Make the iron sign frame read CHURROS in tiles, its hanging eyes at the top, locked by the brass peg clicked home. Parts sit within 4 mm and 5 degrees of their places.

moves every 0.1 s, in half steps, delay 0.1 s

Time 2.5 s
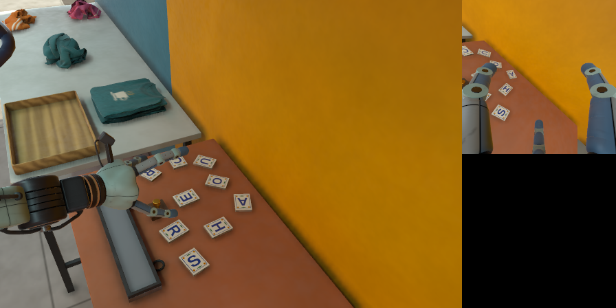C538 R469629396568531566571490431142t500418647i571541647m429541647e376581291

hold
B500501501
B500504502
B501509505
B502513507
B502517510
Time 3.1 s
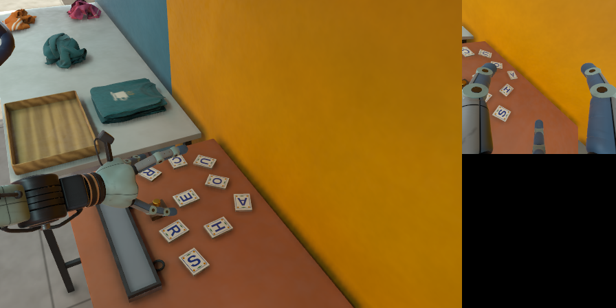C538 R468629398568531566572490431142t500418647i571541647m429541647e376581292

B502521512
B502524514
B503527515
B503530517
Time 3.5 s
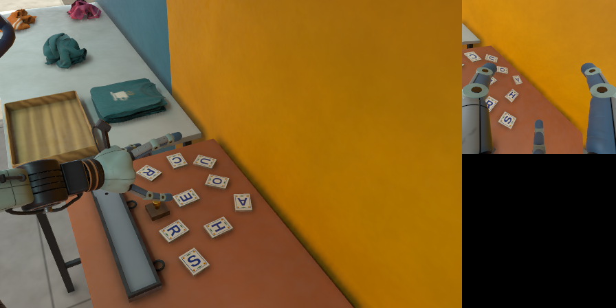C538 R464629410566531569574490434142t500418647i571541647m429541647e375581300

B503533519
B503534519
B504536520
B504537521
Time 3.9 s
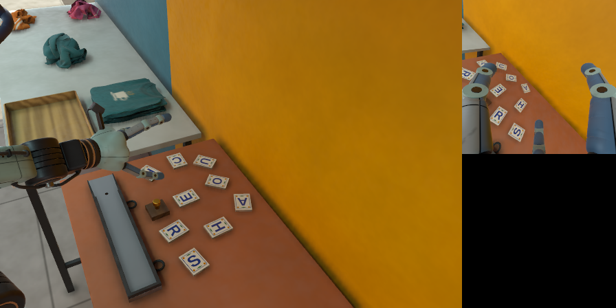C538 R456629427562531572578490438142t500418647i571541647m429541647e373581312

B503537521
B503538521
B504538521
B504536521
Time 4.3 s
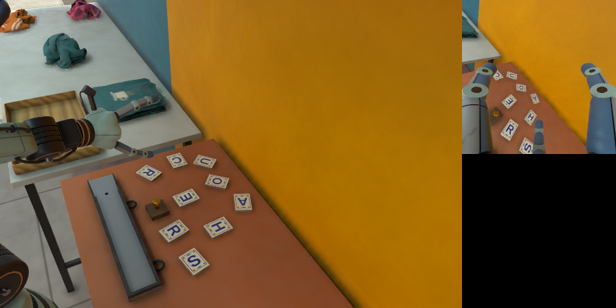C538 R445629446557531576582490443142t500418647i571541647m429541647e370581327

B503534520
B503532519
B503530517
B503528516
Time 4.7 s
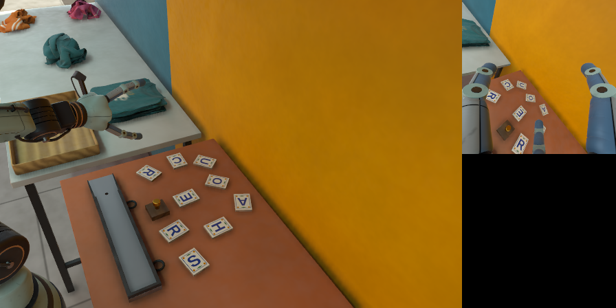C538 R434629464552531579585490448142t500418647i571541647m429541647e367581340

B502525514
B502521512
B502517510
B502514508
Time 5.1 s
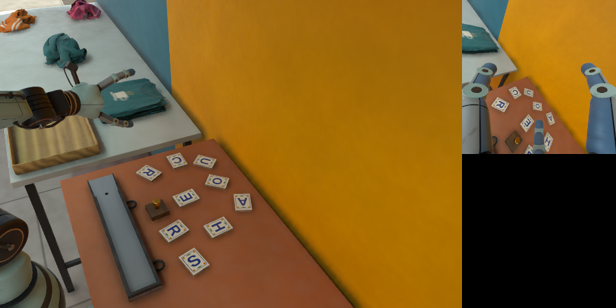C538 R425629476549531582587490452142t500418647i571541647m429541647e363581349

B501510505
B500505503
hold
hold
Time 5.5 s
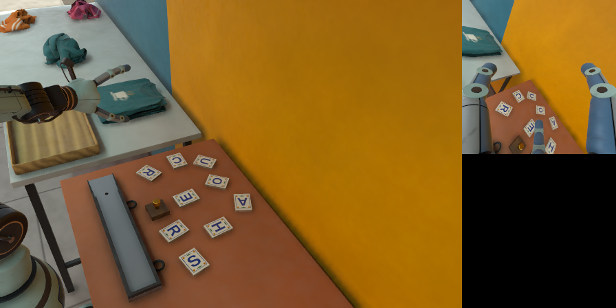C538 R422629481547531582588490454142t500418647i571541647m429541647e362581353

hold
hold
hold
hold
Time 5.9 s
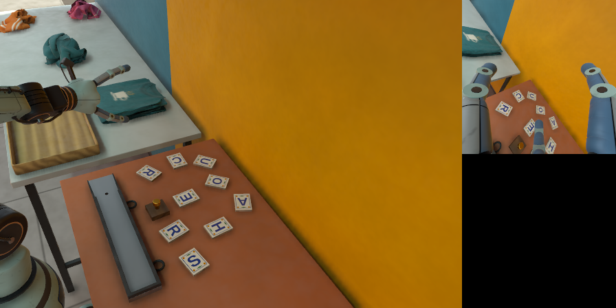C538 R422629481547531583588490454142t500418647i571541647m429541647e362581353

R509506504490498492500t500504500i496498500m504498500
R519514507481494484500t500512500i490494500m510494500
R535526511468488471500i490494500m510494500
R544534510459482464500t500510499i491495499m509495499
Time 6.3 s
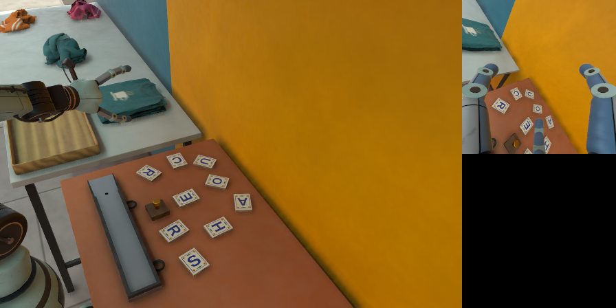C538 R424630482547534581588481457137t500423647i566538647m434538647e362580355

R537528507467486473500t500507500i491495500m509495500
R523520502479492485500t500506500i490495500m510495500
R518514498485494488500t500505500i490494500m510494500
R516512499487494490500t500506500i496498500m504498500
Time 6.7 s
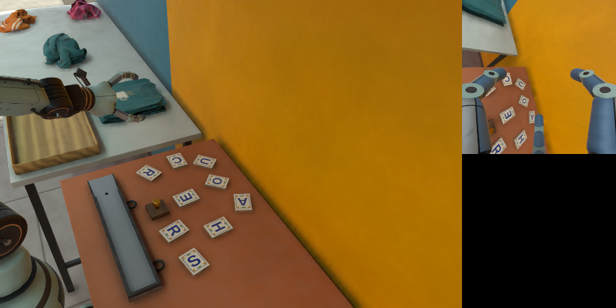C538 R431636483547543577585455473111t500435647i554531647m446531647e362577365

R517514501487494490500t500507500i496498500m504498500
R517514501485492491500t500503500i499499500m501499500
R516514499487492490500t500503501i489493500m511493500
R518514498487494490500t500501500i499499500m501499500
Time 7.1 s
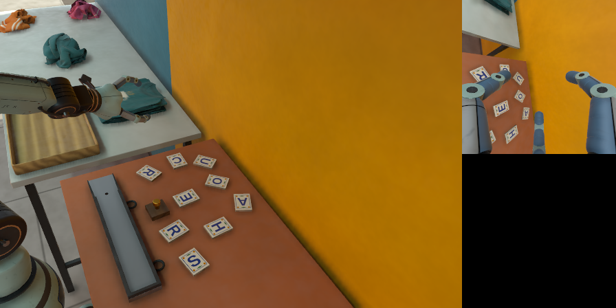C538 R435639483547548574582446483098t500442647i549528647m451528647e363576369

R518514498487494490500t500504500i495497500m505497500
R521516499483492487500i504503500m496503500
R527522495476488484500
R534528493473486483500
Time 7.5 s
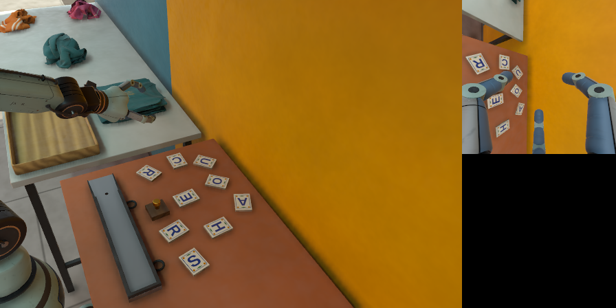C538 R439643483547552571578437494089t500445647i544525647m456525647e364575373

R535530492473484483500
R537532491471484483500
R544540484464478480500
R561554474452468475500
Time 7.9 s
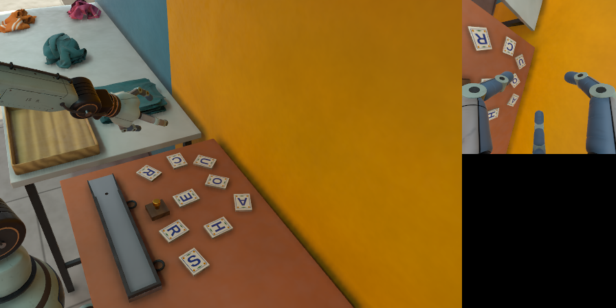C538 R446649481546560565568429518093t500445647i547528647m453528647e367574380

R573566462445462475500
R576572451443458476500
R570572443446456481500
R566570436449456487500
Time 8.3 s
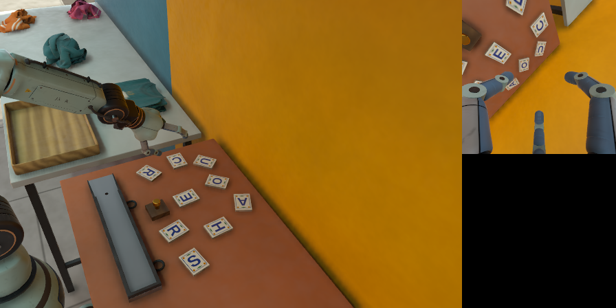C538 R460663474542575551544434561093t500445647i547528647m453528647e376574392

R563570431452454490500
R555566426454454493500
R549564423457456496500
R542560423462458500500
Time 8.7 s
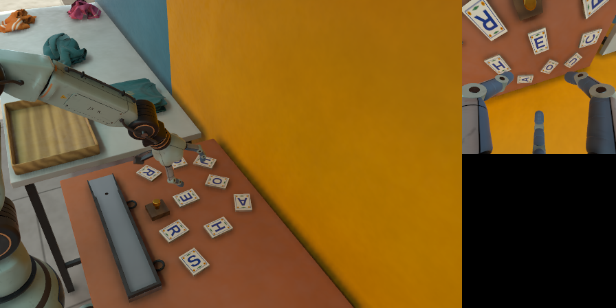C538 R474679458533588535512460591093t500445647i547528647m453528647e389577401

R538558420464458503500
R534558418468458506500
R527554418472460508500
R523554415473460510500
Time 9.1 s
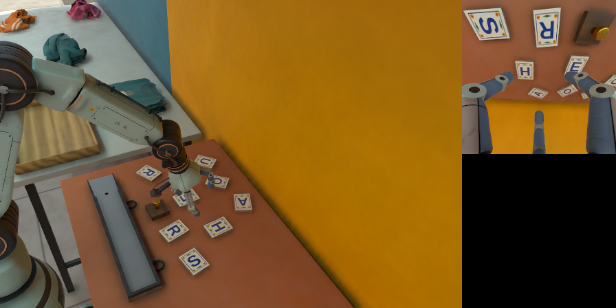C538 R482692441523595520481484597093t500445647i547528647m453528647e402581405

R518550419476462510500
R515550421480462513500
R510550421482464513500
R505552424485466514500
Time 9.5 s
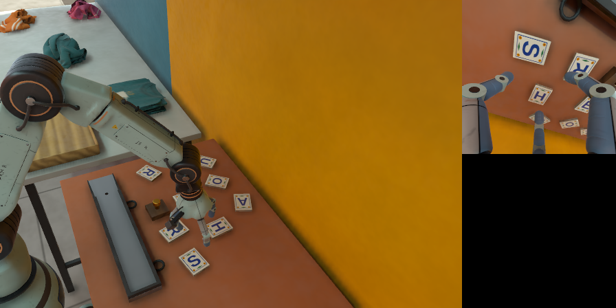C538 R486703422510599508453498588093t500445647i547528647m453528647e413586404

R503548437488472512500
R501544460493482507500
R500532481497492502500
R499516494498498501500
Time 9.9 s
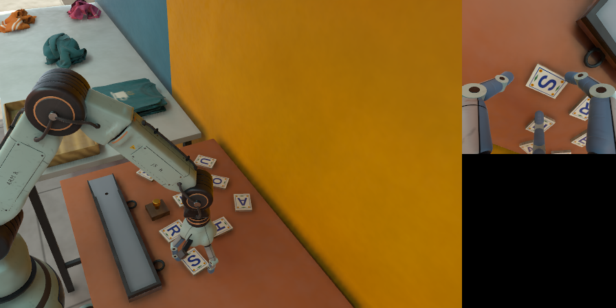C538 R486714408501600501436500577093t500445647i547528647m453528647e423592402

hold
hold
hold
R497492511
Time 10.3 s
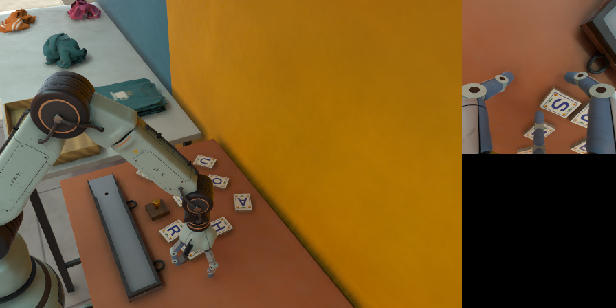C538 R486716408500600500435500576093t500445647i547528647m453528647e424593402

R492486526
R486492539
R484502547
R488512538
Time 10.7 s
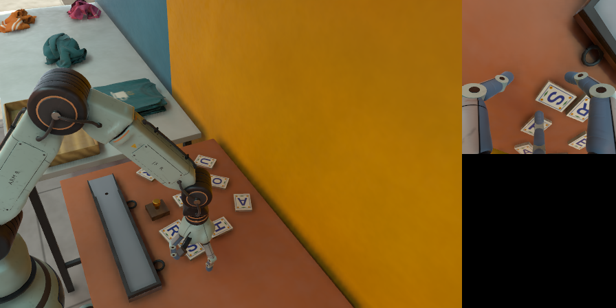C538 R484714413500600500435500576093t500445647i547528647m453528647e422592404

R492516526
R495512515
hold
R500500500
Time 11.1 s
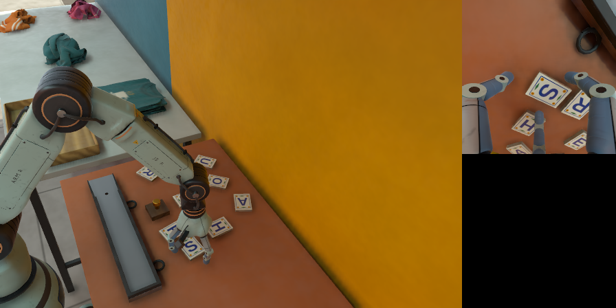C538 R482717419500600500435500576093t500445647i547528647m453528647e423593407

hold
hold
hold
R499512506500502500500t500512500i490494500m510494500
R498522508
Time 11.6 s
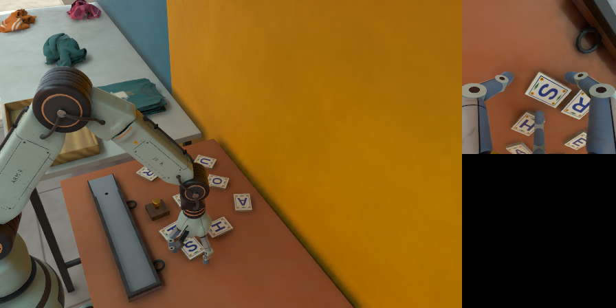C538 R483717419500600500436500576093t500446647i547528647m453528647e423593407

R499522506499502498500t500511500i490494500m510494500
R499516503t500512500i490494500m510494500
R500510500t500512500i490494500m510494500
Rt500513500i489494500m511494500
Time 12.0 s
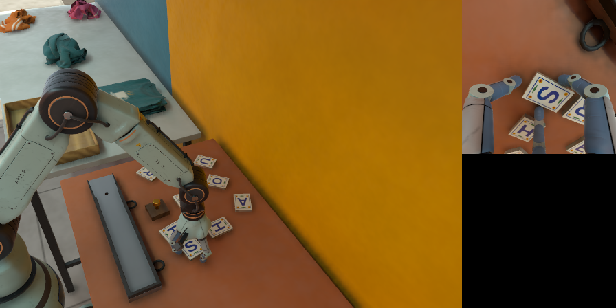C538 R482721420501600500436501577066t500461647i537521647m464521647e425594408

R502508499t500513500i489494500m511494500
Rt500502499i496498499m505498499
Rt500506496i486492495m513492495
Rt500514492i475486489m524486489
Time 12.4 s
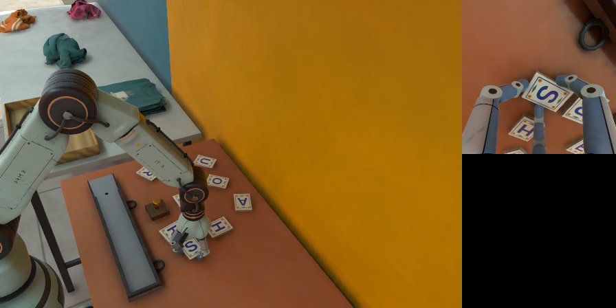C538 R482721420500600500437500577055t500472647i535520647m467519647e425594408

Rt500520491i469483486m530483486
Rt500518492m529485487
Ri470485488
Ri470488488m529488487
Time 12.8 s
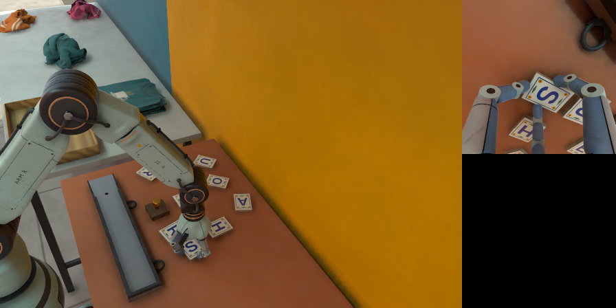C538 R482721420501600500437501577048t500475644i533516645m469515646e425594408

R498498501m529488488
R498490501t500507498i476491492m523491492
R500468500t500507497i476491491m524492491
R500446500t500508497i475490491m525491490
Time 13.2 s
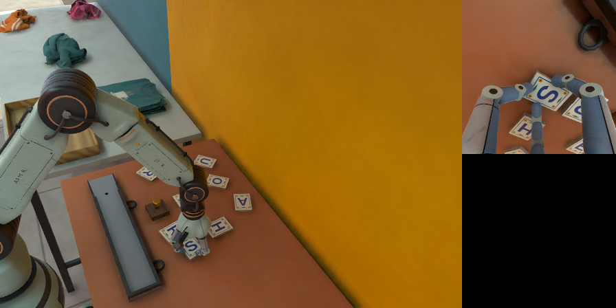C538 R482719420501600500437501577041t500480642i531513645m470511645e424594408

R494434501500502500500t500509496i474490490m526491489
R488432507500506500500t500510495i473490489m527490488
R468446524501518502500
R445462541501532502500
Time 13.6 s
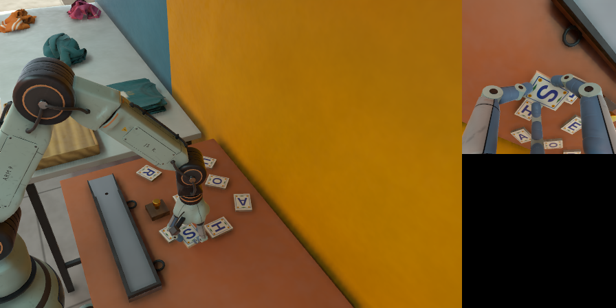C538 R480705422501600500440501580041t500480643i531512646m470511645e416588406

R423480559500544500500
R408494568500552500500
R401500572500556500500
R400500574503556501500
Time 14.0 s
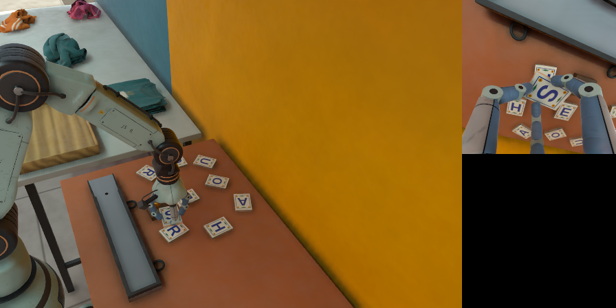C538 R462702435502600500471501596040t500480643i531512646m471511645e404582407

R398500575503558501500
R398500575503558501500
R398500575503558501500
R400500574502558503500
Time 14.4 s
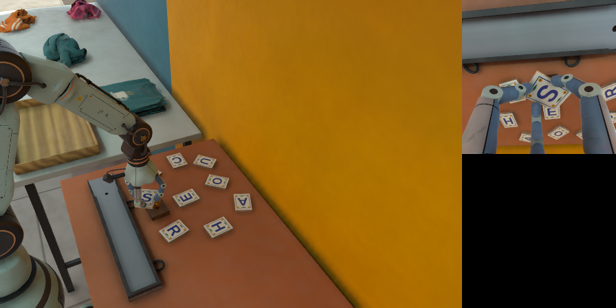C538 R440701451503600500514500599040t500480643i531512646m471511645e394579408

R399500576504558502500
R398502575503558501500
R398502575503558501500
R401500575504556502500
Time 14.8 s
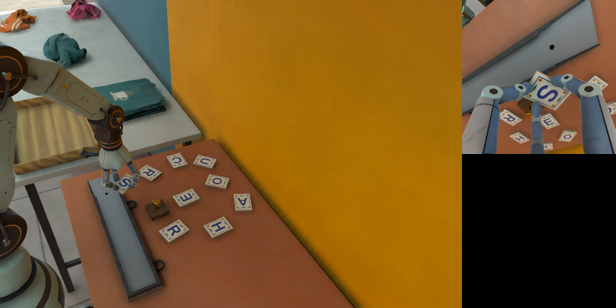C538 R418702467504600500555498584040t500480643i531512646m471511645e390578410

R401502572504554502500
R408510568504552502500
R429528553504540502500
R452542537501526502500
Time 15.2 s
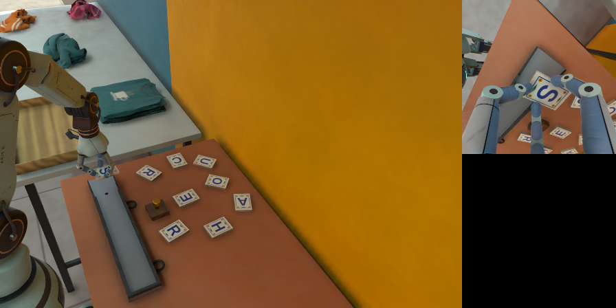C538 R398703482504600501583496556040t500480643i531512646m471511645e387580418

R477546516501514502500
R493542507
R498524501
R500508500
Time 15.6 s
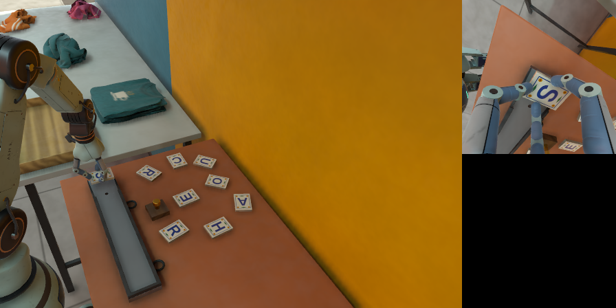C538 R393712486503600501588497548040t500480643i531512646m471511645e387584428

hold
hold
R499508498
R499516498500498500500
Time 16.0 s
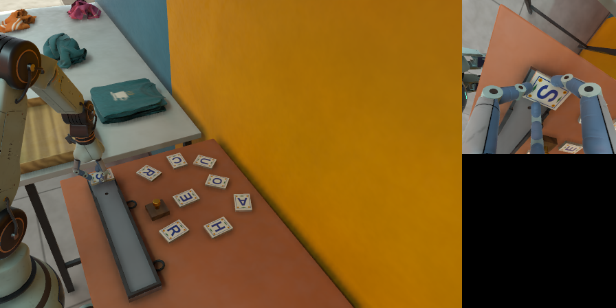C538 R393713486503600501588497548040t500480643i531512646m471511645e387584428

R499516498
R500514500
R500510500
hold
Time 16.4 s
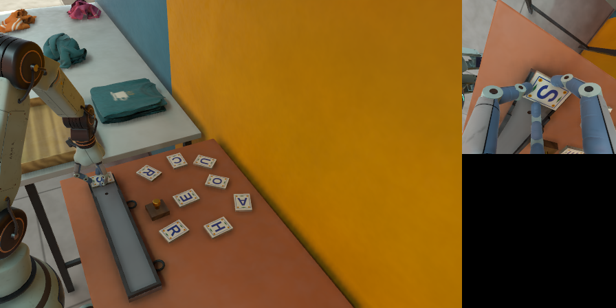C538 R393716485503600501587497549040t500480643i531512645m470511645e388586430

R500504500
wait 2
Rt500506497i477491491m522491491
R500504496t500491502i492499498m507500498
R501504483498500504500t500473504i510510501m488511501
R503504467497500507500t500470504i517514501m481515501
R513504452t500471502i519516501m478517501
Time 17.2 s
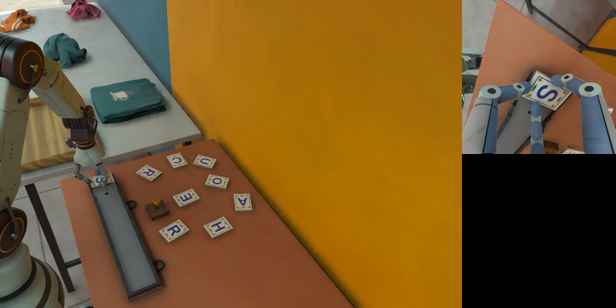C538 R393716484502600501587498549047t500472645i532513645m471512645e388585430

R524504443t500486500i515514500m488511500
R530502442i508509499m496505500
R531500443i502504500
R529498447i497499500m501500500
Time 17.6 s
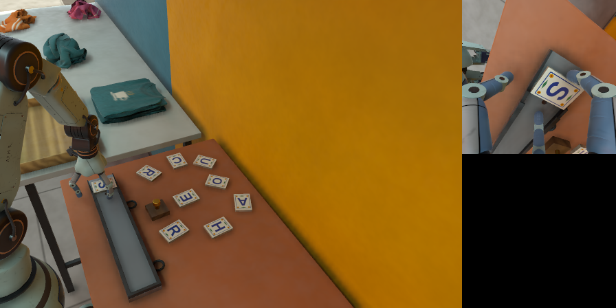C538 R398717473500600501587500549098t500445647i552530646m452528646e390583424

R521498459i495497500
R513500475i495497500
Ri496497500
hold
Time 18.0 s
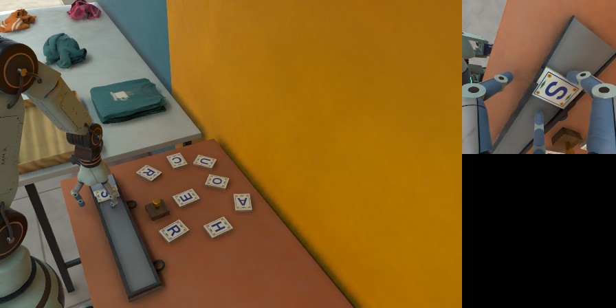C538 R402717464500600501587500549096t500445647i549529646m452528646e390581418

Ri499499500
R500498500i499499501
R498480501
R498458504
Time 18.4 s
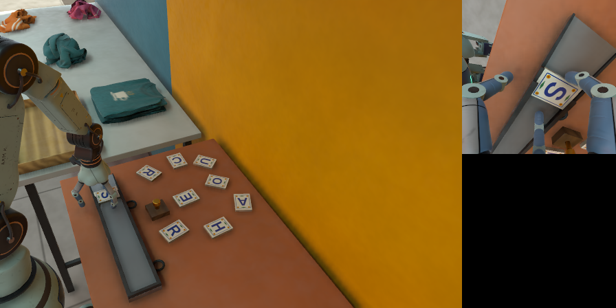C538 R402717464500600500587500549095t500445647i548528646m452528646e390581418

R500444504500498500500
R510442505500492500500
R535454511498476501500
R561470519498458501500
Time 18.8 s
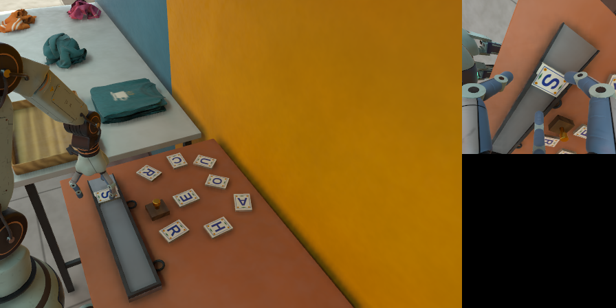C538 R403706465500600501586499551094t500445647i547527647m452528646e387578410

R589486530500438500500
R611498535500424500500
R618502535500418500500
R624502537502414499500
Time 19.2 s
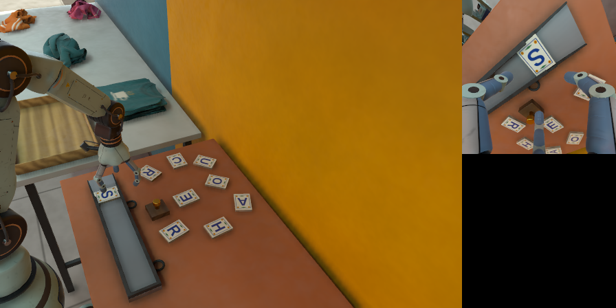C538 R421701470499600500556500583094t500445647i547527647m452528646e392580414

R622502538501414497500
R625502538501412497500
R624502537501412497500
R624502537502414499500
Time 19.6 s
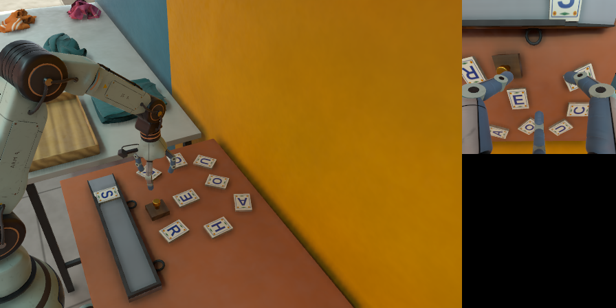C538 R448701478499600500494500600094t500445647i547527647m452528646e404588424

R625502538502412499500
R626502540501412497500
R625502538501414497500
R615506535502420499500
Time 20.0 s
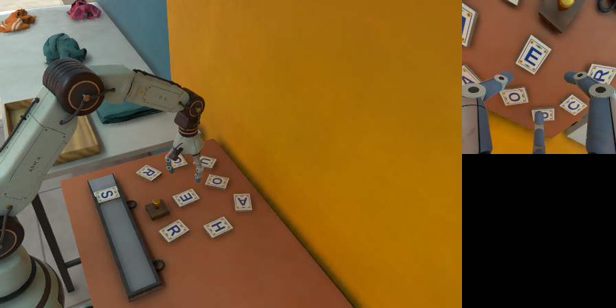C538 R476701487499600499433500575094t500445647i547527647m452528646e419602433

R596516530503432498500
R576530524502446496500
R547548516501464497500
R527560509501482497500
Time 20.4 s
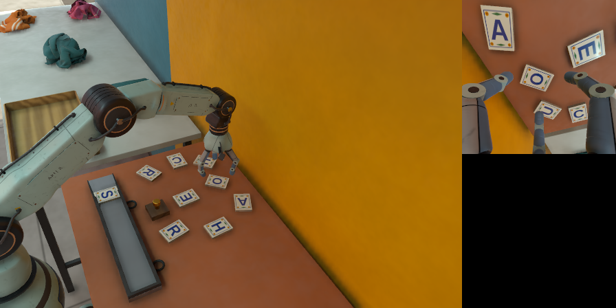C538 R497704493499600500405499532094t500445647i547527647m452528646e432620439

R512556504501492497500
R503544501
R498524501
hold
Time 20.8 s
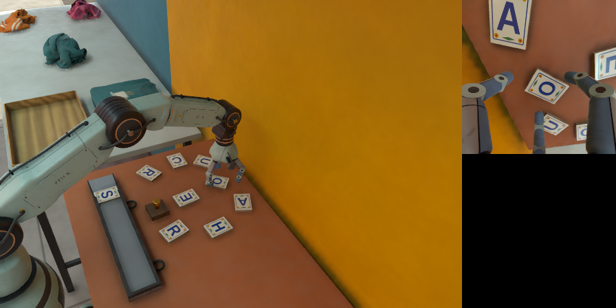C538 R500716494500600500403500523094t500445647i547527647m452528646e436628442

R500500500
hold
R500502500t500505500i496497499m505496500
R500512500t500511500i490494499m511493500
R498522501500498500500t500511500i490494500
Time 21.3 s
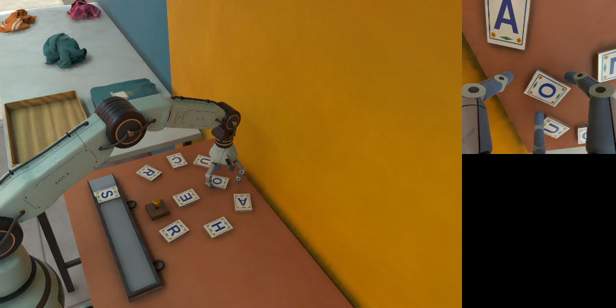C538 R500717494500600500403500523092t500445647i547527647m453527646e436628442

R500522500t500511500i489494500m511494500
R500516500t500512500i490494500m510494500
R500510500t500512500i489494500m510494500
Rt500512500i499500500m510494500
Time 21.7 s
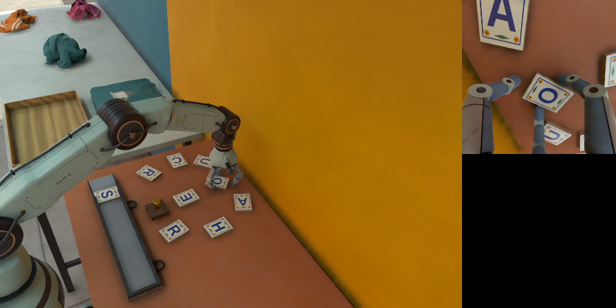C538 R500721494500600500403500522064t500460647i535520647m465520646e437630442

Rt500512500i501501500m500501500
Rt500502499i494498499m505498499
Rt500505497i484492496m514493496
Rt500512493i473485490m525485490
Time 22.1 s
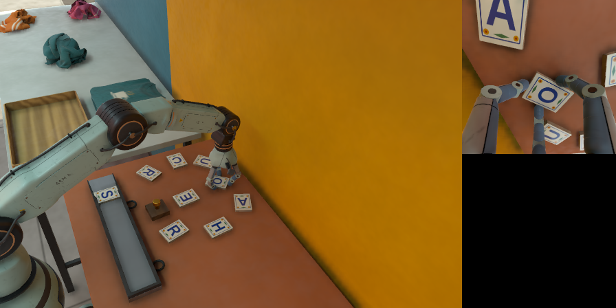C538 R500721494500600500402500522054t500472646i534519647m467519647e437630442

Rt500518491i468483486m531483486
hold
Rm530486487
Rt500507497i474490489m525491490
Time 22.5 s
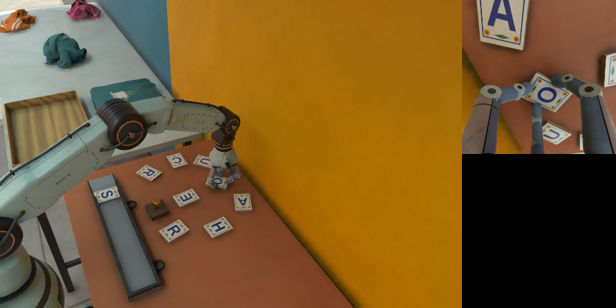C538 R500720494501600500403500522041t500480642i531513645m470512645e436630442

R500502500500500500500t500508497i473490489m526491490
R500492500t500509497i472489488m527490489
R500468500t500509496
R497446499500502500500
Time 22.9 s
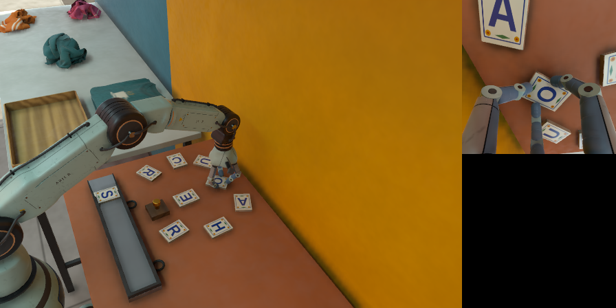C538 R500719494500600500403500522041t500479643i530511645m469511645e436629442

R480444498500514500500t500510495
R456458497500528500500
R426474494500546500500
R399488492500564500500
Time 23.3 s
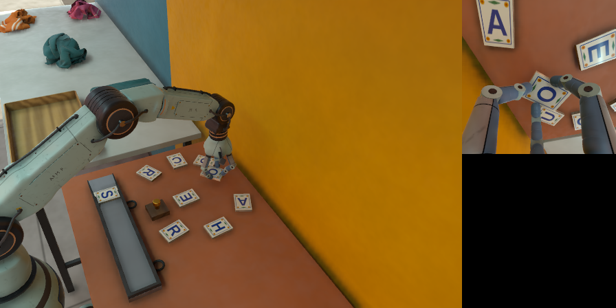C538 R493709494501600500407501537041t500479643i530511645m469511645e432620440

R383496490500576500500m528491488
R373498491500582500500
R373498491501582502500
R373498489501582502500
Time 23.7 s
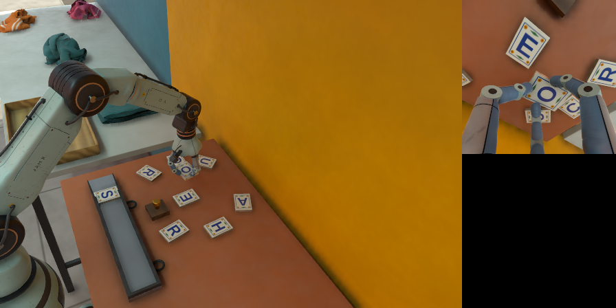C538 R468708492502600501442501581041t500479643i530511645m469511645e418603436

R371498488501584502500
R372498490501582502500
R373500491501582502500
R370500491501584502500
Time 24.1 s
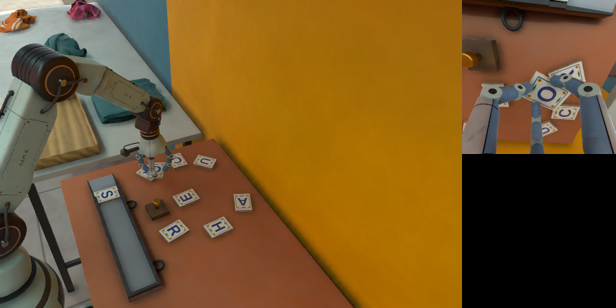C538 R439708489503600501501499600041t500479643i530511645m469511645e405592431

R374498490501582502500
R374498490501582502500
R379500490502580503500
R387502492502574503500
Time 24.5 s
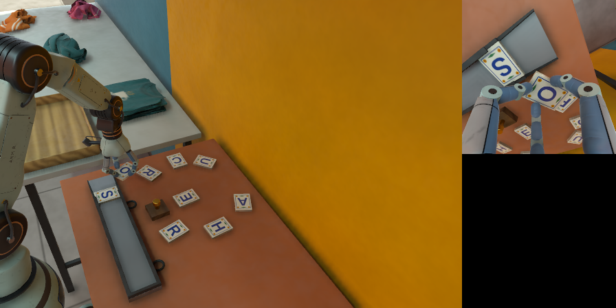C538 R411708487504600501560497580041t500479643i531511645m470511645e393585427

R410508495501558502500
R432516497501544502500
R464528499501524502500
R488534500501508502500
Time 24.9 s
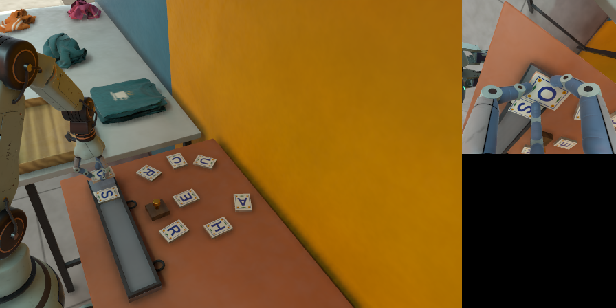C538 R394710486503600501586496550041t500479643i531511645m470511645e387583426

R497532499
R500520500
R500508500
R500502500
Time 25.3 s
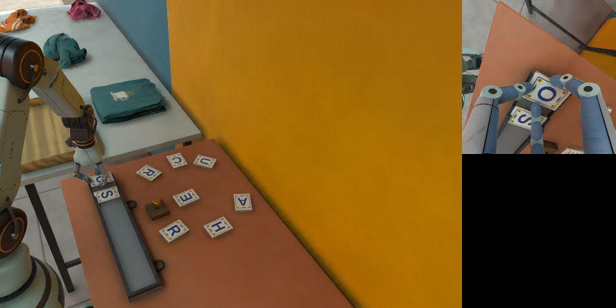C538 R393716486503600501587497549041t500479643i531511645m470511645e388586430

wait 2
Rt500506497i477491490m523491490
R502502499498500501500t500490502i492499498m507500498
R503502489498500504500t500472504i511510501m488510501
R501504478496500505500t500470505i518515502m483517502
R505504466t500473502i521517501m479517501
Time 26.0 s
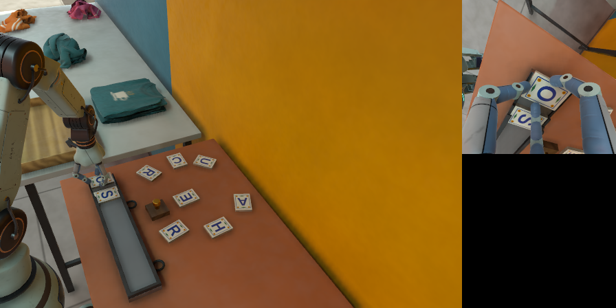C538 R393716485501600501587498549048t500470644i531512645m469511645e388585430

R512502458t500488500i517515499m488511500
R520500452i507509499
R525500452i500502500m500501500
R526500451i496498501
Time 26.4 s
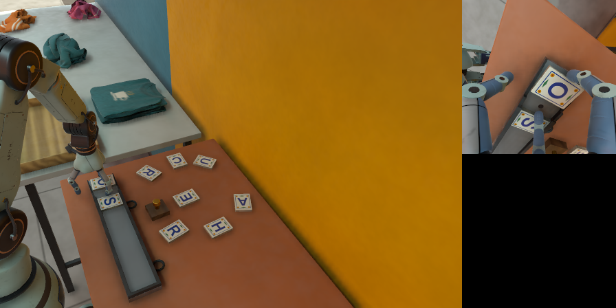C538 R395717476500600500587500549098t500445647i553530646m452528647e389584426

R526500454i494497501
R521500459i495497500
R518500468i496498500
R510500482i496498500
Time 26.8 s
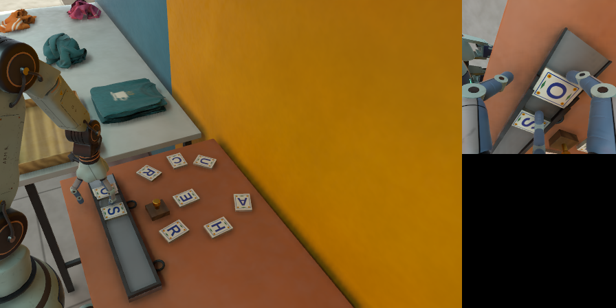C538 R401717466500600500587500549095t500445647i549528647m453528647e390581420

R503500493i498499500
hold
hold
R500498500i501500500
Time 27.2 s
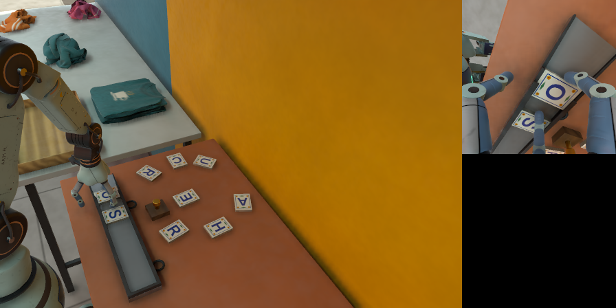C538 R402717464500600500587500549093t500445647i547527647m453528647e390581418

R499480503
R499460506
R501446502501500502500
R513442494
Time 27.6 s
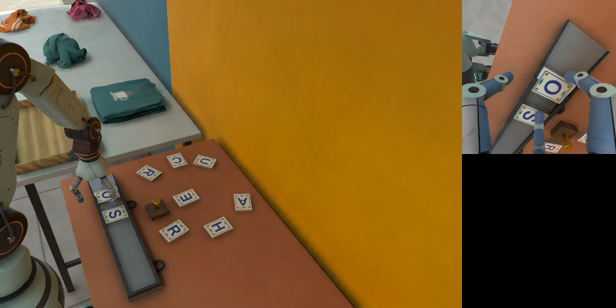C538 R402711464500600500587500549093t500445647i547527647m453528647e389579415

R544452480500496500500
R572470465498492501500
R597486455498490501500
R610496449500490500500
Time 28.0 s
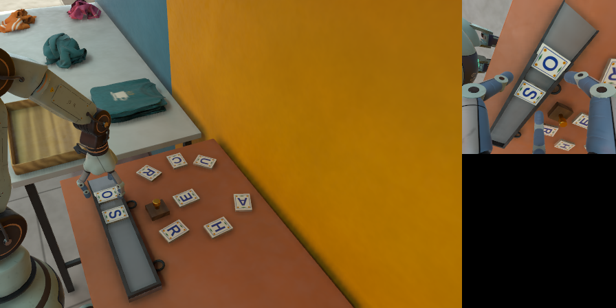C538 R413702459499600500585501552093t500445647i547527647m453528647e386577405

R615500443499488498500
R615500443499488498500
R614502444499488498500
R615504443498488497500
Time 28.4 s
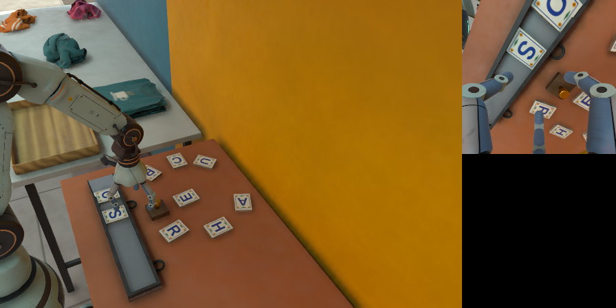C538 R438701447498600501580501560093t500445647i547527647m453528647e391578405

R604516448498490497500
R586532457499492498500
R558548472499494498500
R534558483
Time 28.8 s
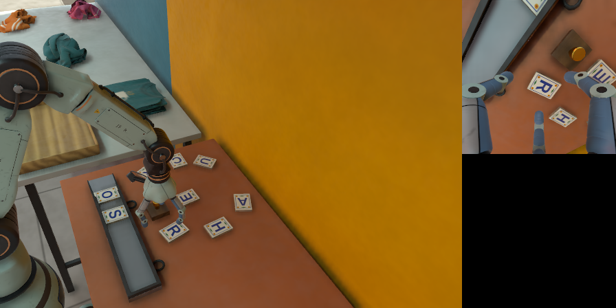C538 R459706436499600500576501565093t500445647i547527647m453528647e402582408

R515552493
R503542498
R500524500
R500508500
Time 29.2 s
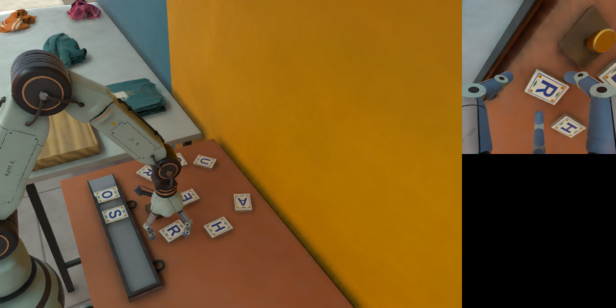C538 R462716435499600500575501566093t500445647i547527647m453528647e411587411

hold
hold
R502512499499498498500t500511500i489494500m510494500
R502524499t500512500
R502526499t500511500i489494500m510494500
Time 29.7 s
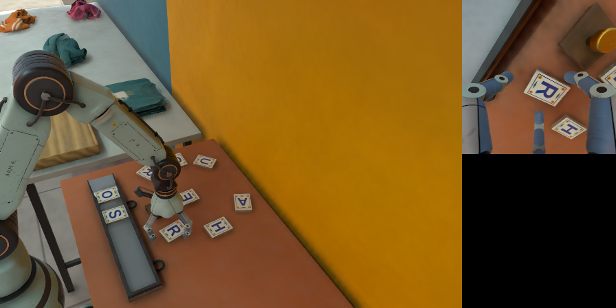C538 R462717435500600500575500566090t500447647i546526647m454527647e412587412

R500520500t500512500i489494500m510494500
R500510500t500512500i490494500m510494500
R500508500t500512500i489495500m511494500
Rt500513500i493496500m507496500
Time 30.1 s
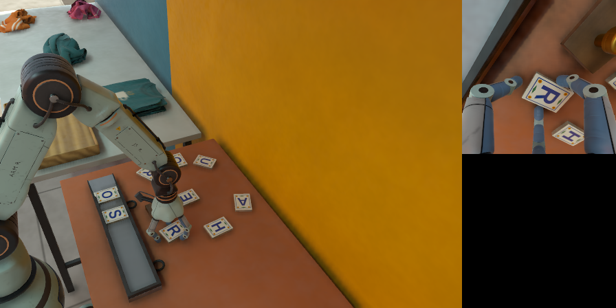C538 R462721435501600500575500567062t500463647i535519647m465520647e415589413

Rt500502499i496499499m505499499
Rt500506497i486494496m514494496
Rt500513493i475487490m525487490
Rt500519491i469484486m531483486
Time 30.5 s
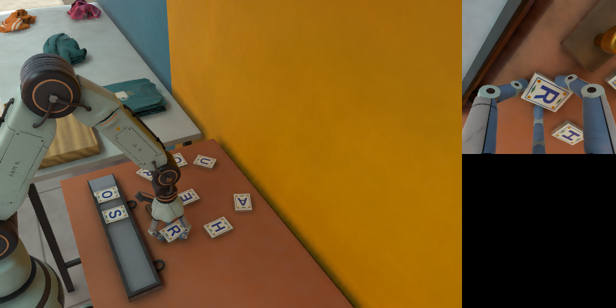C538 R462721435501600500575499566054t500471646i534518646m467518647e415589413

hold
Rt500516493
R497504499i470487488m530485487
R497496499
R499486498m530487487
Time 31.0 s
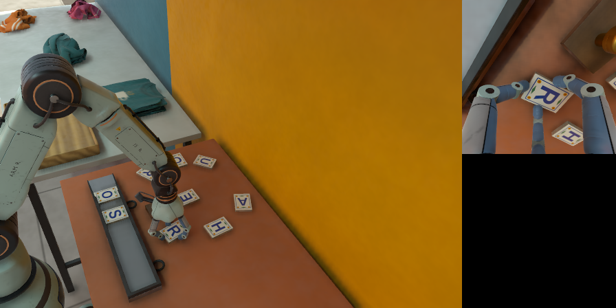C538 R462721435501600500575499567049t500474644i532515645m468516646e415589413

R500466500t500508497i474491490m526491490
R499442503t500509496i473490489m527491489
R491430505t500510496i472490488m527490488
R480430513
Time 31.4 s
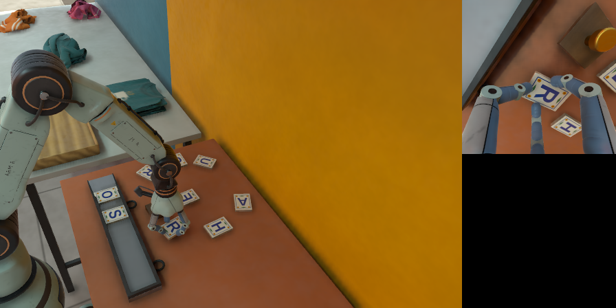C538 R462714435501600499575500566041t500479643i531512645m470511645e410586411

R454448533500504500500
R429468553500506500500
R410482567502508499500
R400494574503510501500
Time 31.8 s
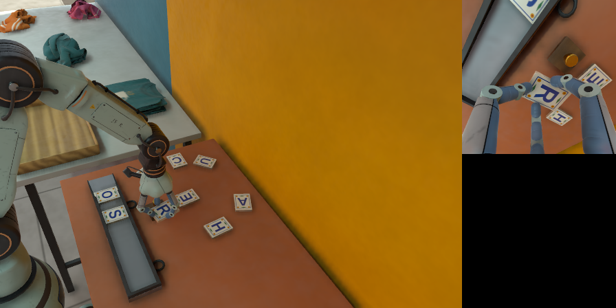C538 R452702442501600499576499565041t500479643i530512645m469511645e398580408

R396500576501510502500
R393502578501510502500
R393502578503510501500
R396500576503510501500
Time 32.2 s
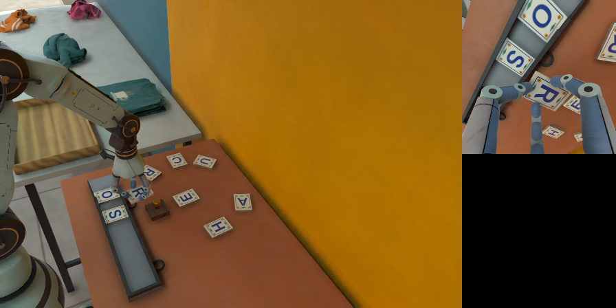C538 R430701458502600500581499559041t500479643i530512645m469511645e391578409

R396500576503508501500
R396502576501508502500
R400508574501510502500
R413516565503508501500
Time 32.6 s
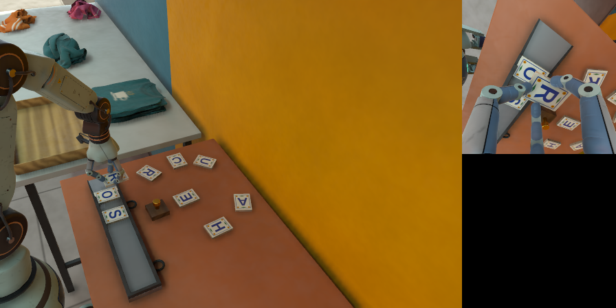C538 R407701475503600500585497553041t500479643i530512645m469511645e388579414

R440532544503506501500
R467548523
R485552509
R497548502
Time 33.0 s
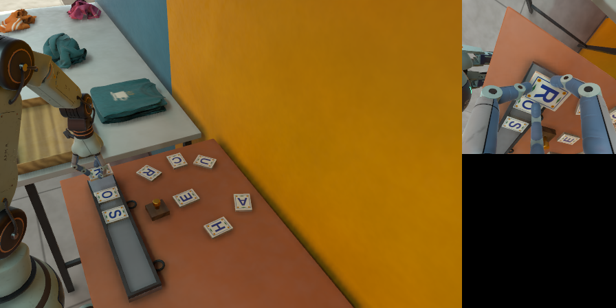C538 R393708485503600501587497549041t500479643i530512645m469511645e387583425

R500536500
R500520500
R500508500
hold
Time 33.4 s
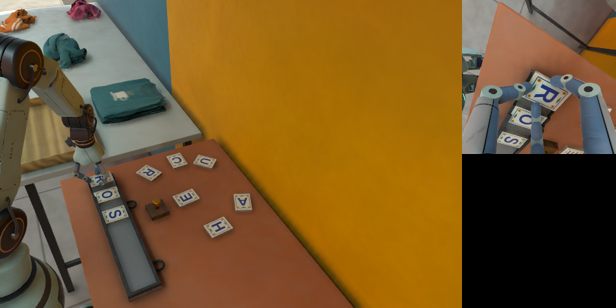C538 R393716485503600501587497549041t500479643i530512645m469511645e388586430

R500502500
hold
Rt500510495i474489488m526489488
R502502499t500500499i483494494m517494494
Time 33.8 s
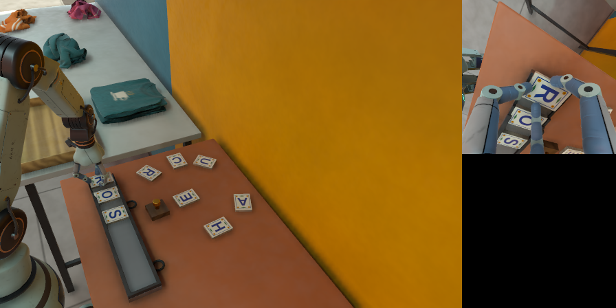C538 R393716485503600501587497549041t500479643i530512645m469511645e388586431

R503502498t500481504i503505501m497505501
R501502490499500503500t500468504i517513502m483513502
R501504478497500507500t500467504i520516501m480516501
R505504466t500480500i520516500m483515500
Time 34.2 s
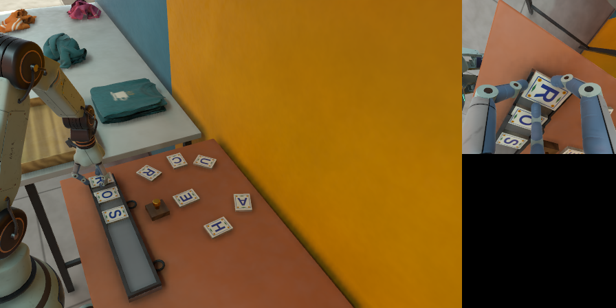C538 R393716485502600501587498549056t500464646i533514646m467514646e388585430

R510502456i508509499m493508499
R518500453t500498500i501503500
R524500452i497500500m500501500
R526500454t500501500i497498500
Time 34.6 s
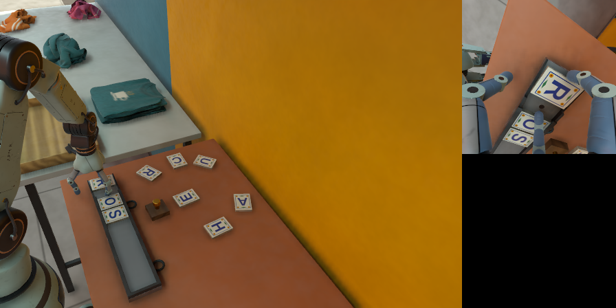C538 R395717476500600500587500549097t500444646i551529646m452528646e389584426

R526500454
R521500459
R518500465m500499500
R510500482
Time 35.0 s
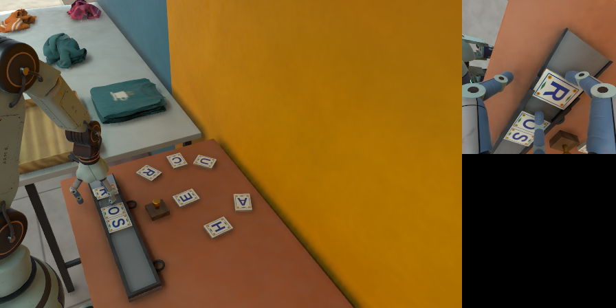C538 R401717466500600500587500549094t500445646i549528646m452528646e390581420

hold
R500500500
hold
R500496500
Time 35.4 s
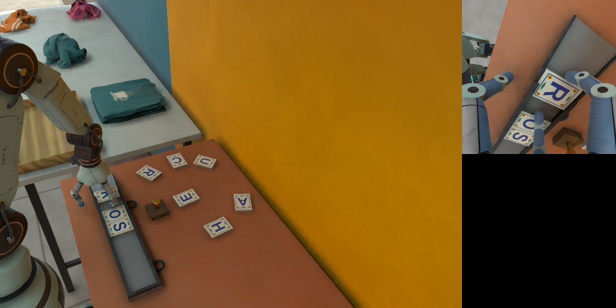C538 R402717464500600500587500549094t500445646i548528646m453527646e390581418

R499480503
R499462506500502500500m500501500
R506462513500508500500
R516470526500518500500
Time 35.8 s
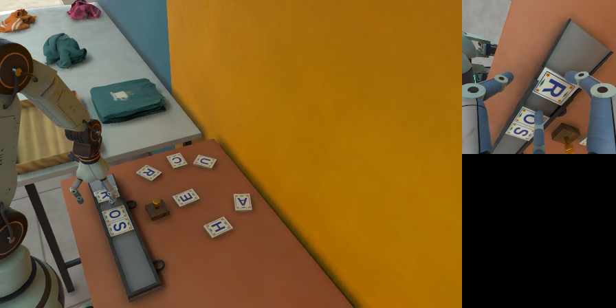C538 R402712464500600500588500548094t500445646i548528646m453527646e389579415

R536480551500536500500
R552492574500554500500
R564500592499568498500
R572502601499576498500
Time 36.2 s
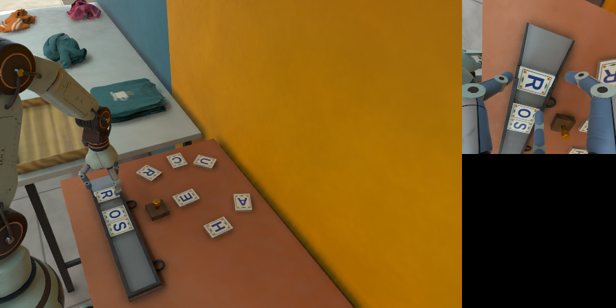C538 R409708474500600500597500523094t500445646i548528646m453528646e391581419

R574502605500578500500
R571504600502576499500
R558516579501560497500
R544530560501544497500
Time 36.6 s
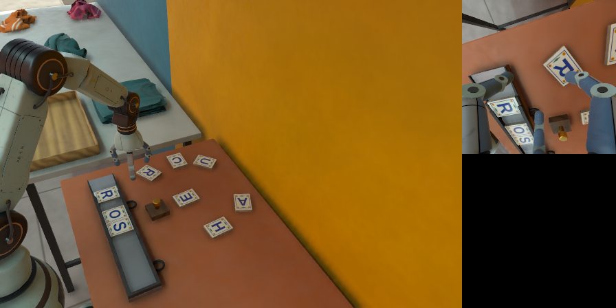C538 R424708496499600499594501466094t500445646i548528646m453528646e399591434

R525540536502526499500
R509540515502512499500
R502526503
hold
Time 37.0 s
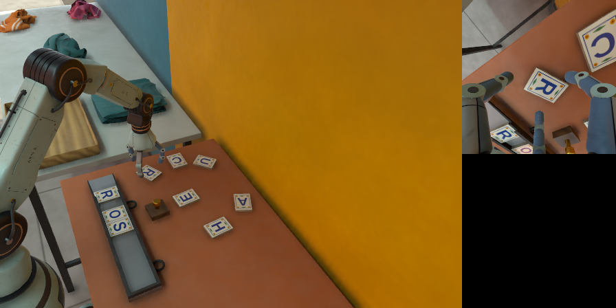C538 R431715505499600499584500446094t500445646i548528646m453528646e404600443

R499500498
hold
R500502500t500506500i494497500m505496500
R499512498502498499500t500512500i489494500m511493500
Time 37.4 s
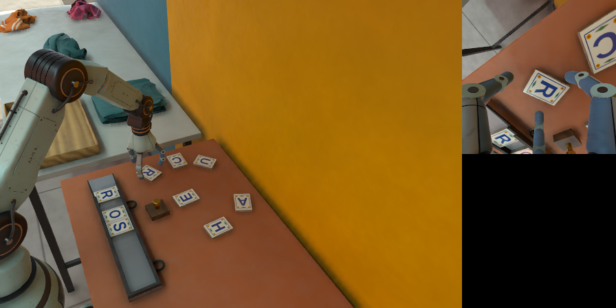C538 R431716505500600500584500446094t500445646i548528646m453528646e404600443

R497522499i489494500
R497524499t500512500i489494500m510494500
R500518500t500511500i490494500m510494500
R500510500t500511500i490494500m510494500
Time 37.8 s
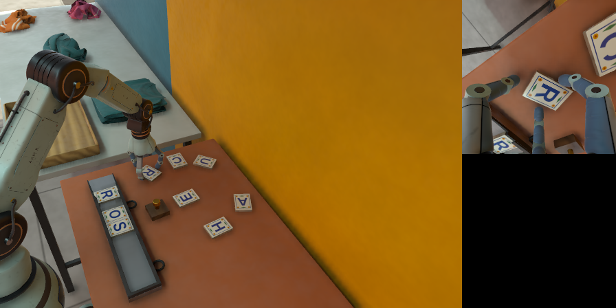C538 R430720505500600500585500447069t500458646i537521646m463521646e404601445

R500506500t500512500i501500500m507496500
Rt500512500m499501500
Rt500501499i495498499m505498499
Rt500505497i483491496m515492496
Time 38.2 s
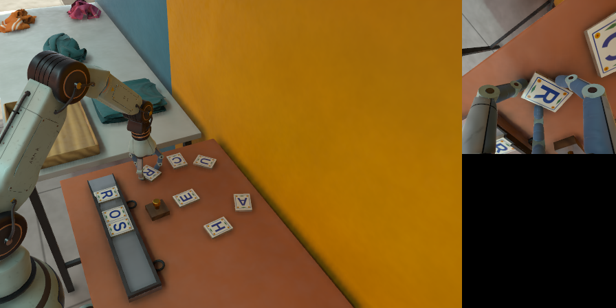C538 R431721505501600500585500447055t500472647i535519646m467519647e404601445

Rt500512494i472484490m526484490
Rt500518492i469483487m531483487
Ri470485487m530485487
hold
Ri470487488
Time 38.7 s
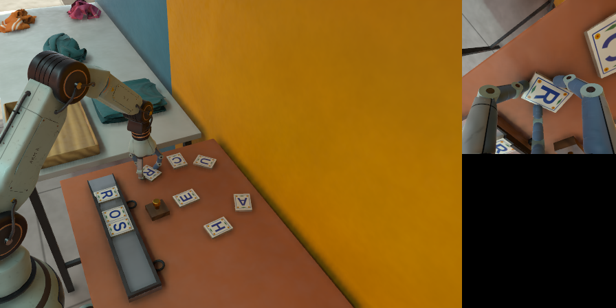C538 R431721505501600500585500447049t500474644i533516646m468516646e404601445

R497498499i470488488m530487487
R497488499
R500472500t500508497i474490490m526491490
R500452500500498500500t500508496i473490488m526490488
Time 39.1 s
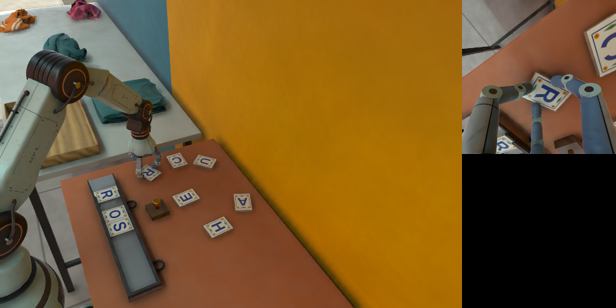C538 R430719505500600500585500447041t500480642i531513645m470512645e404601445

R487448494500490500500t500509496i472489488m527490488
R473454486500478500500
R451470474500460500500
R428484462499442498500
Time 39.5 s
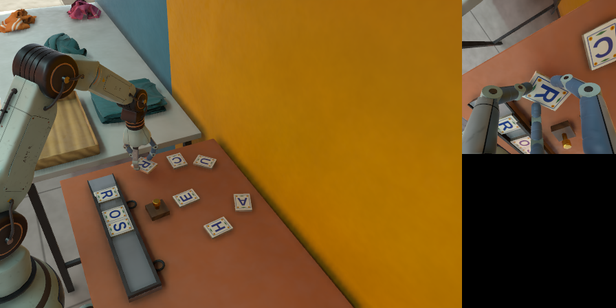C538 R426709503501600501590500457041t500479643i531512645m470511645e401595439

R410494452501426497500
R402498448499418498500
R402500448499420498500
R411502454497430499500
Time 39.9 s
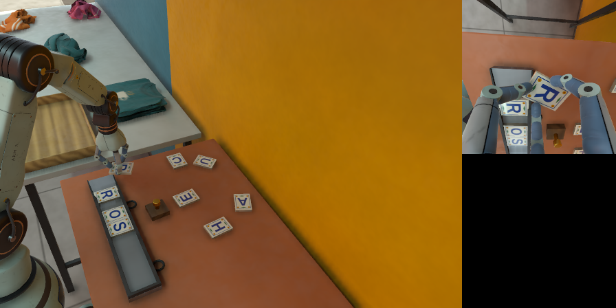C538 R406708493503600501599497513041t500479643i531511645m470511645e392587431

R434510465498448501500
R455518476498462501500
R478528488498480501500
R492534495
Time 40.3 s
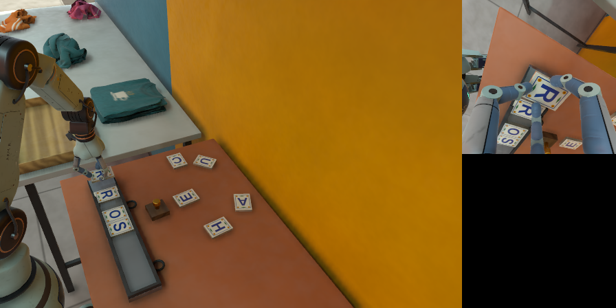C538 R393711486503600502588496548041t500479643i531511645m470511645e387583426

R500530500
R500518500
R500508500
hold
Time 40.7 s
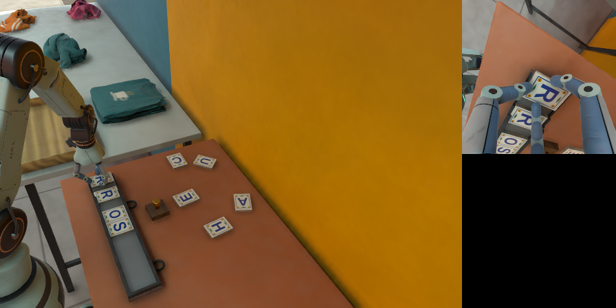C538 R393716485502600501588497548041t500479643i531512645m470511645e388586431

hold
R500500500
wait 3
Rt500507496i475490489m525490489
R501502497t500494501i488497496m511497496
R500504488498498501500t500475504i508508501m492509501
R501504478498500504500t500470504i518514501m483517501
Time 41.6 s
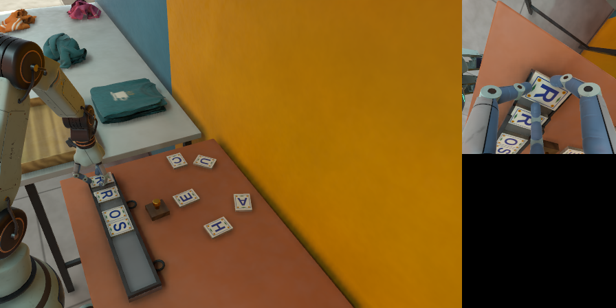C538 R393716485502600501588497548042t500478643i531511645m470510645e388586430

R506504464498500504500t500470502i520516501m479517501
R512504455t500485500i517515500m486512500
R519502451i510512499m492506500
R523500453i503506499m498502500
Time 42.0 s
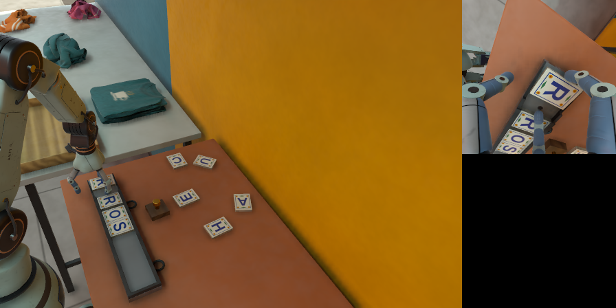C538 R395717477500600501587499549096t500445646i551528646m452527646e389584427

R526500454i498501500m500500501
R526500454i495497501m500499500
R523500458i494496501
R520500467i495496501
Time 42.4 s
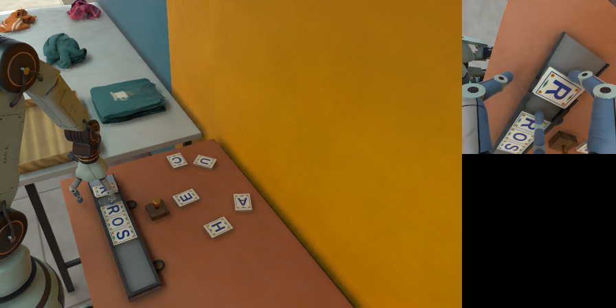C538 R400717467500600501587500549097t500445646i551531646m453528647e390582421

R512500481i496496500
Ri496497500
hold
Ri499500500
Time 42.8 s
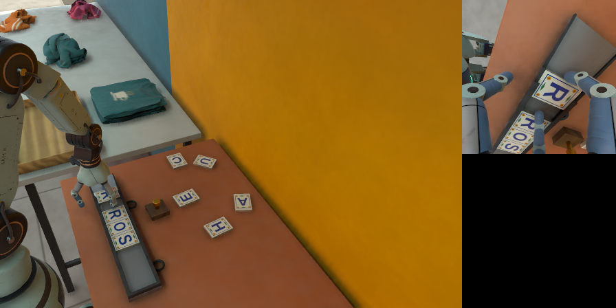C538 R402717463500600500587500549093t500445646i547527646m453527646e390581418

Ri501501500
R500498500
R498484501
R498466504
R506462510500504500500
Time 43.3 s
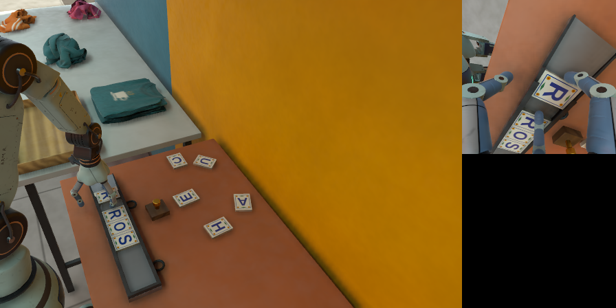C538 R402715464500600500587500549094t500445646i547527646m452527646e390580417

R520466518500508500500
R547478539498514501500
R576488559498522501500
R593498572500528500500
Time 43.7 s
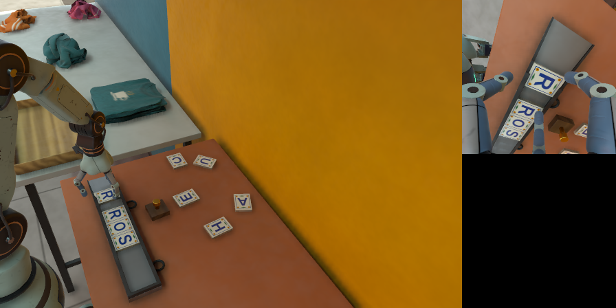C538 R407708468500600500590500543094t500445646i547527646m452527646e389580415

R600500575502530499500
R601502576502532499500
R602502578501532497500
R603502580501532497500
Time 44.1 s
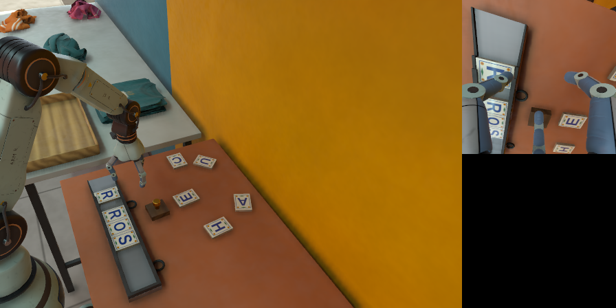C538 R428708484499600500598501522094t500445646i547527646m452527646e399587427

R605502579502532499500
R605502579502532499500
R603502580501532497500
R603502580501532497500
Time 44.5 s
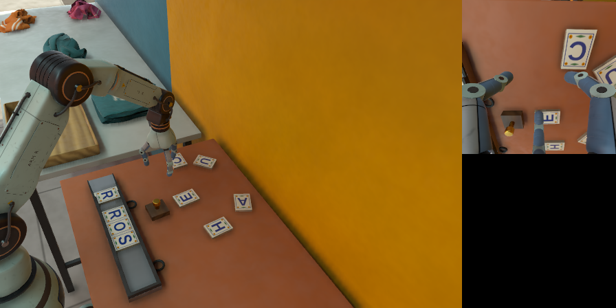C538 R451708501499600500600501498094t500445646i547527646m452527646e411600440

R603502580501530497500
R593514572502528499500
R575528557502522499500
R548538536501514497500
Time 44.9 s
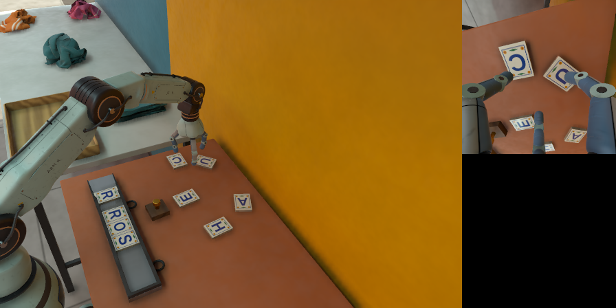C538 R473708518499600499597501475094t500445646i547527646m452527646e422623452

R520542518501508497500
R507530507
R501512502
hold
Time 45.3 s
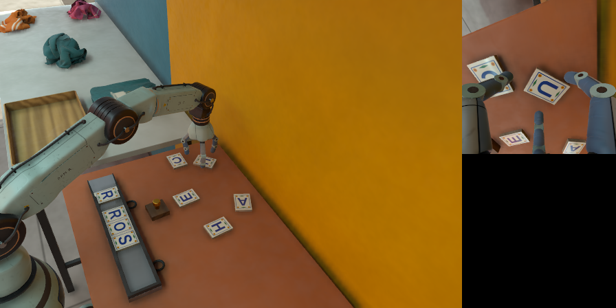C538 R479716523500600500595500468094t500445646i547527646m452527646e427638457

hold
R498512501t500502500i498499500m502499500
R498524501502498499500t500512500i489494500m511494500
R498524501
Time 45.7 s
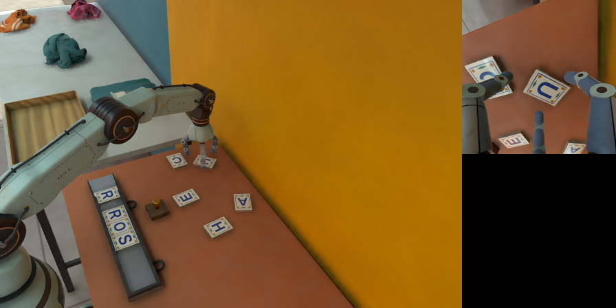C538 R479717523500600500595500468093t500445646i547527646m452527646e426637456

R500516500t500512500i490494500m511494500
R500510500t500511500i490494500m510494500
Rt500511500i490494500m510494500
Rt500512500i490494500m510494500
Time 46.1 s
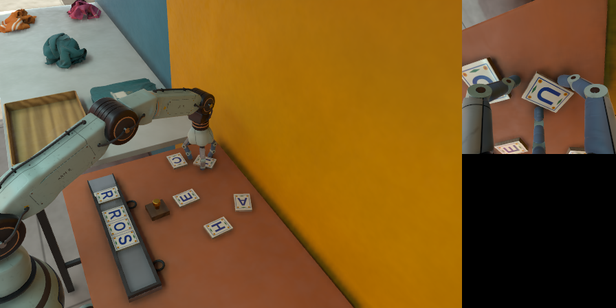C538 R479721523501600500595499469067t500459647i536521647m463521646e427638457

R498508501t500512500i502501500m500501500
Rt500501500i496499499m504499499
Rt500505497i486493496m514493496
Rt500512494i474485490m525485491
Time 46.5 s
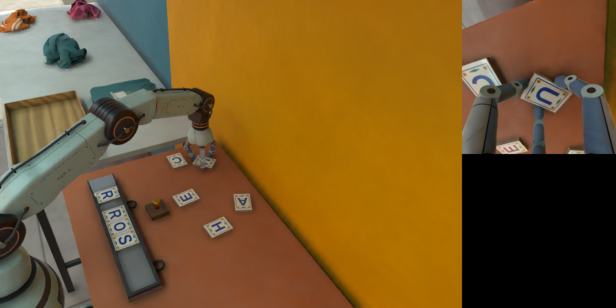C538 R479721523501600500595499469056t500471647i533519647m465520646e426638457

Rt500520491i469482486m531482487
Ri470484486m531484487
R498504501t500518492i470486487
R500500500t500515494i471490489m530488488
R502494499t500508497i475492490m526490490
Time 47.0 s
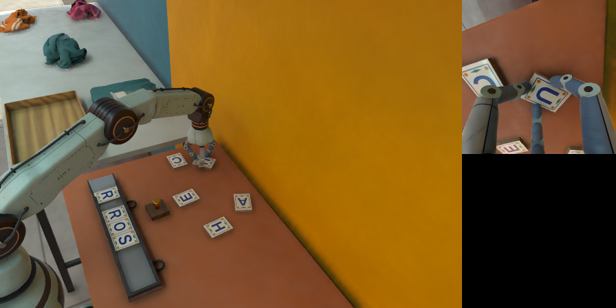C538 R479720523501600501595499469041t500479642i530510645m469513645e426638457

R500470500t500509496i474492489m527490489
R496448498i472491488m528490488
R480444491500494500500m528490488
R458456481500488500500
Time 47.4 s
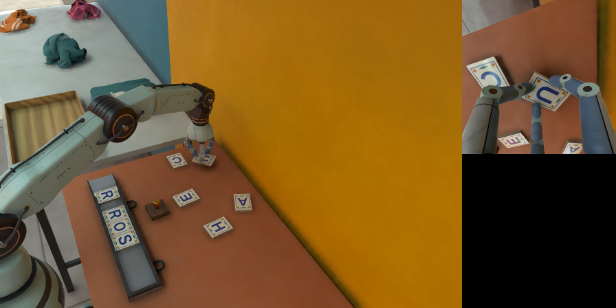C538 R479714523501600501595500469041t500479643i530510645m469512645e426635456

R427472470500482500500
R403486457500474500500
R390494450500470500500
R384496449500468500500
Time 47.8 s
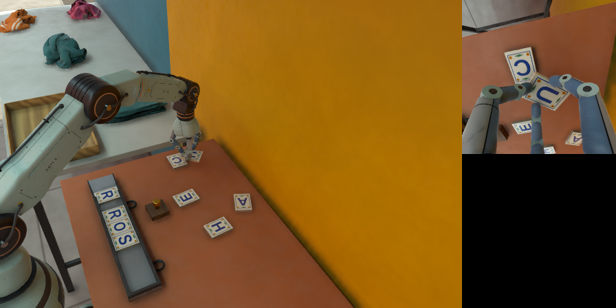C538 R464708517501600501598499483041t500480643i530510645m469512645e417615449

R387498450497470499500
R385500451497470499500
R385500451498468501500
R387498450498468501500
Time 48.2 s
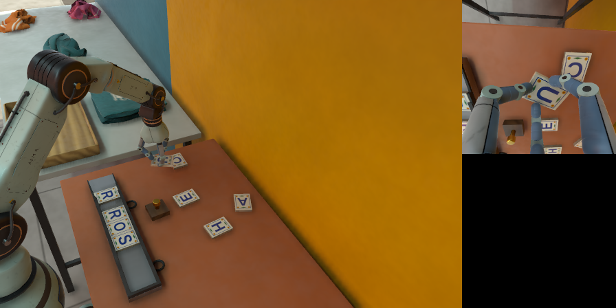C538 R439708506502600501600497506040t500480642i530510645m469511645e405598440

R387498450498470501500
R387500450498470501500
R388500452498470501500
R392502454500470500500
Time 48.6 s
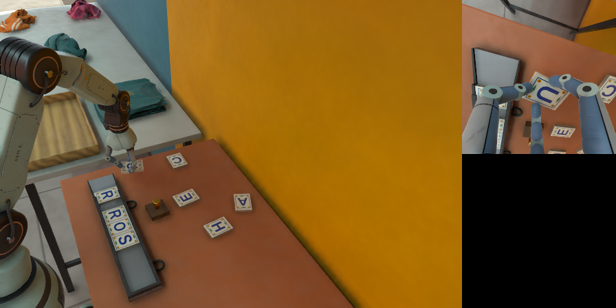C538 R414708495503600501596497529040t500480642i530510645m469511645e394588432

R413508462500476500500
R436518472498482501500
R463528485498490501500
R485534495
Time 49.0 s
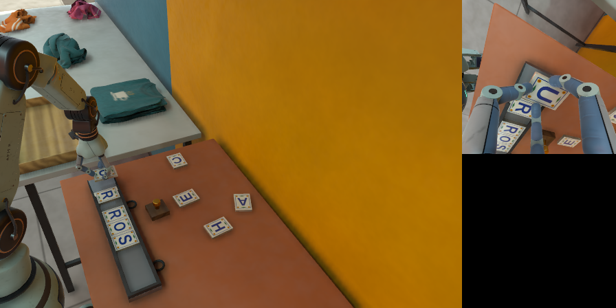C538 R395710486503600502588496547040t500480642i530510645m469511645e387583426

R497530499
R501520502
hold
hold
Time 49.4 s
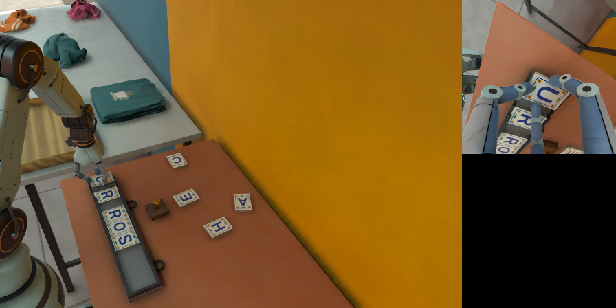C538 R393716486503600502588497548040t500480643i530510645m469511645e388586431

R500502500
hold
Ri473491488m526489489
R502502499t500499500i483497494m517494494
R502502496t500480504i502508501m498505501
R502504487498500504500t500471505i516516502m485515502
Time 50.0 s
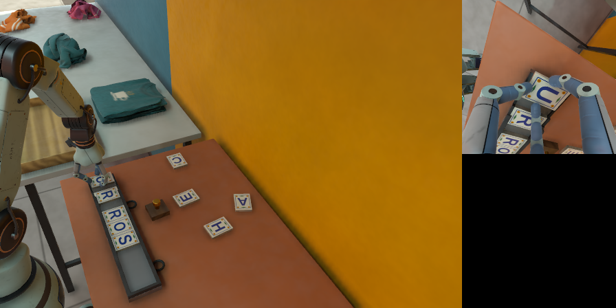C538 R393716485503600502588496548041t500479643i530509645m469511645e388586430

R501504478497498507500t500467503i520519501m482518501
R506504468t500481500i521517500m483515500
R512502458498500501500i510508499m492507499
R517500452i502502500m497502500
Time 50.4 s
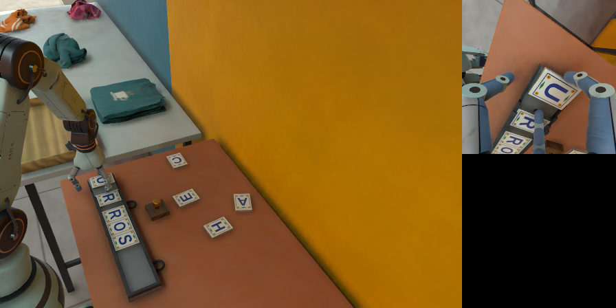C538 R394717480500600501587499549094t500446647i549528647m453528647e389585429

R523500450
R527500453i497498500m500499500
R527500453
R523500458
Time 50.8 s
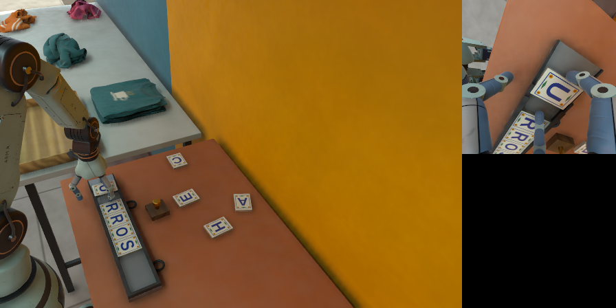C538 R399717469500600500587500549095t500445646i549529647m453528646e390582422

R518500468
R510500482
Rm498500500
hold
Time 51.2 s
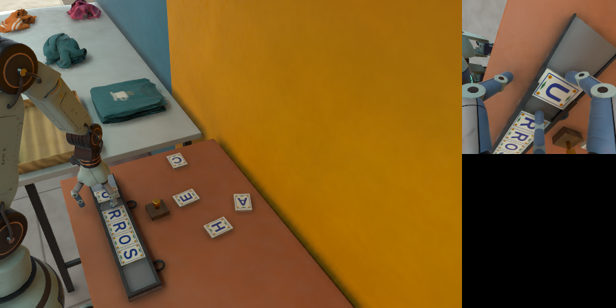C538 R402717463500600500587500549094t500445646i548528646m453528646e390581418

hold
R499478503
R499456506m498499500
R503446501m499500500
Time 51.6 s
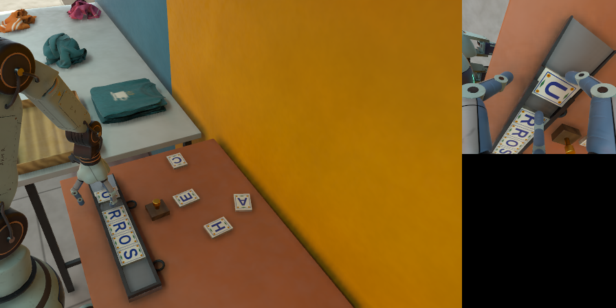C538 R402713464500600500587500549095t500445646i548528646m452528646e389580417

R514442496m501500500
R548454490
R580470481500498500500
R605486475500496500500
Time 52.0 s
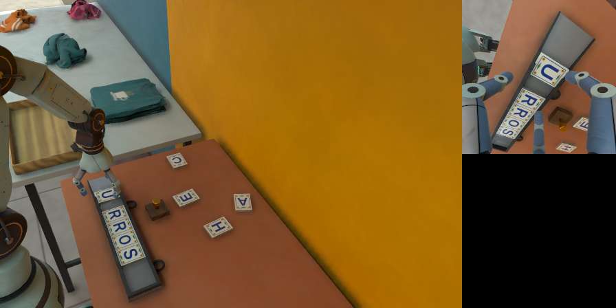C538 R409703462500600500587500549094t500445646i548528646m452527646e386577407

R620496471
R622502469500498500500
R624502468499496498500
R628502468
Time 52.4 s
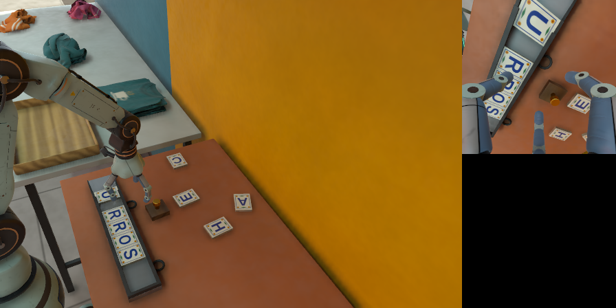C538 R435701456499600501586500551094t500445646i548528646m452527646e392579408

R627502469499498498500
R628502468499496498500
R626502467
R626502467499498498500
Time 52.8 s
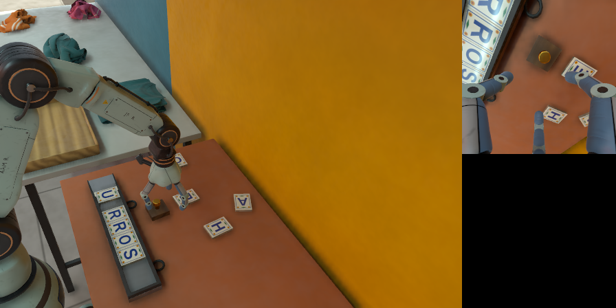C538 R462701449499600501585501553094t500445646i548528646m452527646e404584412

R624504468499498498500
R614516472499496498500
R596530476
R568548484
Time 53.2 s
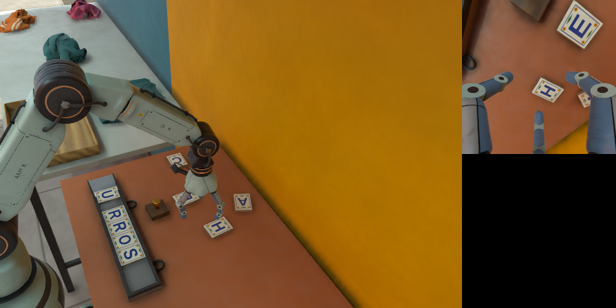C538 R488703442499600500583501555094t500445646i548528646m452527646e419592414

R537558491
R514556496
R504546500
R500526500
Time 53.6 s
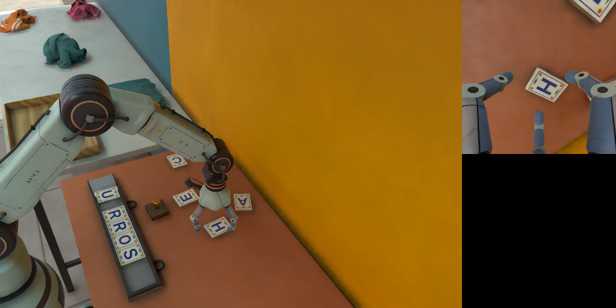C538 R495714440499600500583501555094t500445646i548528646m452527646e429601415

hold
hold
hold
R500512500501498497500t500512500i489494500m511494500
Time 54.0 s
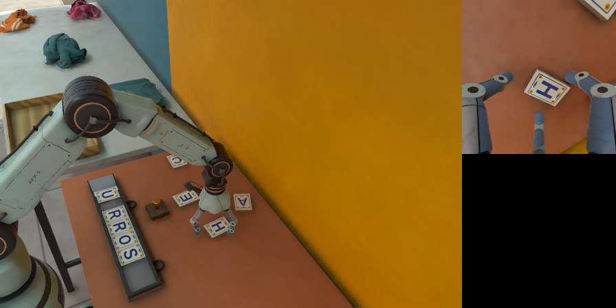C538 R495716440499600500583500555094t500445646i548528646m452527646e431602416

R500524500
R500524500t500512500i489494500m511494500
R501518502t500511500i490494500m510494500
R500510500t500511500i490494500m510494500
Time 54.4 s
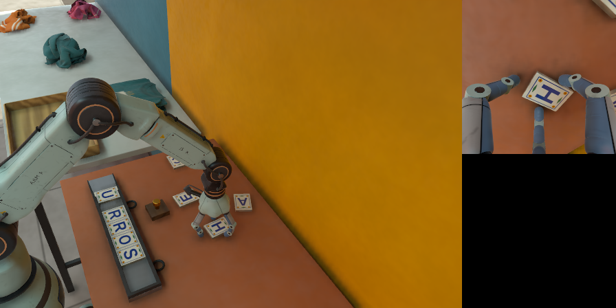C538 R495721440501600500583499556070t500457646i538522646m463522647e432603416

R500506500t500512500i490494500m510494500
Rt500512500i501501500m500501500
Rt500503500i498500500m502500500
Rt500503498i490495497m510495497
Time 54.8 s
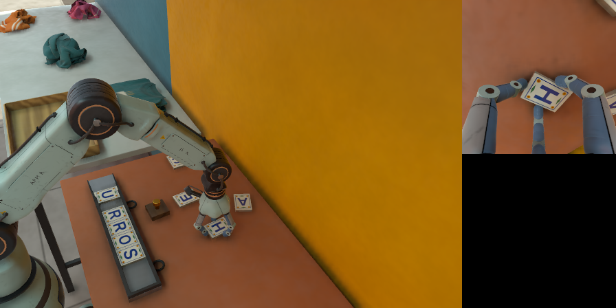C538 R495721441501600500583499556055t500471647i534519647m466519647e432604417

Rt500509495i479487493m521488493
Rt500519491i469482486m531482486
Ri469484487
Rm530485487
R499502498i470488488m530488488
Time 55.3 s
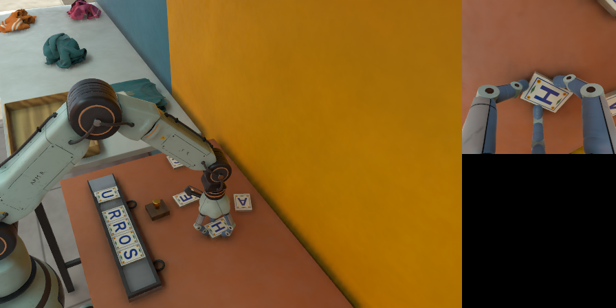C538 R495721441501600500583499556049t500473645i532515645m468515645e432604417

R500498500t500514494i472490489m528491489
R500490500t500508497i475491490m526491490
R500466500t500509496i474490489
R497444499i473490489m528490489
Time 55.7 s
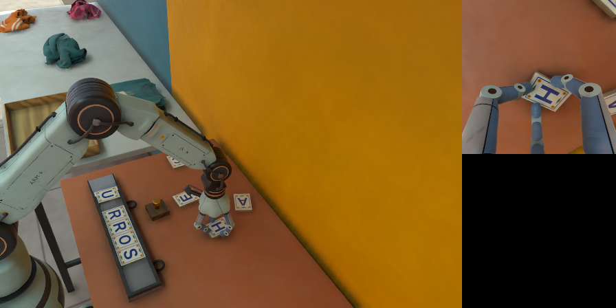C538 R495720441501600500583499556041t500479642i530512645m469512645e431603416

R492432502t500510495i473490488m528490488
R480432510
R451446523
R420464535500502500500
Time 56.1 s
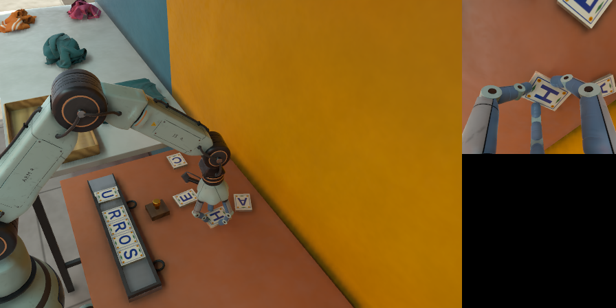C538 R493706441501600500583499556041t500479643i530512645m469511645e425597414

R398482544
R388494548500504500500
R385500550
R383500551501502502500
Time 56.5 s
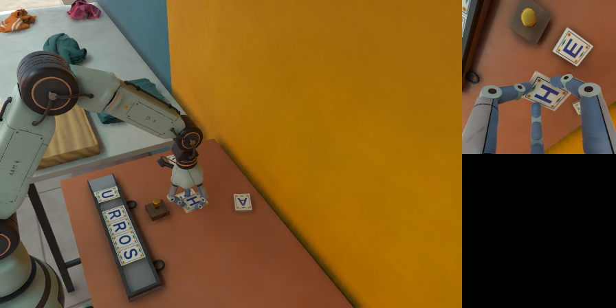C538 R472701450502600500584498554041t500479643i530512645m469511645e411588415

R383500551501504502500
R383500551
R384500552501502502500
R383500553501502502500
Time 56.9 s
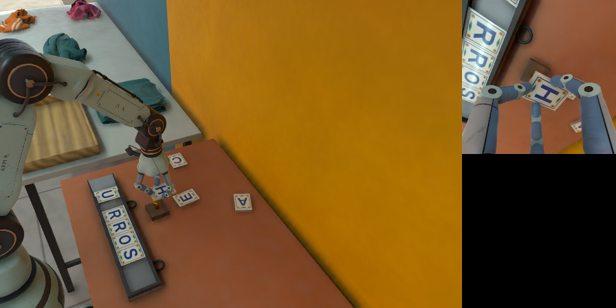C538 R447701462502600500585498552041t500479643i530512645m470511645e399582414

R383500551500504500500
R383500551
R384500552503502501500
R386502551
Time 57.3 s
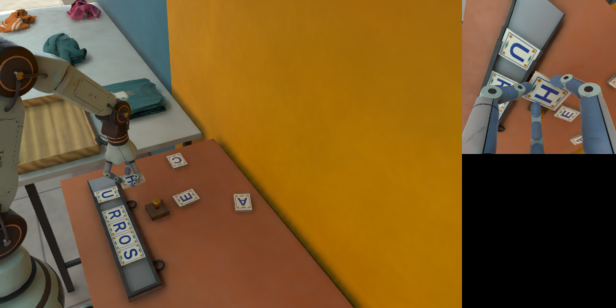C538 R421701473503600500586497551041t500479643i530512645m470511645e391580415

R391508548501504502500
R406516542
R434532531
R466546517
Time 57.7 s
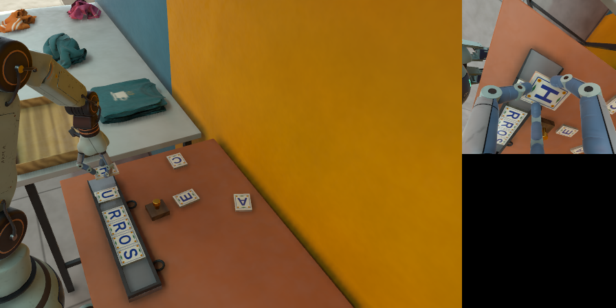C538 R397703483504600501587496549041t500479643i530512645m470511645e387581420

R485550507
R497546502
R500534500
R502520499
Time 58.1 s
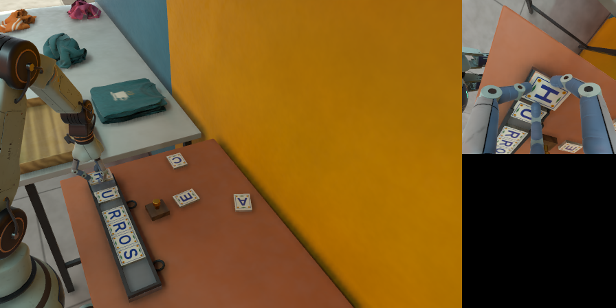C538 R393713485503600501587497549041t500479643i530512645m470511645e387585429

R500510500
hold
hold
hold
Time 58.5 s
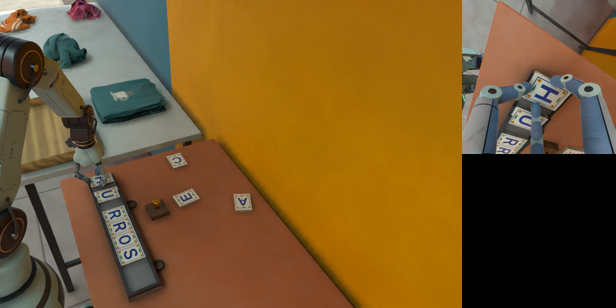C538 R393716485503600501587497549041t500479643i530512645m470511645e388586431

R503500501t500506497i477491491m523491490
R503500498t500491502i492499498m508500498
R503502489499500503500t500473504i511510501m489510501
R502502480499500506500t500470504i518514501m482515501
R505504466t500473502i520516501m478517501
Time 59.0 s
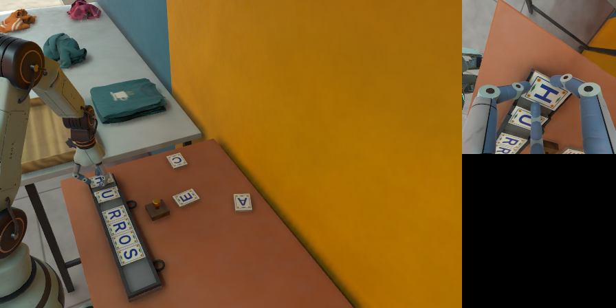C538 R393716485502600501587498549047t500471644i531512645m470511645e388585430

R510504456t500487500i516515500m488511500
R517502452t500495500i508509500
R522500451i501503500
R526500451i496498500m500501500
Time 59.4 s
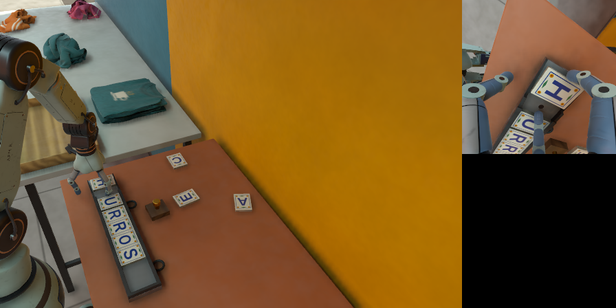C538 R395717476500600501587499549098t500445647i552530646m452528646e389583426

R527500453
R523500460i495497500
R518500465m498500500
R511500479m497500500
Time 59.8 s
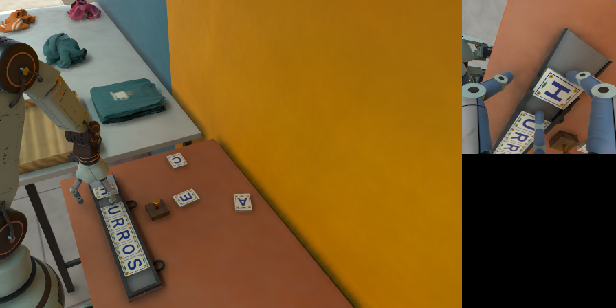C538 R401717466500600501587499549095t500445647i549529646m454528646e390581420

hold
hold
Ri500500501
R500496500m498500500
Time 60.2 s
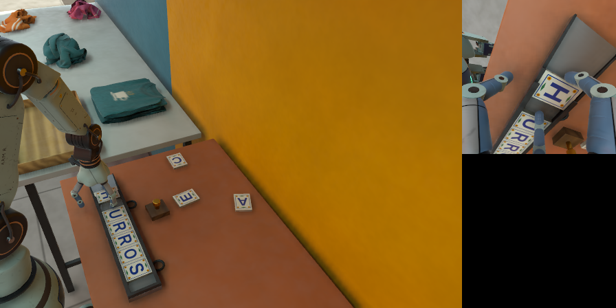C538 R402717463500600501587499549094t500445647i547528646m453528647e390581418

R499478503
R500462507
R507462512498494501500i500500499m501500500
R520472521498484501500
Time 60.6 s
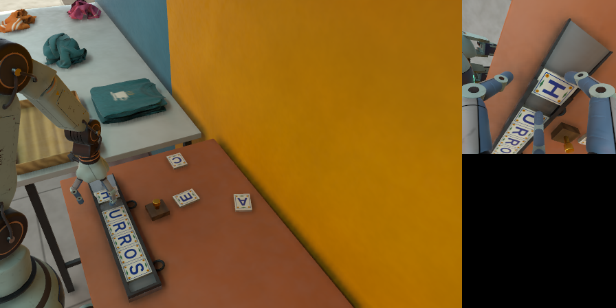C538 R402712464500600501587499549095t500445647i548528647m451528647e389579415

R544482541500466500500
R566492561500450500500
R579498576500438500500
R590500585500428500500
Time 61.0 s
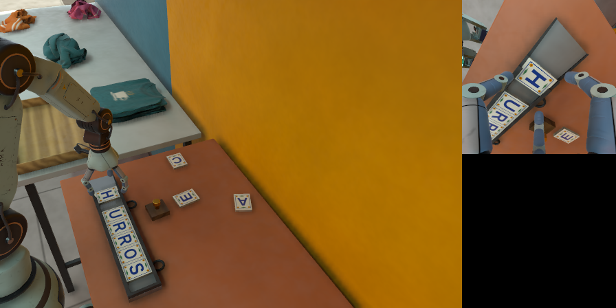C538 R411708473500600500573500568094t500445647i548528646m452528647e391581418

R594500588500426500500
R595502589502426499500
R594502588502426499500
R595500589502426499500
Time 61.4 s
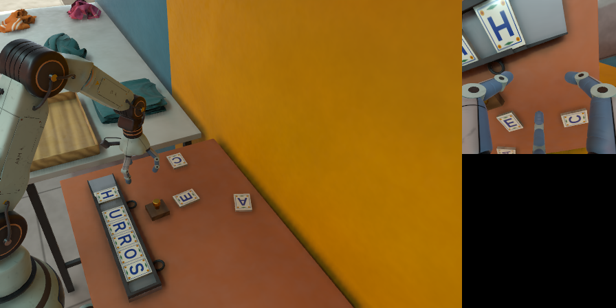C538 R431708492499600499527501596094t500445647i548528646m452528647e401590432

R594500588502426499500
R588504582503430498500
R574518570503442498500
R552530550502458499500
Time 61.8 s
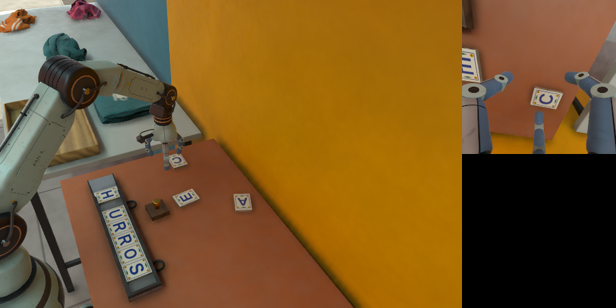C538 R451708511499600500471500596094t500445647i548528646m452528647e411606445

R531538531502474499500
R513540513502490499500
R502524503501498497500
hold
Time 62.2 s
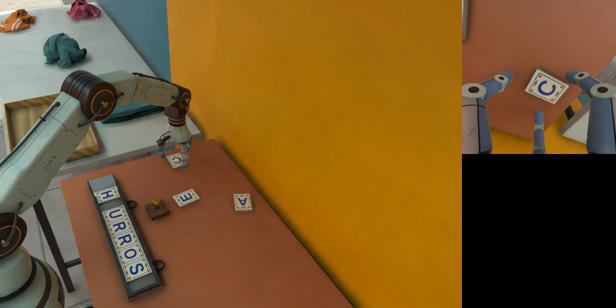C538 R459715518499600500452500588094t500445647i548528646m452528647e417617452

R500500500502500499500
R500500500
hold
R498502501t500505500i494497500m505497500
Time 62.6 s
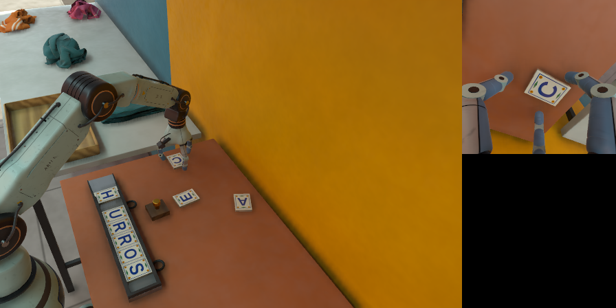C538 R459716518500600500452500588094t500445647i548528646m452528647e417617452

R500512500t500511500i489493500m510494500
R500522500500498500500t500511500m510494500
R500524500t500511500i490494500m510494500
R500518500t500512500i490494500m510494500
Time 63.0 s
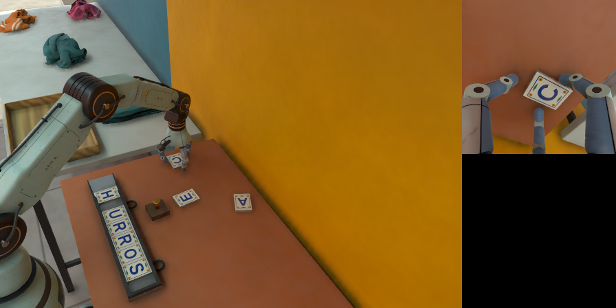C538 R459719518500600500451500587073t500455647i538522646m461523647e417618452

R500512500t500512500i490494500m510494500
Rt500512500i500501500m510494500
R499506498500500500500t500513500m499500500
Rt500503498i493497498m507496498
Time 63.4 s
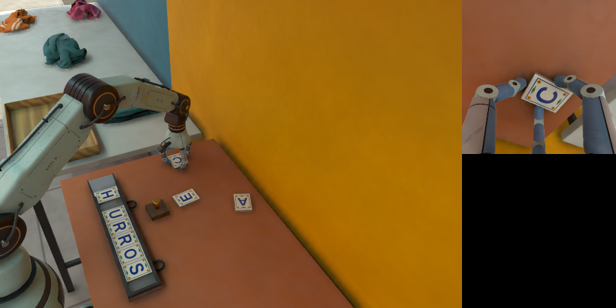C538 R459721518501600501451499587056t500469647i534518647m466519647e417619453

Rt500509495i480489494m518490494
Rt500515492i470483488m529484488
Rt500518492i470484487m530485487
hold
Rt500516493
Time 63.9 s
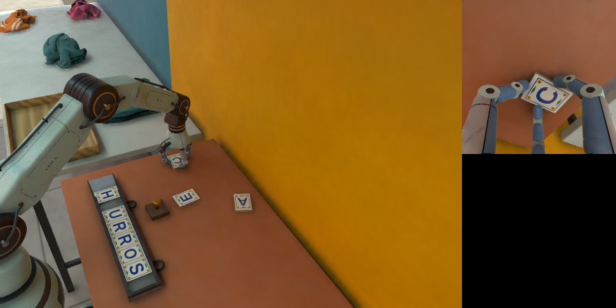C538 R459721518500600501451499587049t500474644i532516646m467516646e417619453

Ri471487488
R500502500t500507497i474490490m524491491
R500490500t500508496i473490489m526491490
R500466500t500509496i472489488m527490489
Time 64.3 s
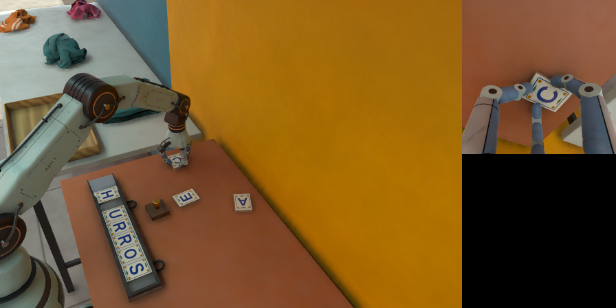C538 R459720518500600501451499587041t500480642i530512645m469512645e417618453

R496446498500496500500
R480446491500486500500
R461456482500472500500
R433474468498450501500
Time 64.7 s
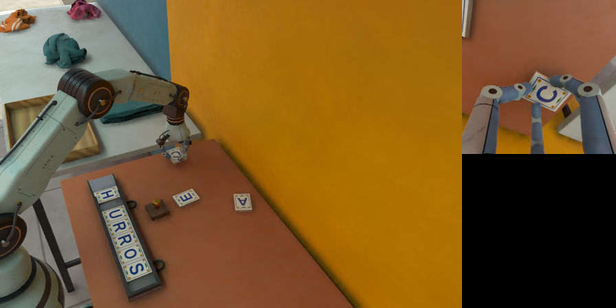C538 R458711517500600501447500585041t500479643i530511645m469512645e415613450

R410490457498432501500
R394496450499420503500
R387498445499414503500
R385498444499412503500
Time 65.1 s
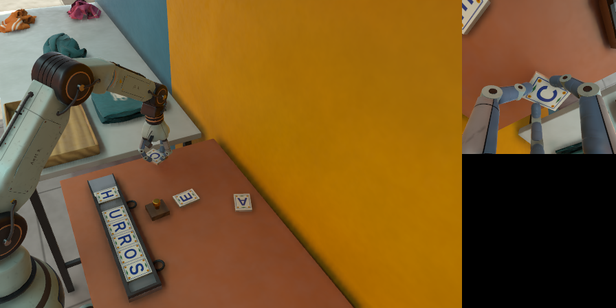C538 R439708509500600501414500551040t500480643i530510645m469511645e406600442

R385498444498414504500
R389500446498416504500
R396502449500420504500
R419506460500438504500
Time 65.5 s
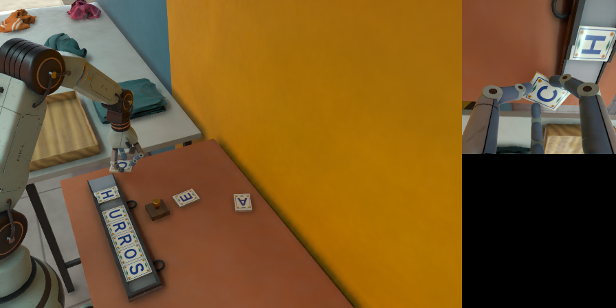C538 R414708496499600499401499487040t500480642i530510645m469511645e395589433

R440514471499454503500
R467528485499474503500
R488534496
R499530498
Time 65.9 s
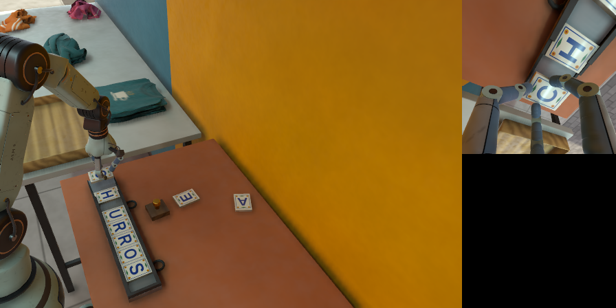C538 R400711490498600499412498452040t500480642i530510645m469511645e391586431

R500522500
R500510500500500500500
hold
hold
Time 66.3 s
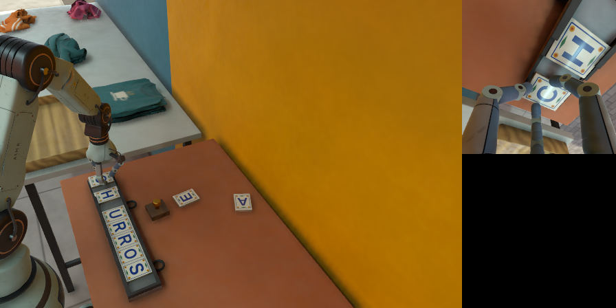C538 R400716490497600499412497452040t500480643i530510645m469511645e392588434

R502502499t500506497i477491490m523491491
R503502498t500490502i493500498m507500498
R509502492500500496500t500472505i512511502m489510502
R517500485498500492500t500467505i519515502m482514502
R523496472488500488500t500473502i523518501m480516501
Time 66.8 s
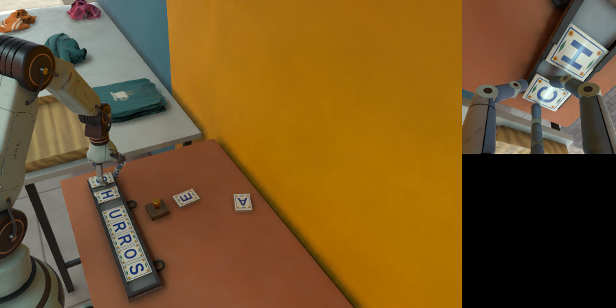C538 R401716488499600498412499452057t500464646i533514646m466515646e392588433

R526492463480500487500t500488499i512511499m485514499
R528490462474500485500t500496499i505506499m494509499
R530490461474500485500i499502500m501502500
R527492460478500488500m504499500
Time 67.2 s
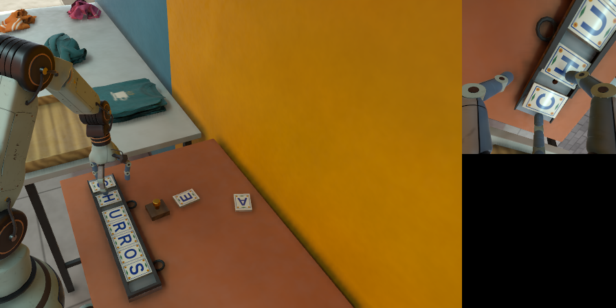C538 R408714480509598484412500452098t500445646i549528646m448530646e392588433

R524494462485500491500m504497500
R523496460m504498500
R521500461496500498500m503498501
R518500465m504498501
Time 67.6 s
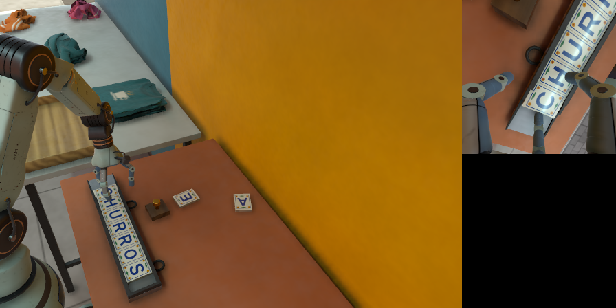C538 R413713471514596475412500452096t500445646i548528646m450528646e392588432

R515500472m505498501
R512500478
R510500482
R505500490m504499500
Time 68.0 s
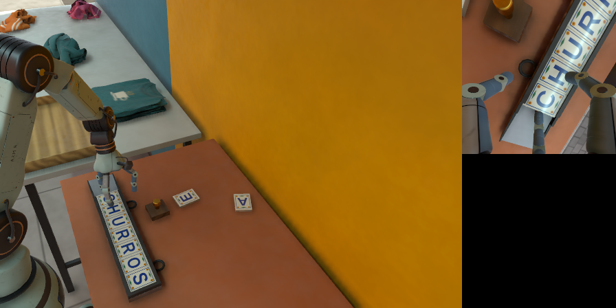C538 R416713466514596475412500452095t500445646i548528646m452528647e393586429

hold
hold
R499484503t500505500i495497500m502500500
R497468507t500511500i490494500m501500500
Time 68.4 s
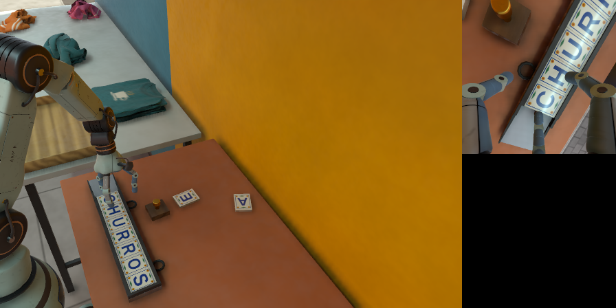C538 R416713465514596474412500452095t500445646i548528646m451528647e393586428

R503460505501502502500t500511500i490494500m499501500
R516462499506506501500t500511500i490494500m498501500
R540472489512516500500t500511500i490494500
R567484482517528501500t500512500i490494500
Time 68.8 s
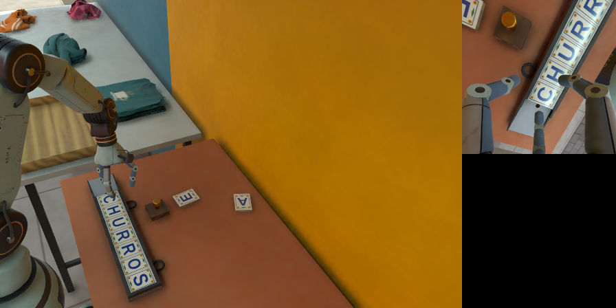C538 R419704465513596477411501455077t500458647i537522647m452528647e392583423

R591492477524538504500t500502500i499499500m502499500
R602498475526544508500t500506498i492495497m513492499
R597502475523542507500t500504500i496497500m504498500
R583506479520534506500t500504500i496498500m510494500
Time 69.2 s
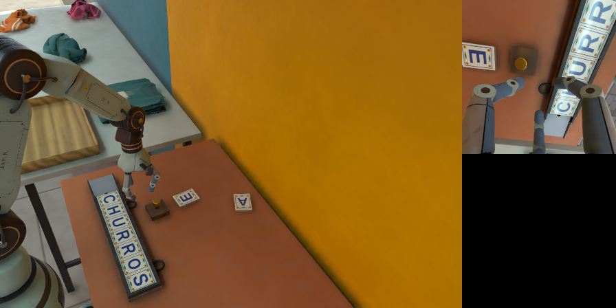C538 R438703460504600492401502484061t500466646i529517645m457525646e396582416

R555512487514524503500t500502501i499499501m510494500
R528516492506514501500
R512512497m510494500
Rt500505499i495497499m505497499
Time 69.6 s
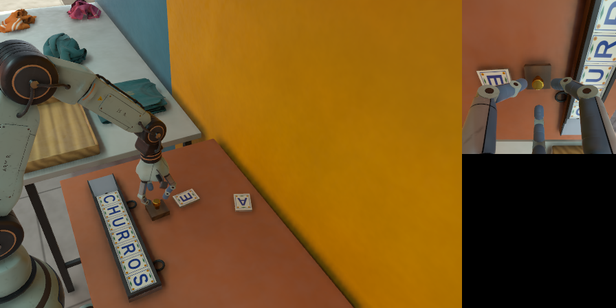C538 R449706458500600500400500500050t500470647i527515646m467519646e402584415

R500500500502500499500t500514495i483491493m515492495
Rt500501500i500500501m502499500
Rt500495501m501499501
R498502501t500499503i502501504m500500503
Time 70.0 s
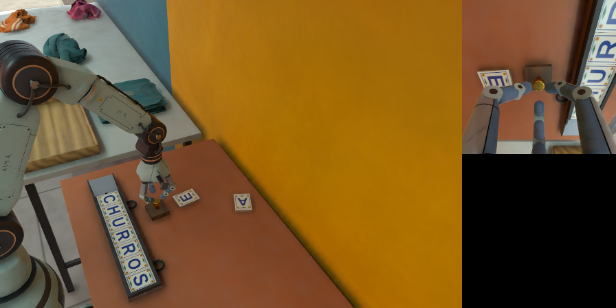C538 R449706458500600500400500500033t500477645i519511644m476514645e402584415

R500514500t500502501
R501524502m504498500
R501526502t500505500i495497500m505497500
R500524500t500505500i495497500m505497500
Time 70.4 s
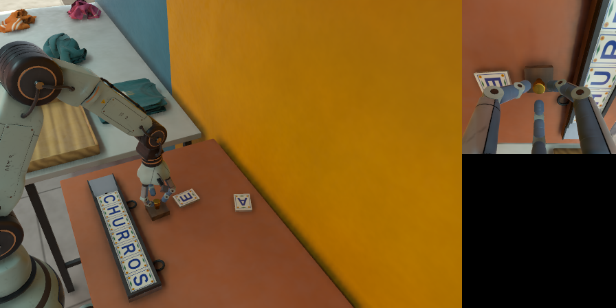C538 R449709458500600500400500500033t500476647i519511647m477513647e404585417

R499516498t500505500i495497500
R500508500t500505500i495497500m505497500
Rt500505500i494497499m505497500
Rt500500499i499499499m505497500
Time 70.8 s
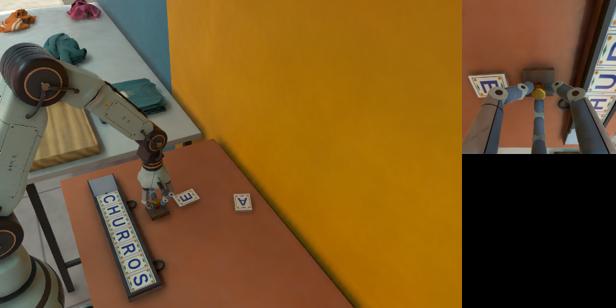C538 R449712458500600500400500500021t500482647i515509648m482510647e406586418

Rt500503498i495497497m504498498
Rt500509496i487492493m511493494
Rt500513494i483490490m514492491
Rt500512495i483491491m514492492
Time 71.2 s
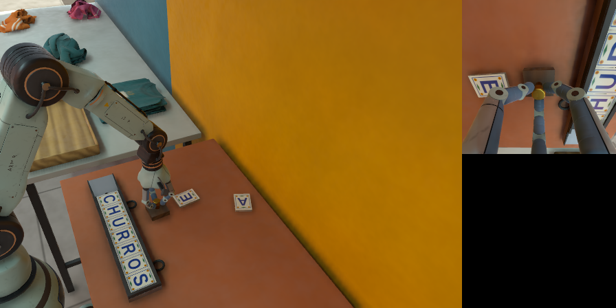C538 R449712458500600500400500500018t500483646i514508647m484509647e406586418

hold
R500498500
R500488500i485491492
R500474500
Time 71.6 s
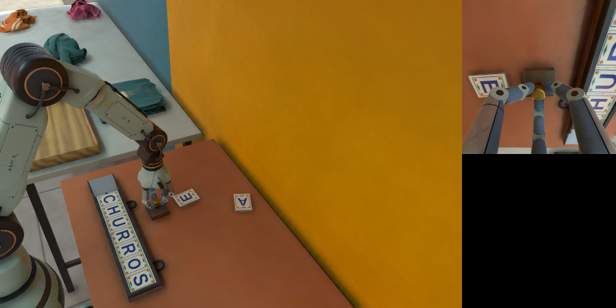C538 R449712458500600500400500500018t500483646i514508647m484509646e406586418

R500466500
R496464500
R483464506t500513494i482490490m515491491
R462470511t500515493i480489488m517489490
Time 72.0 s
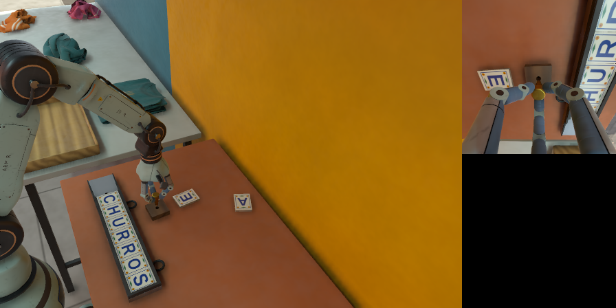C538 R448705458500600501400500500018t500483646i514507647m484509646e402584415

R429482522t500516492i479488487m519488488
R401492533
R385496538
R379498539
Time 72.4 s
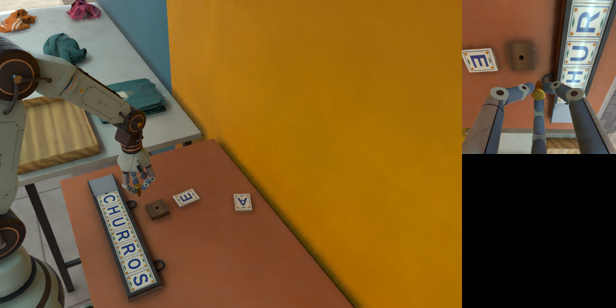C538 R431701464501600500400501500017t500483646i513507647m484509646e395580412

R384502536
R400506531499500503500
R429516522
R461522512
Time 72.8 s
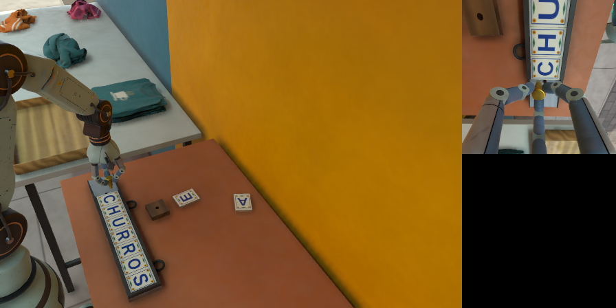C538 R408702471501600500400501500017t500483646i513507647m484509646e388579412

R483514506
hold
hold
hold
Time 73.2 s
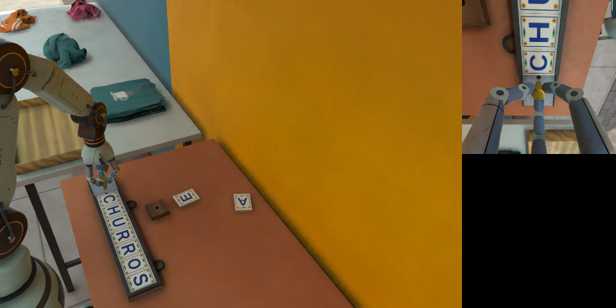C538 R405705473500600500400500500017t500483646i513507647m484509646e388579415

R500502500
R502506499
R502508499
R502510499
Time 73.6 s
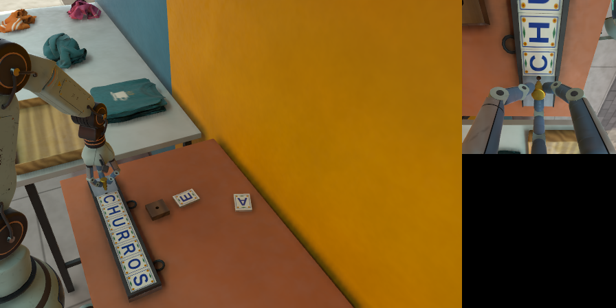C538 R405706472500600500400500500017t500483646i513507647m484509646e389580415

R502510499
R500510500
R500510500
R499510498
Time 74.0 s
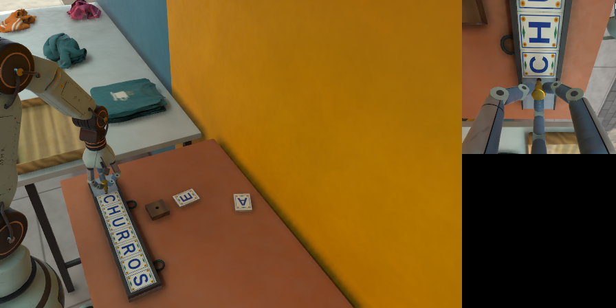C538 R405708472500600500400500500017t500483646i513507647m484509646e389580417

R499510498
R500512500
R500512500
R500510500
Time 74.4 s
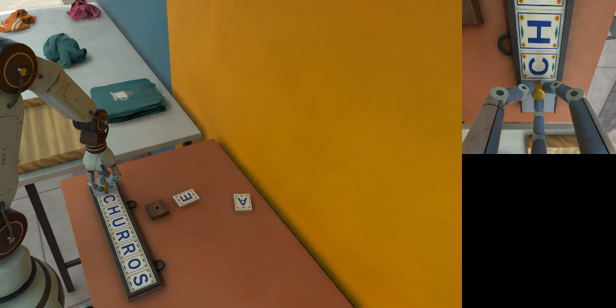C538 R405710472500600500400500500017t500483646i513507647m484509646e390581419

R500510500
R500512500
R500514500
R500514500
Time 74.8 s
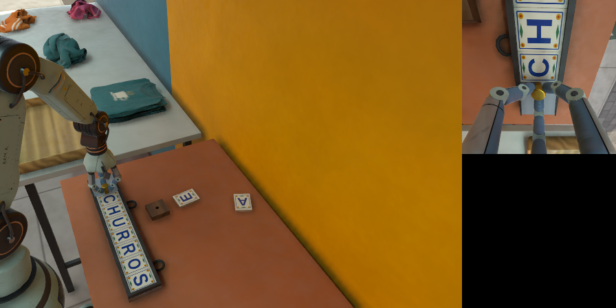C538 R405712472500600500400500500017t500483646i513507647m484509646e390582420

R500516500
R500516500
R500514500
hold
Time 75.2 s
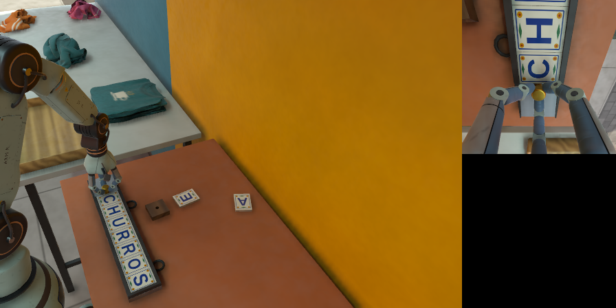C538 R405713472500600500400500500017t500484646i513507647m484509646e391582421

hold
R500508500
R500504500
R500500500
R500496500
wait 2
R500498500t500512495i484491491m515491492
R500500500t500504498i494497497m505497497
Rt500499500i501500500m499500500
R500496500t500497500i503502500m497502500
R500484500t500495500i504502500m496502500
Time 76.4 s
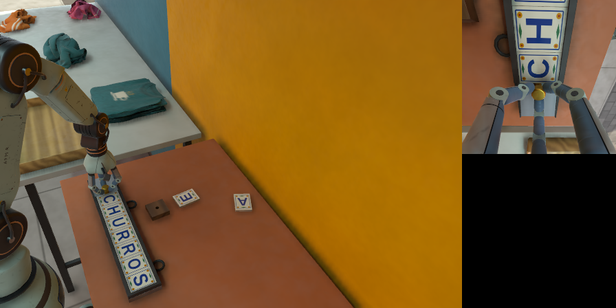C538 R405713472500600500400500500019t500482646i514508647m483510646e391582421

R501468502502500499500t500483500i517510499m485509500
R507450515510500496500t500481500i518511499
R513436529519500493500t500486500i514509499
R520422544529502489500
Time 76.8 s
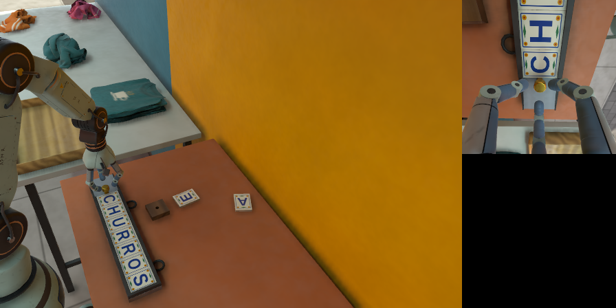C538 R406706474501600503400501500047t500468647i527515647m472516647e389580415

R524412554537502487500i502501500
R524404554541502487500
R524400551543502485500
R523398542543502485500
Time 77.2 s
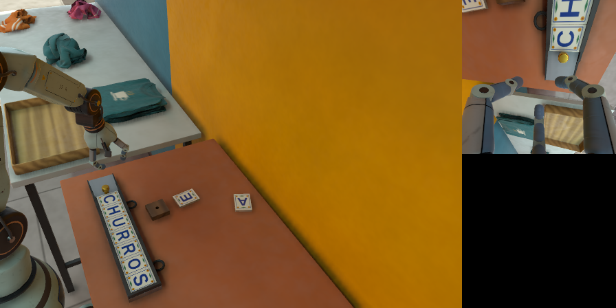C538 R411687485510595529401510502059t500462646i533519646m467519646e383575401

R520394537543502485500
R518390529544502484500
R515392521543502485500
R512398512538502486500
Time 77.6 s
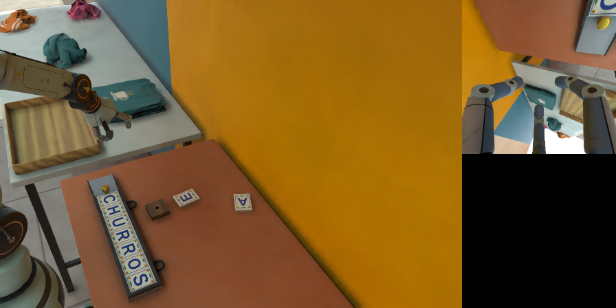C538 R415663494521579557402519509060t500462646i533519646m467519646e377574385

R509408506534502486500
R504432502525500491500
R502458499516500495500
R503478501510500496500
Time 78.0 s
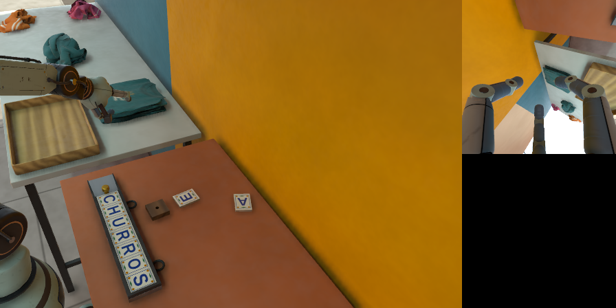C538 R417643496527561574404525515060t500462646i533519646m467519646e372575373

hold
R500500500
hold
hold
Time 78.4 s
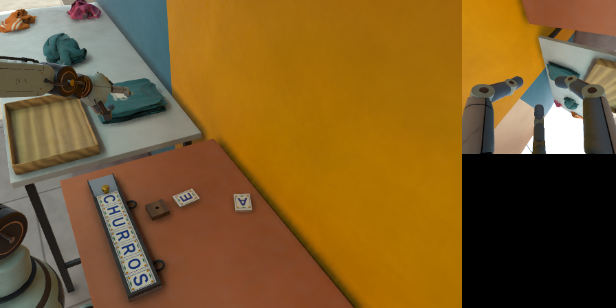C538 R418640496528558577405526516060t500462646i533519646m467519646e371575371

hold
hold
hold
hold
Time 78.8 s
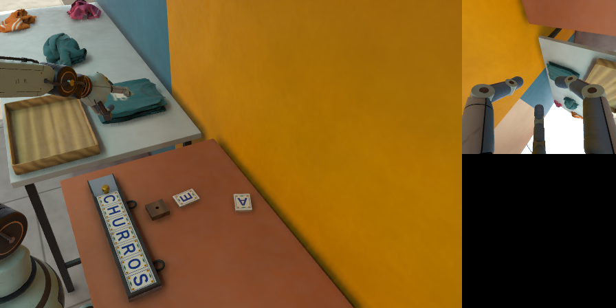C538 R418640496528558577405526516060t500462646i533519646m467519646e371575371

hold
hold
hold
hold
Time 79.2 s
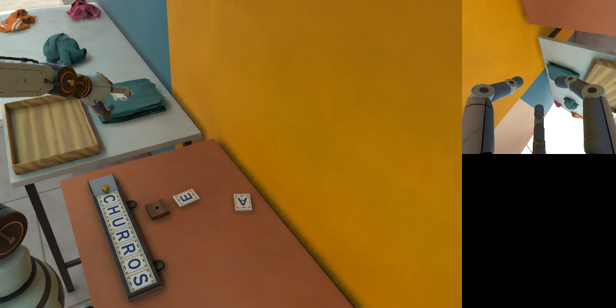C538 R418640496528558577405526516060t500462646i533519646m467519646e371575371

done
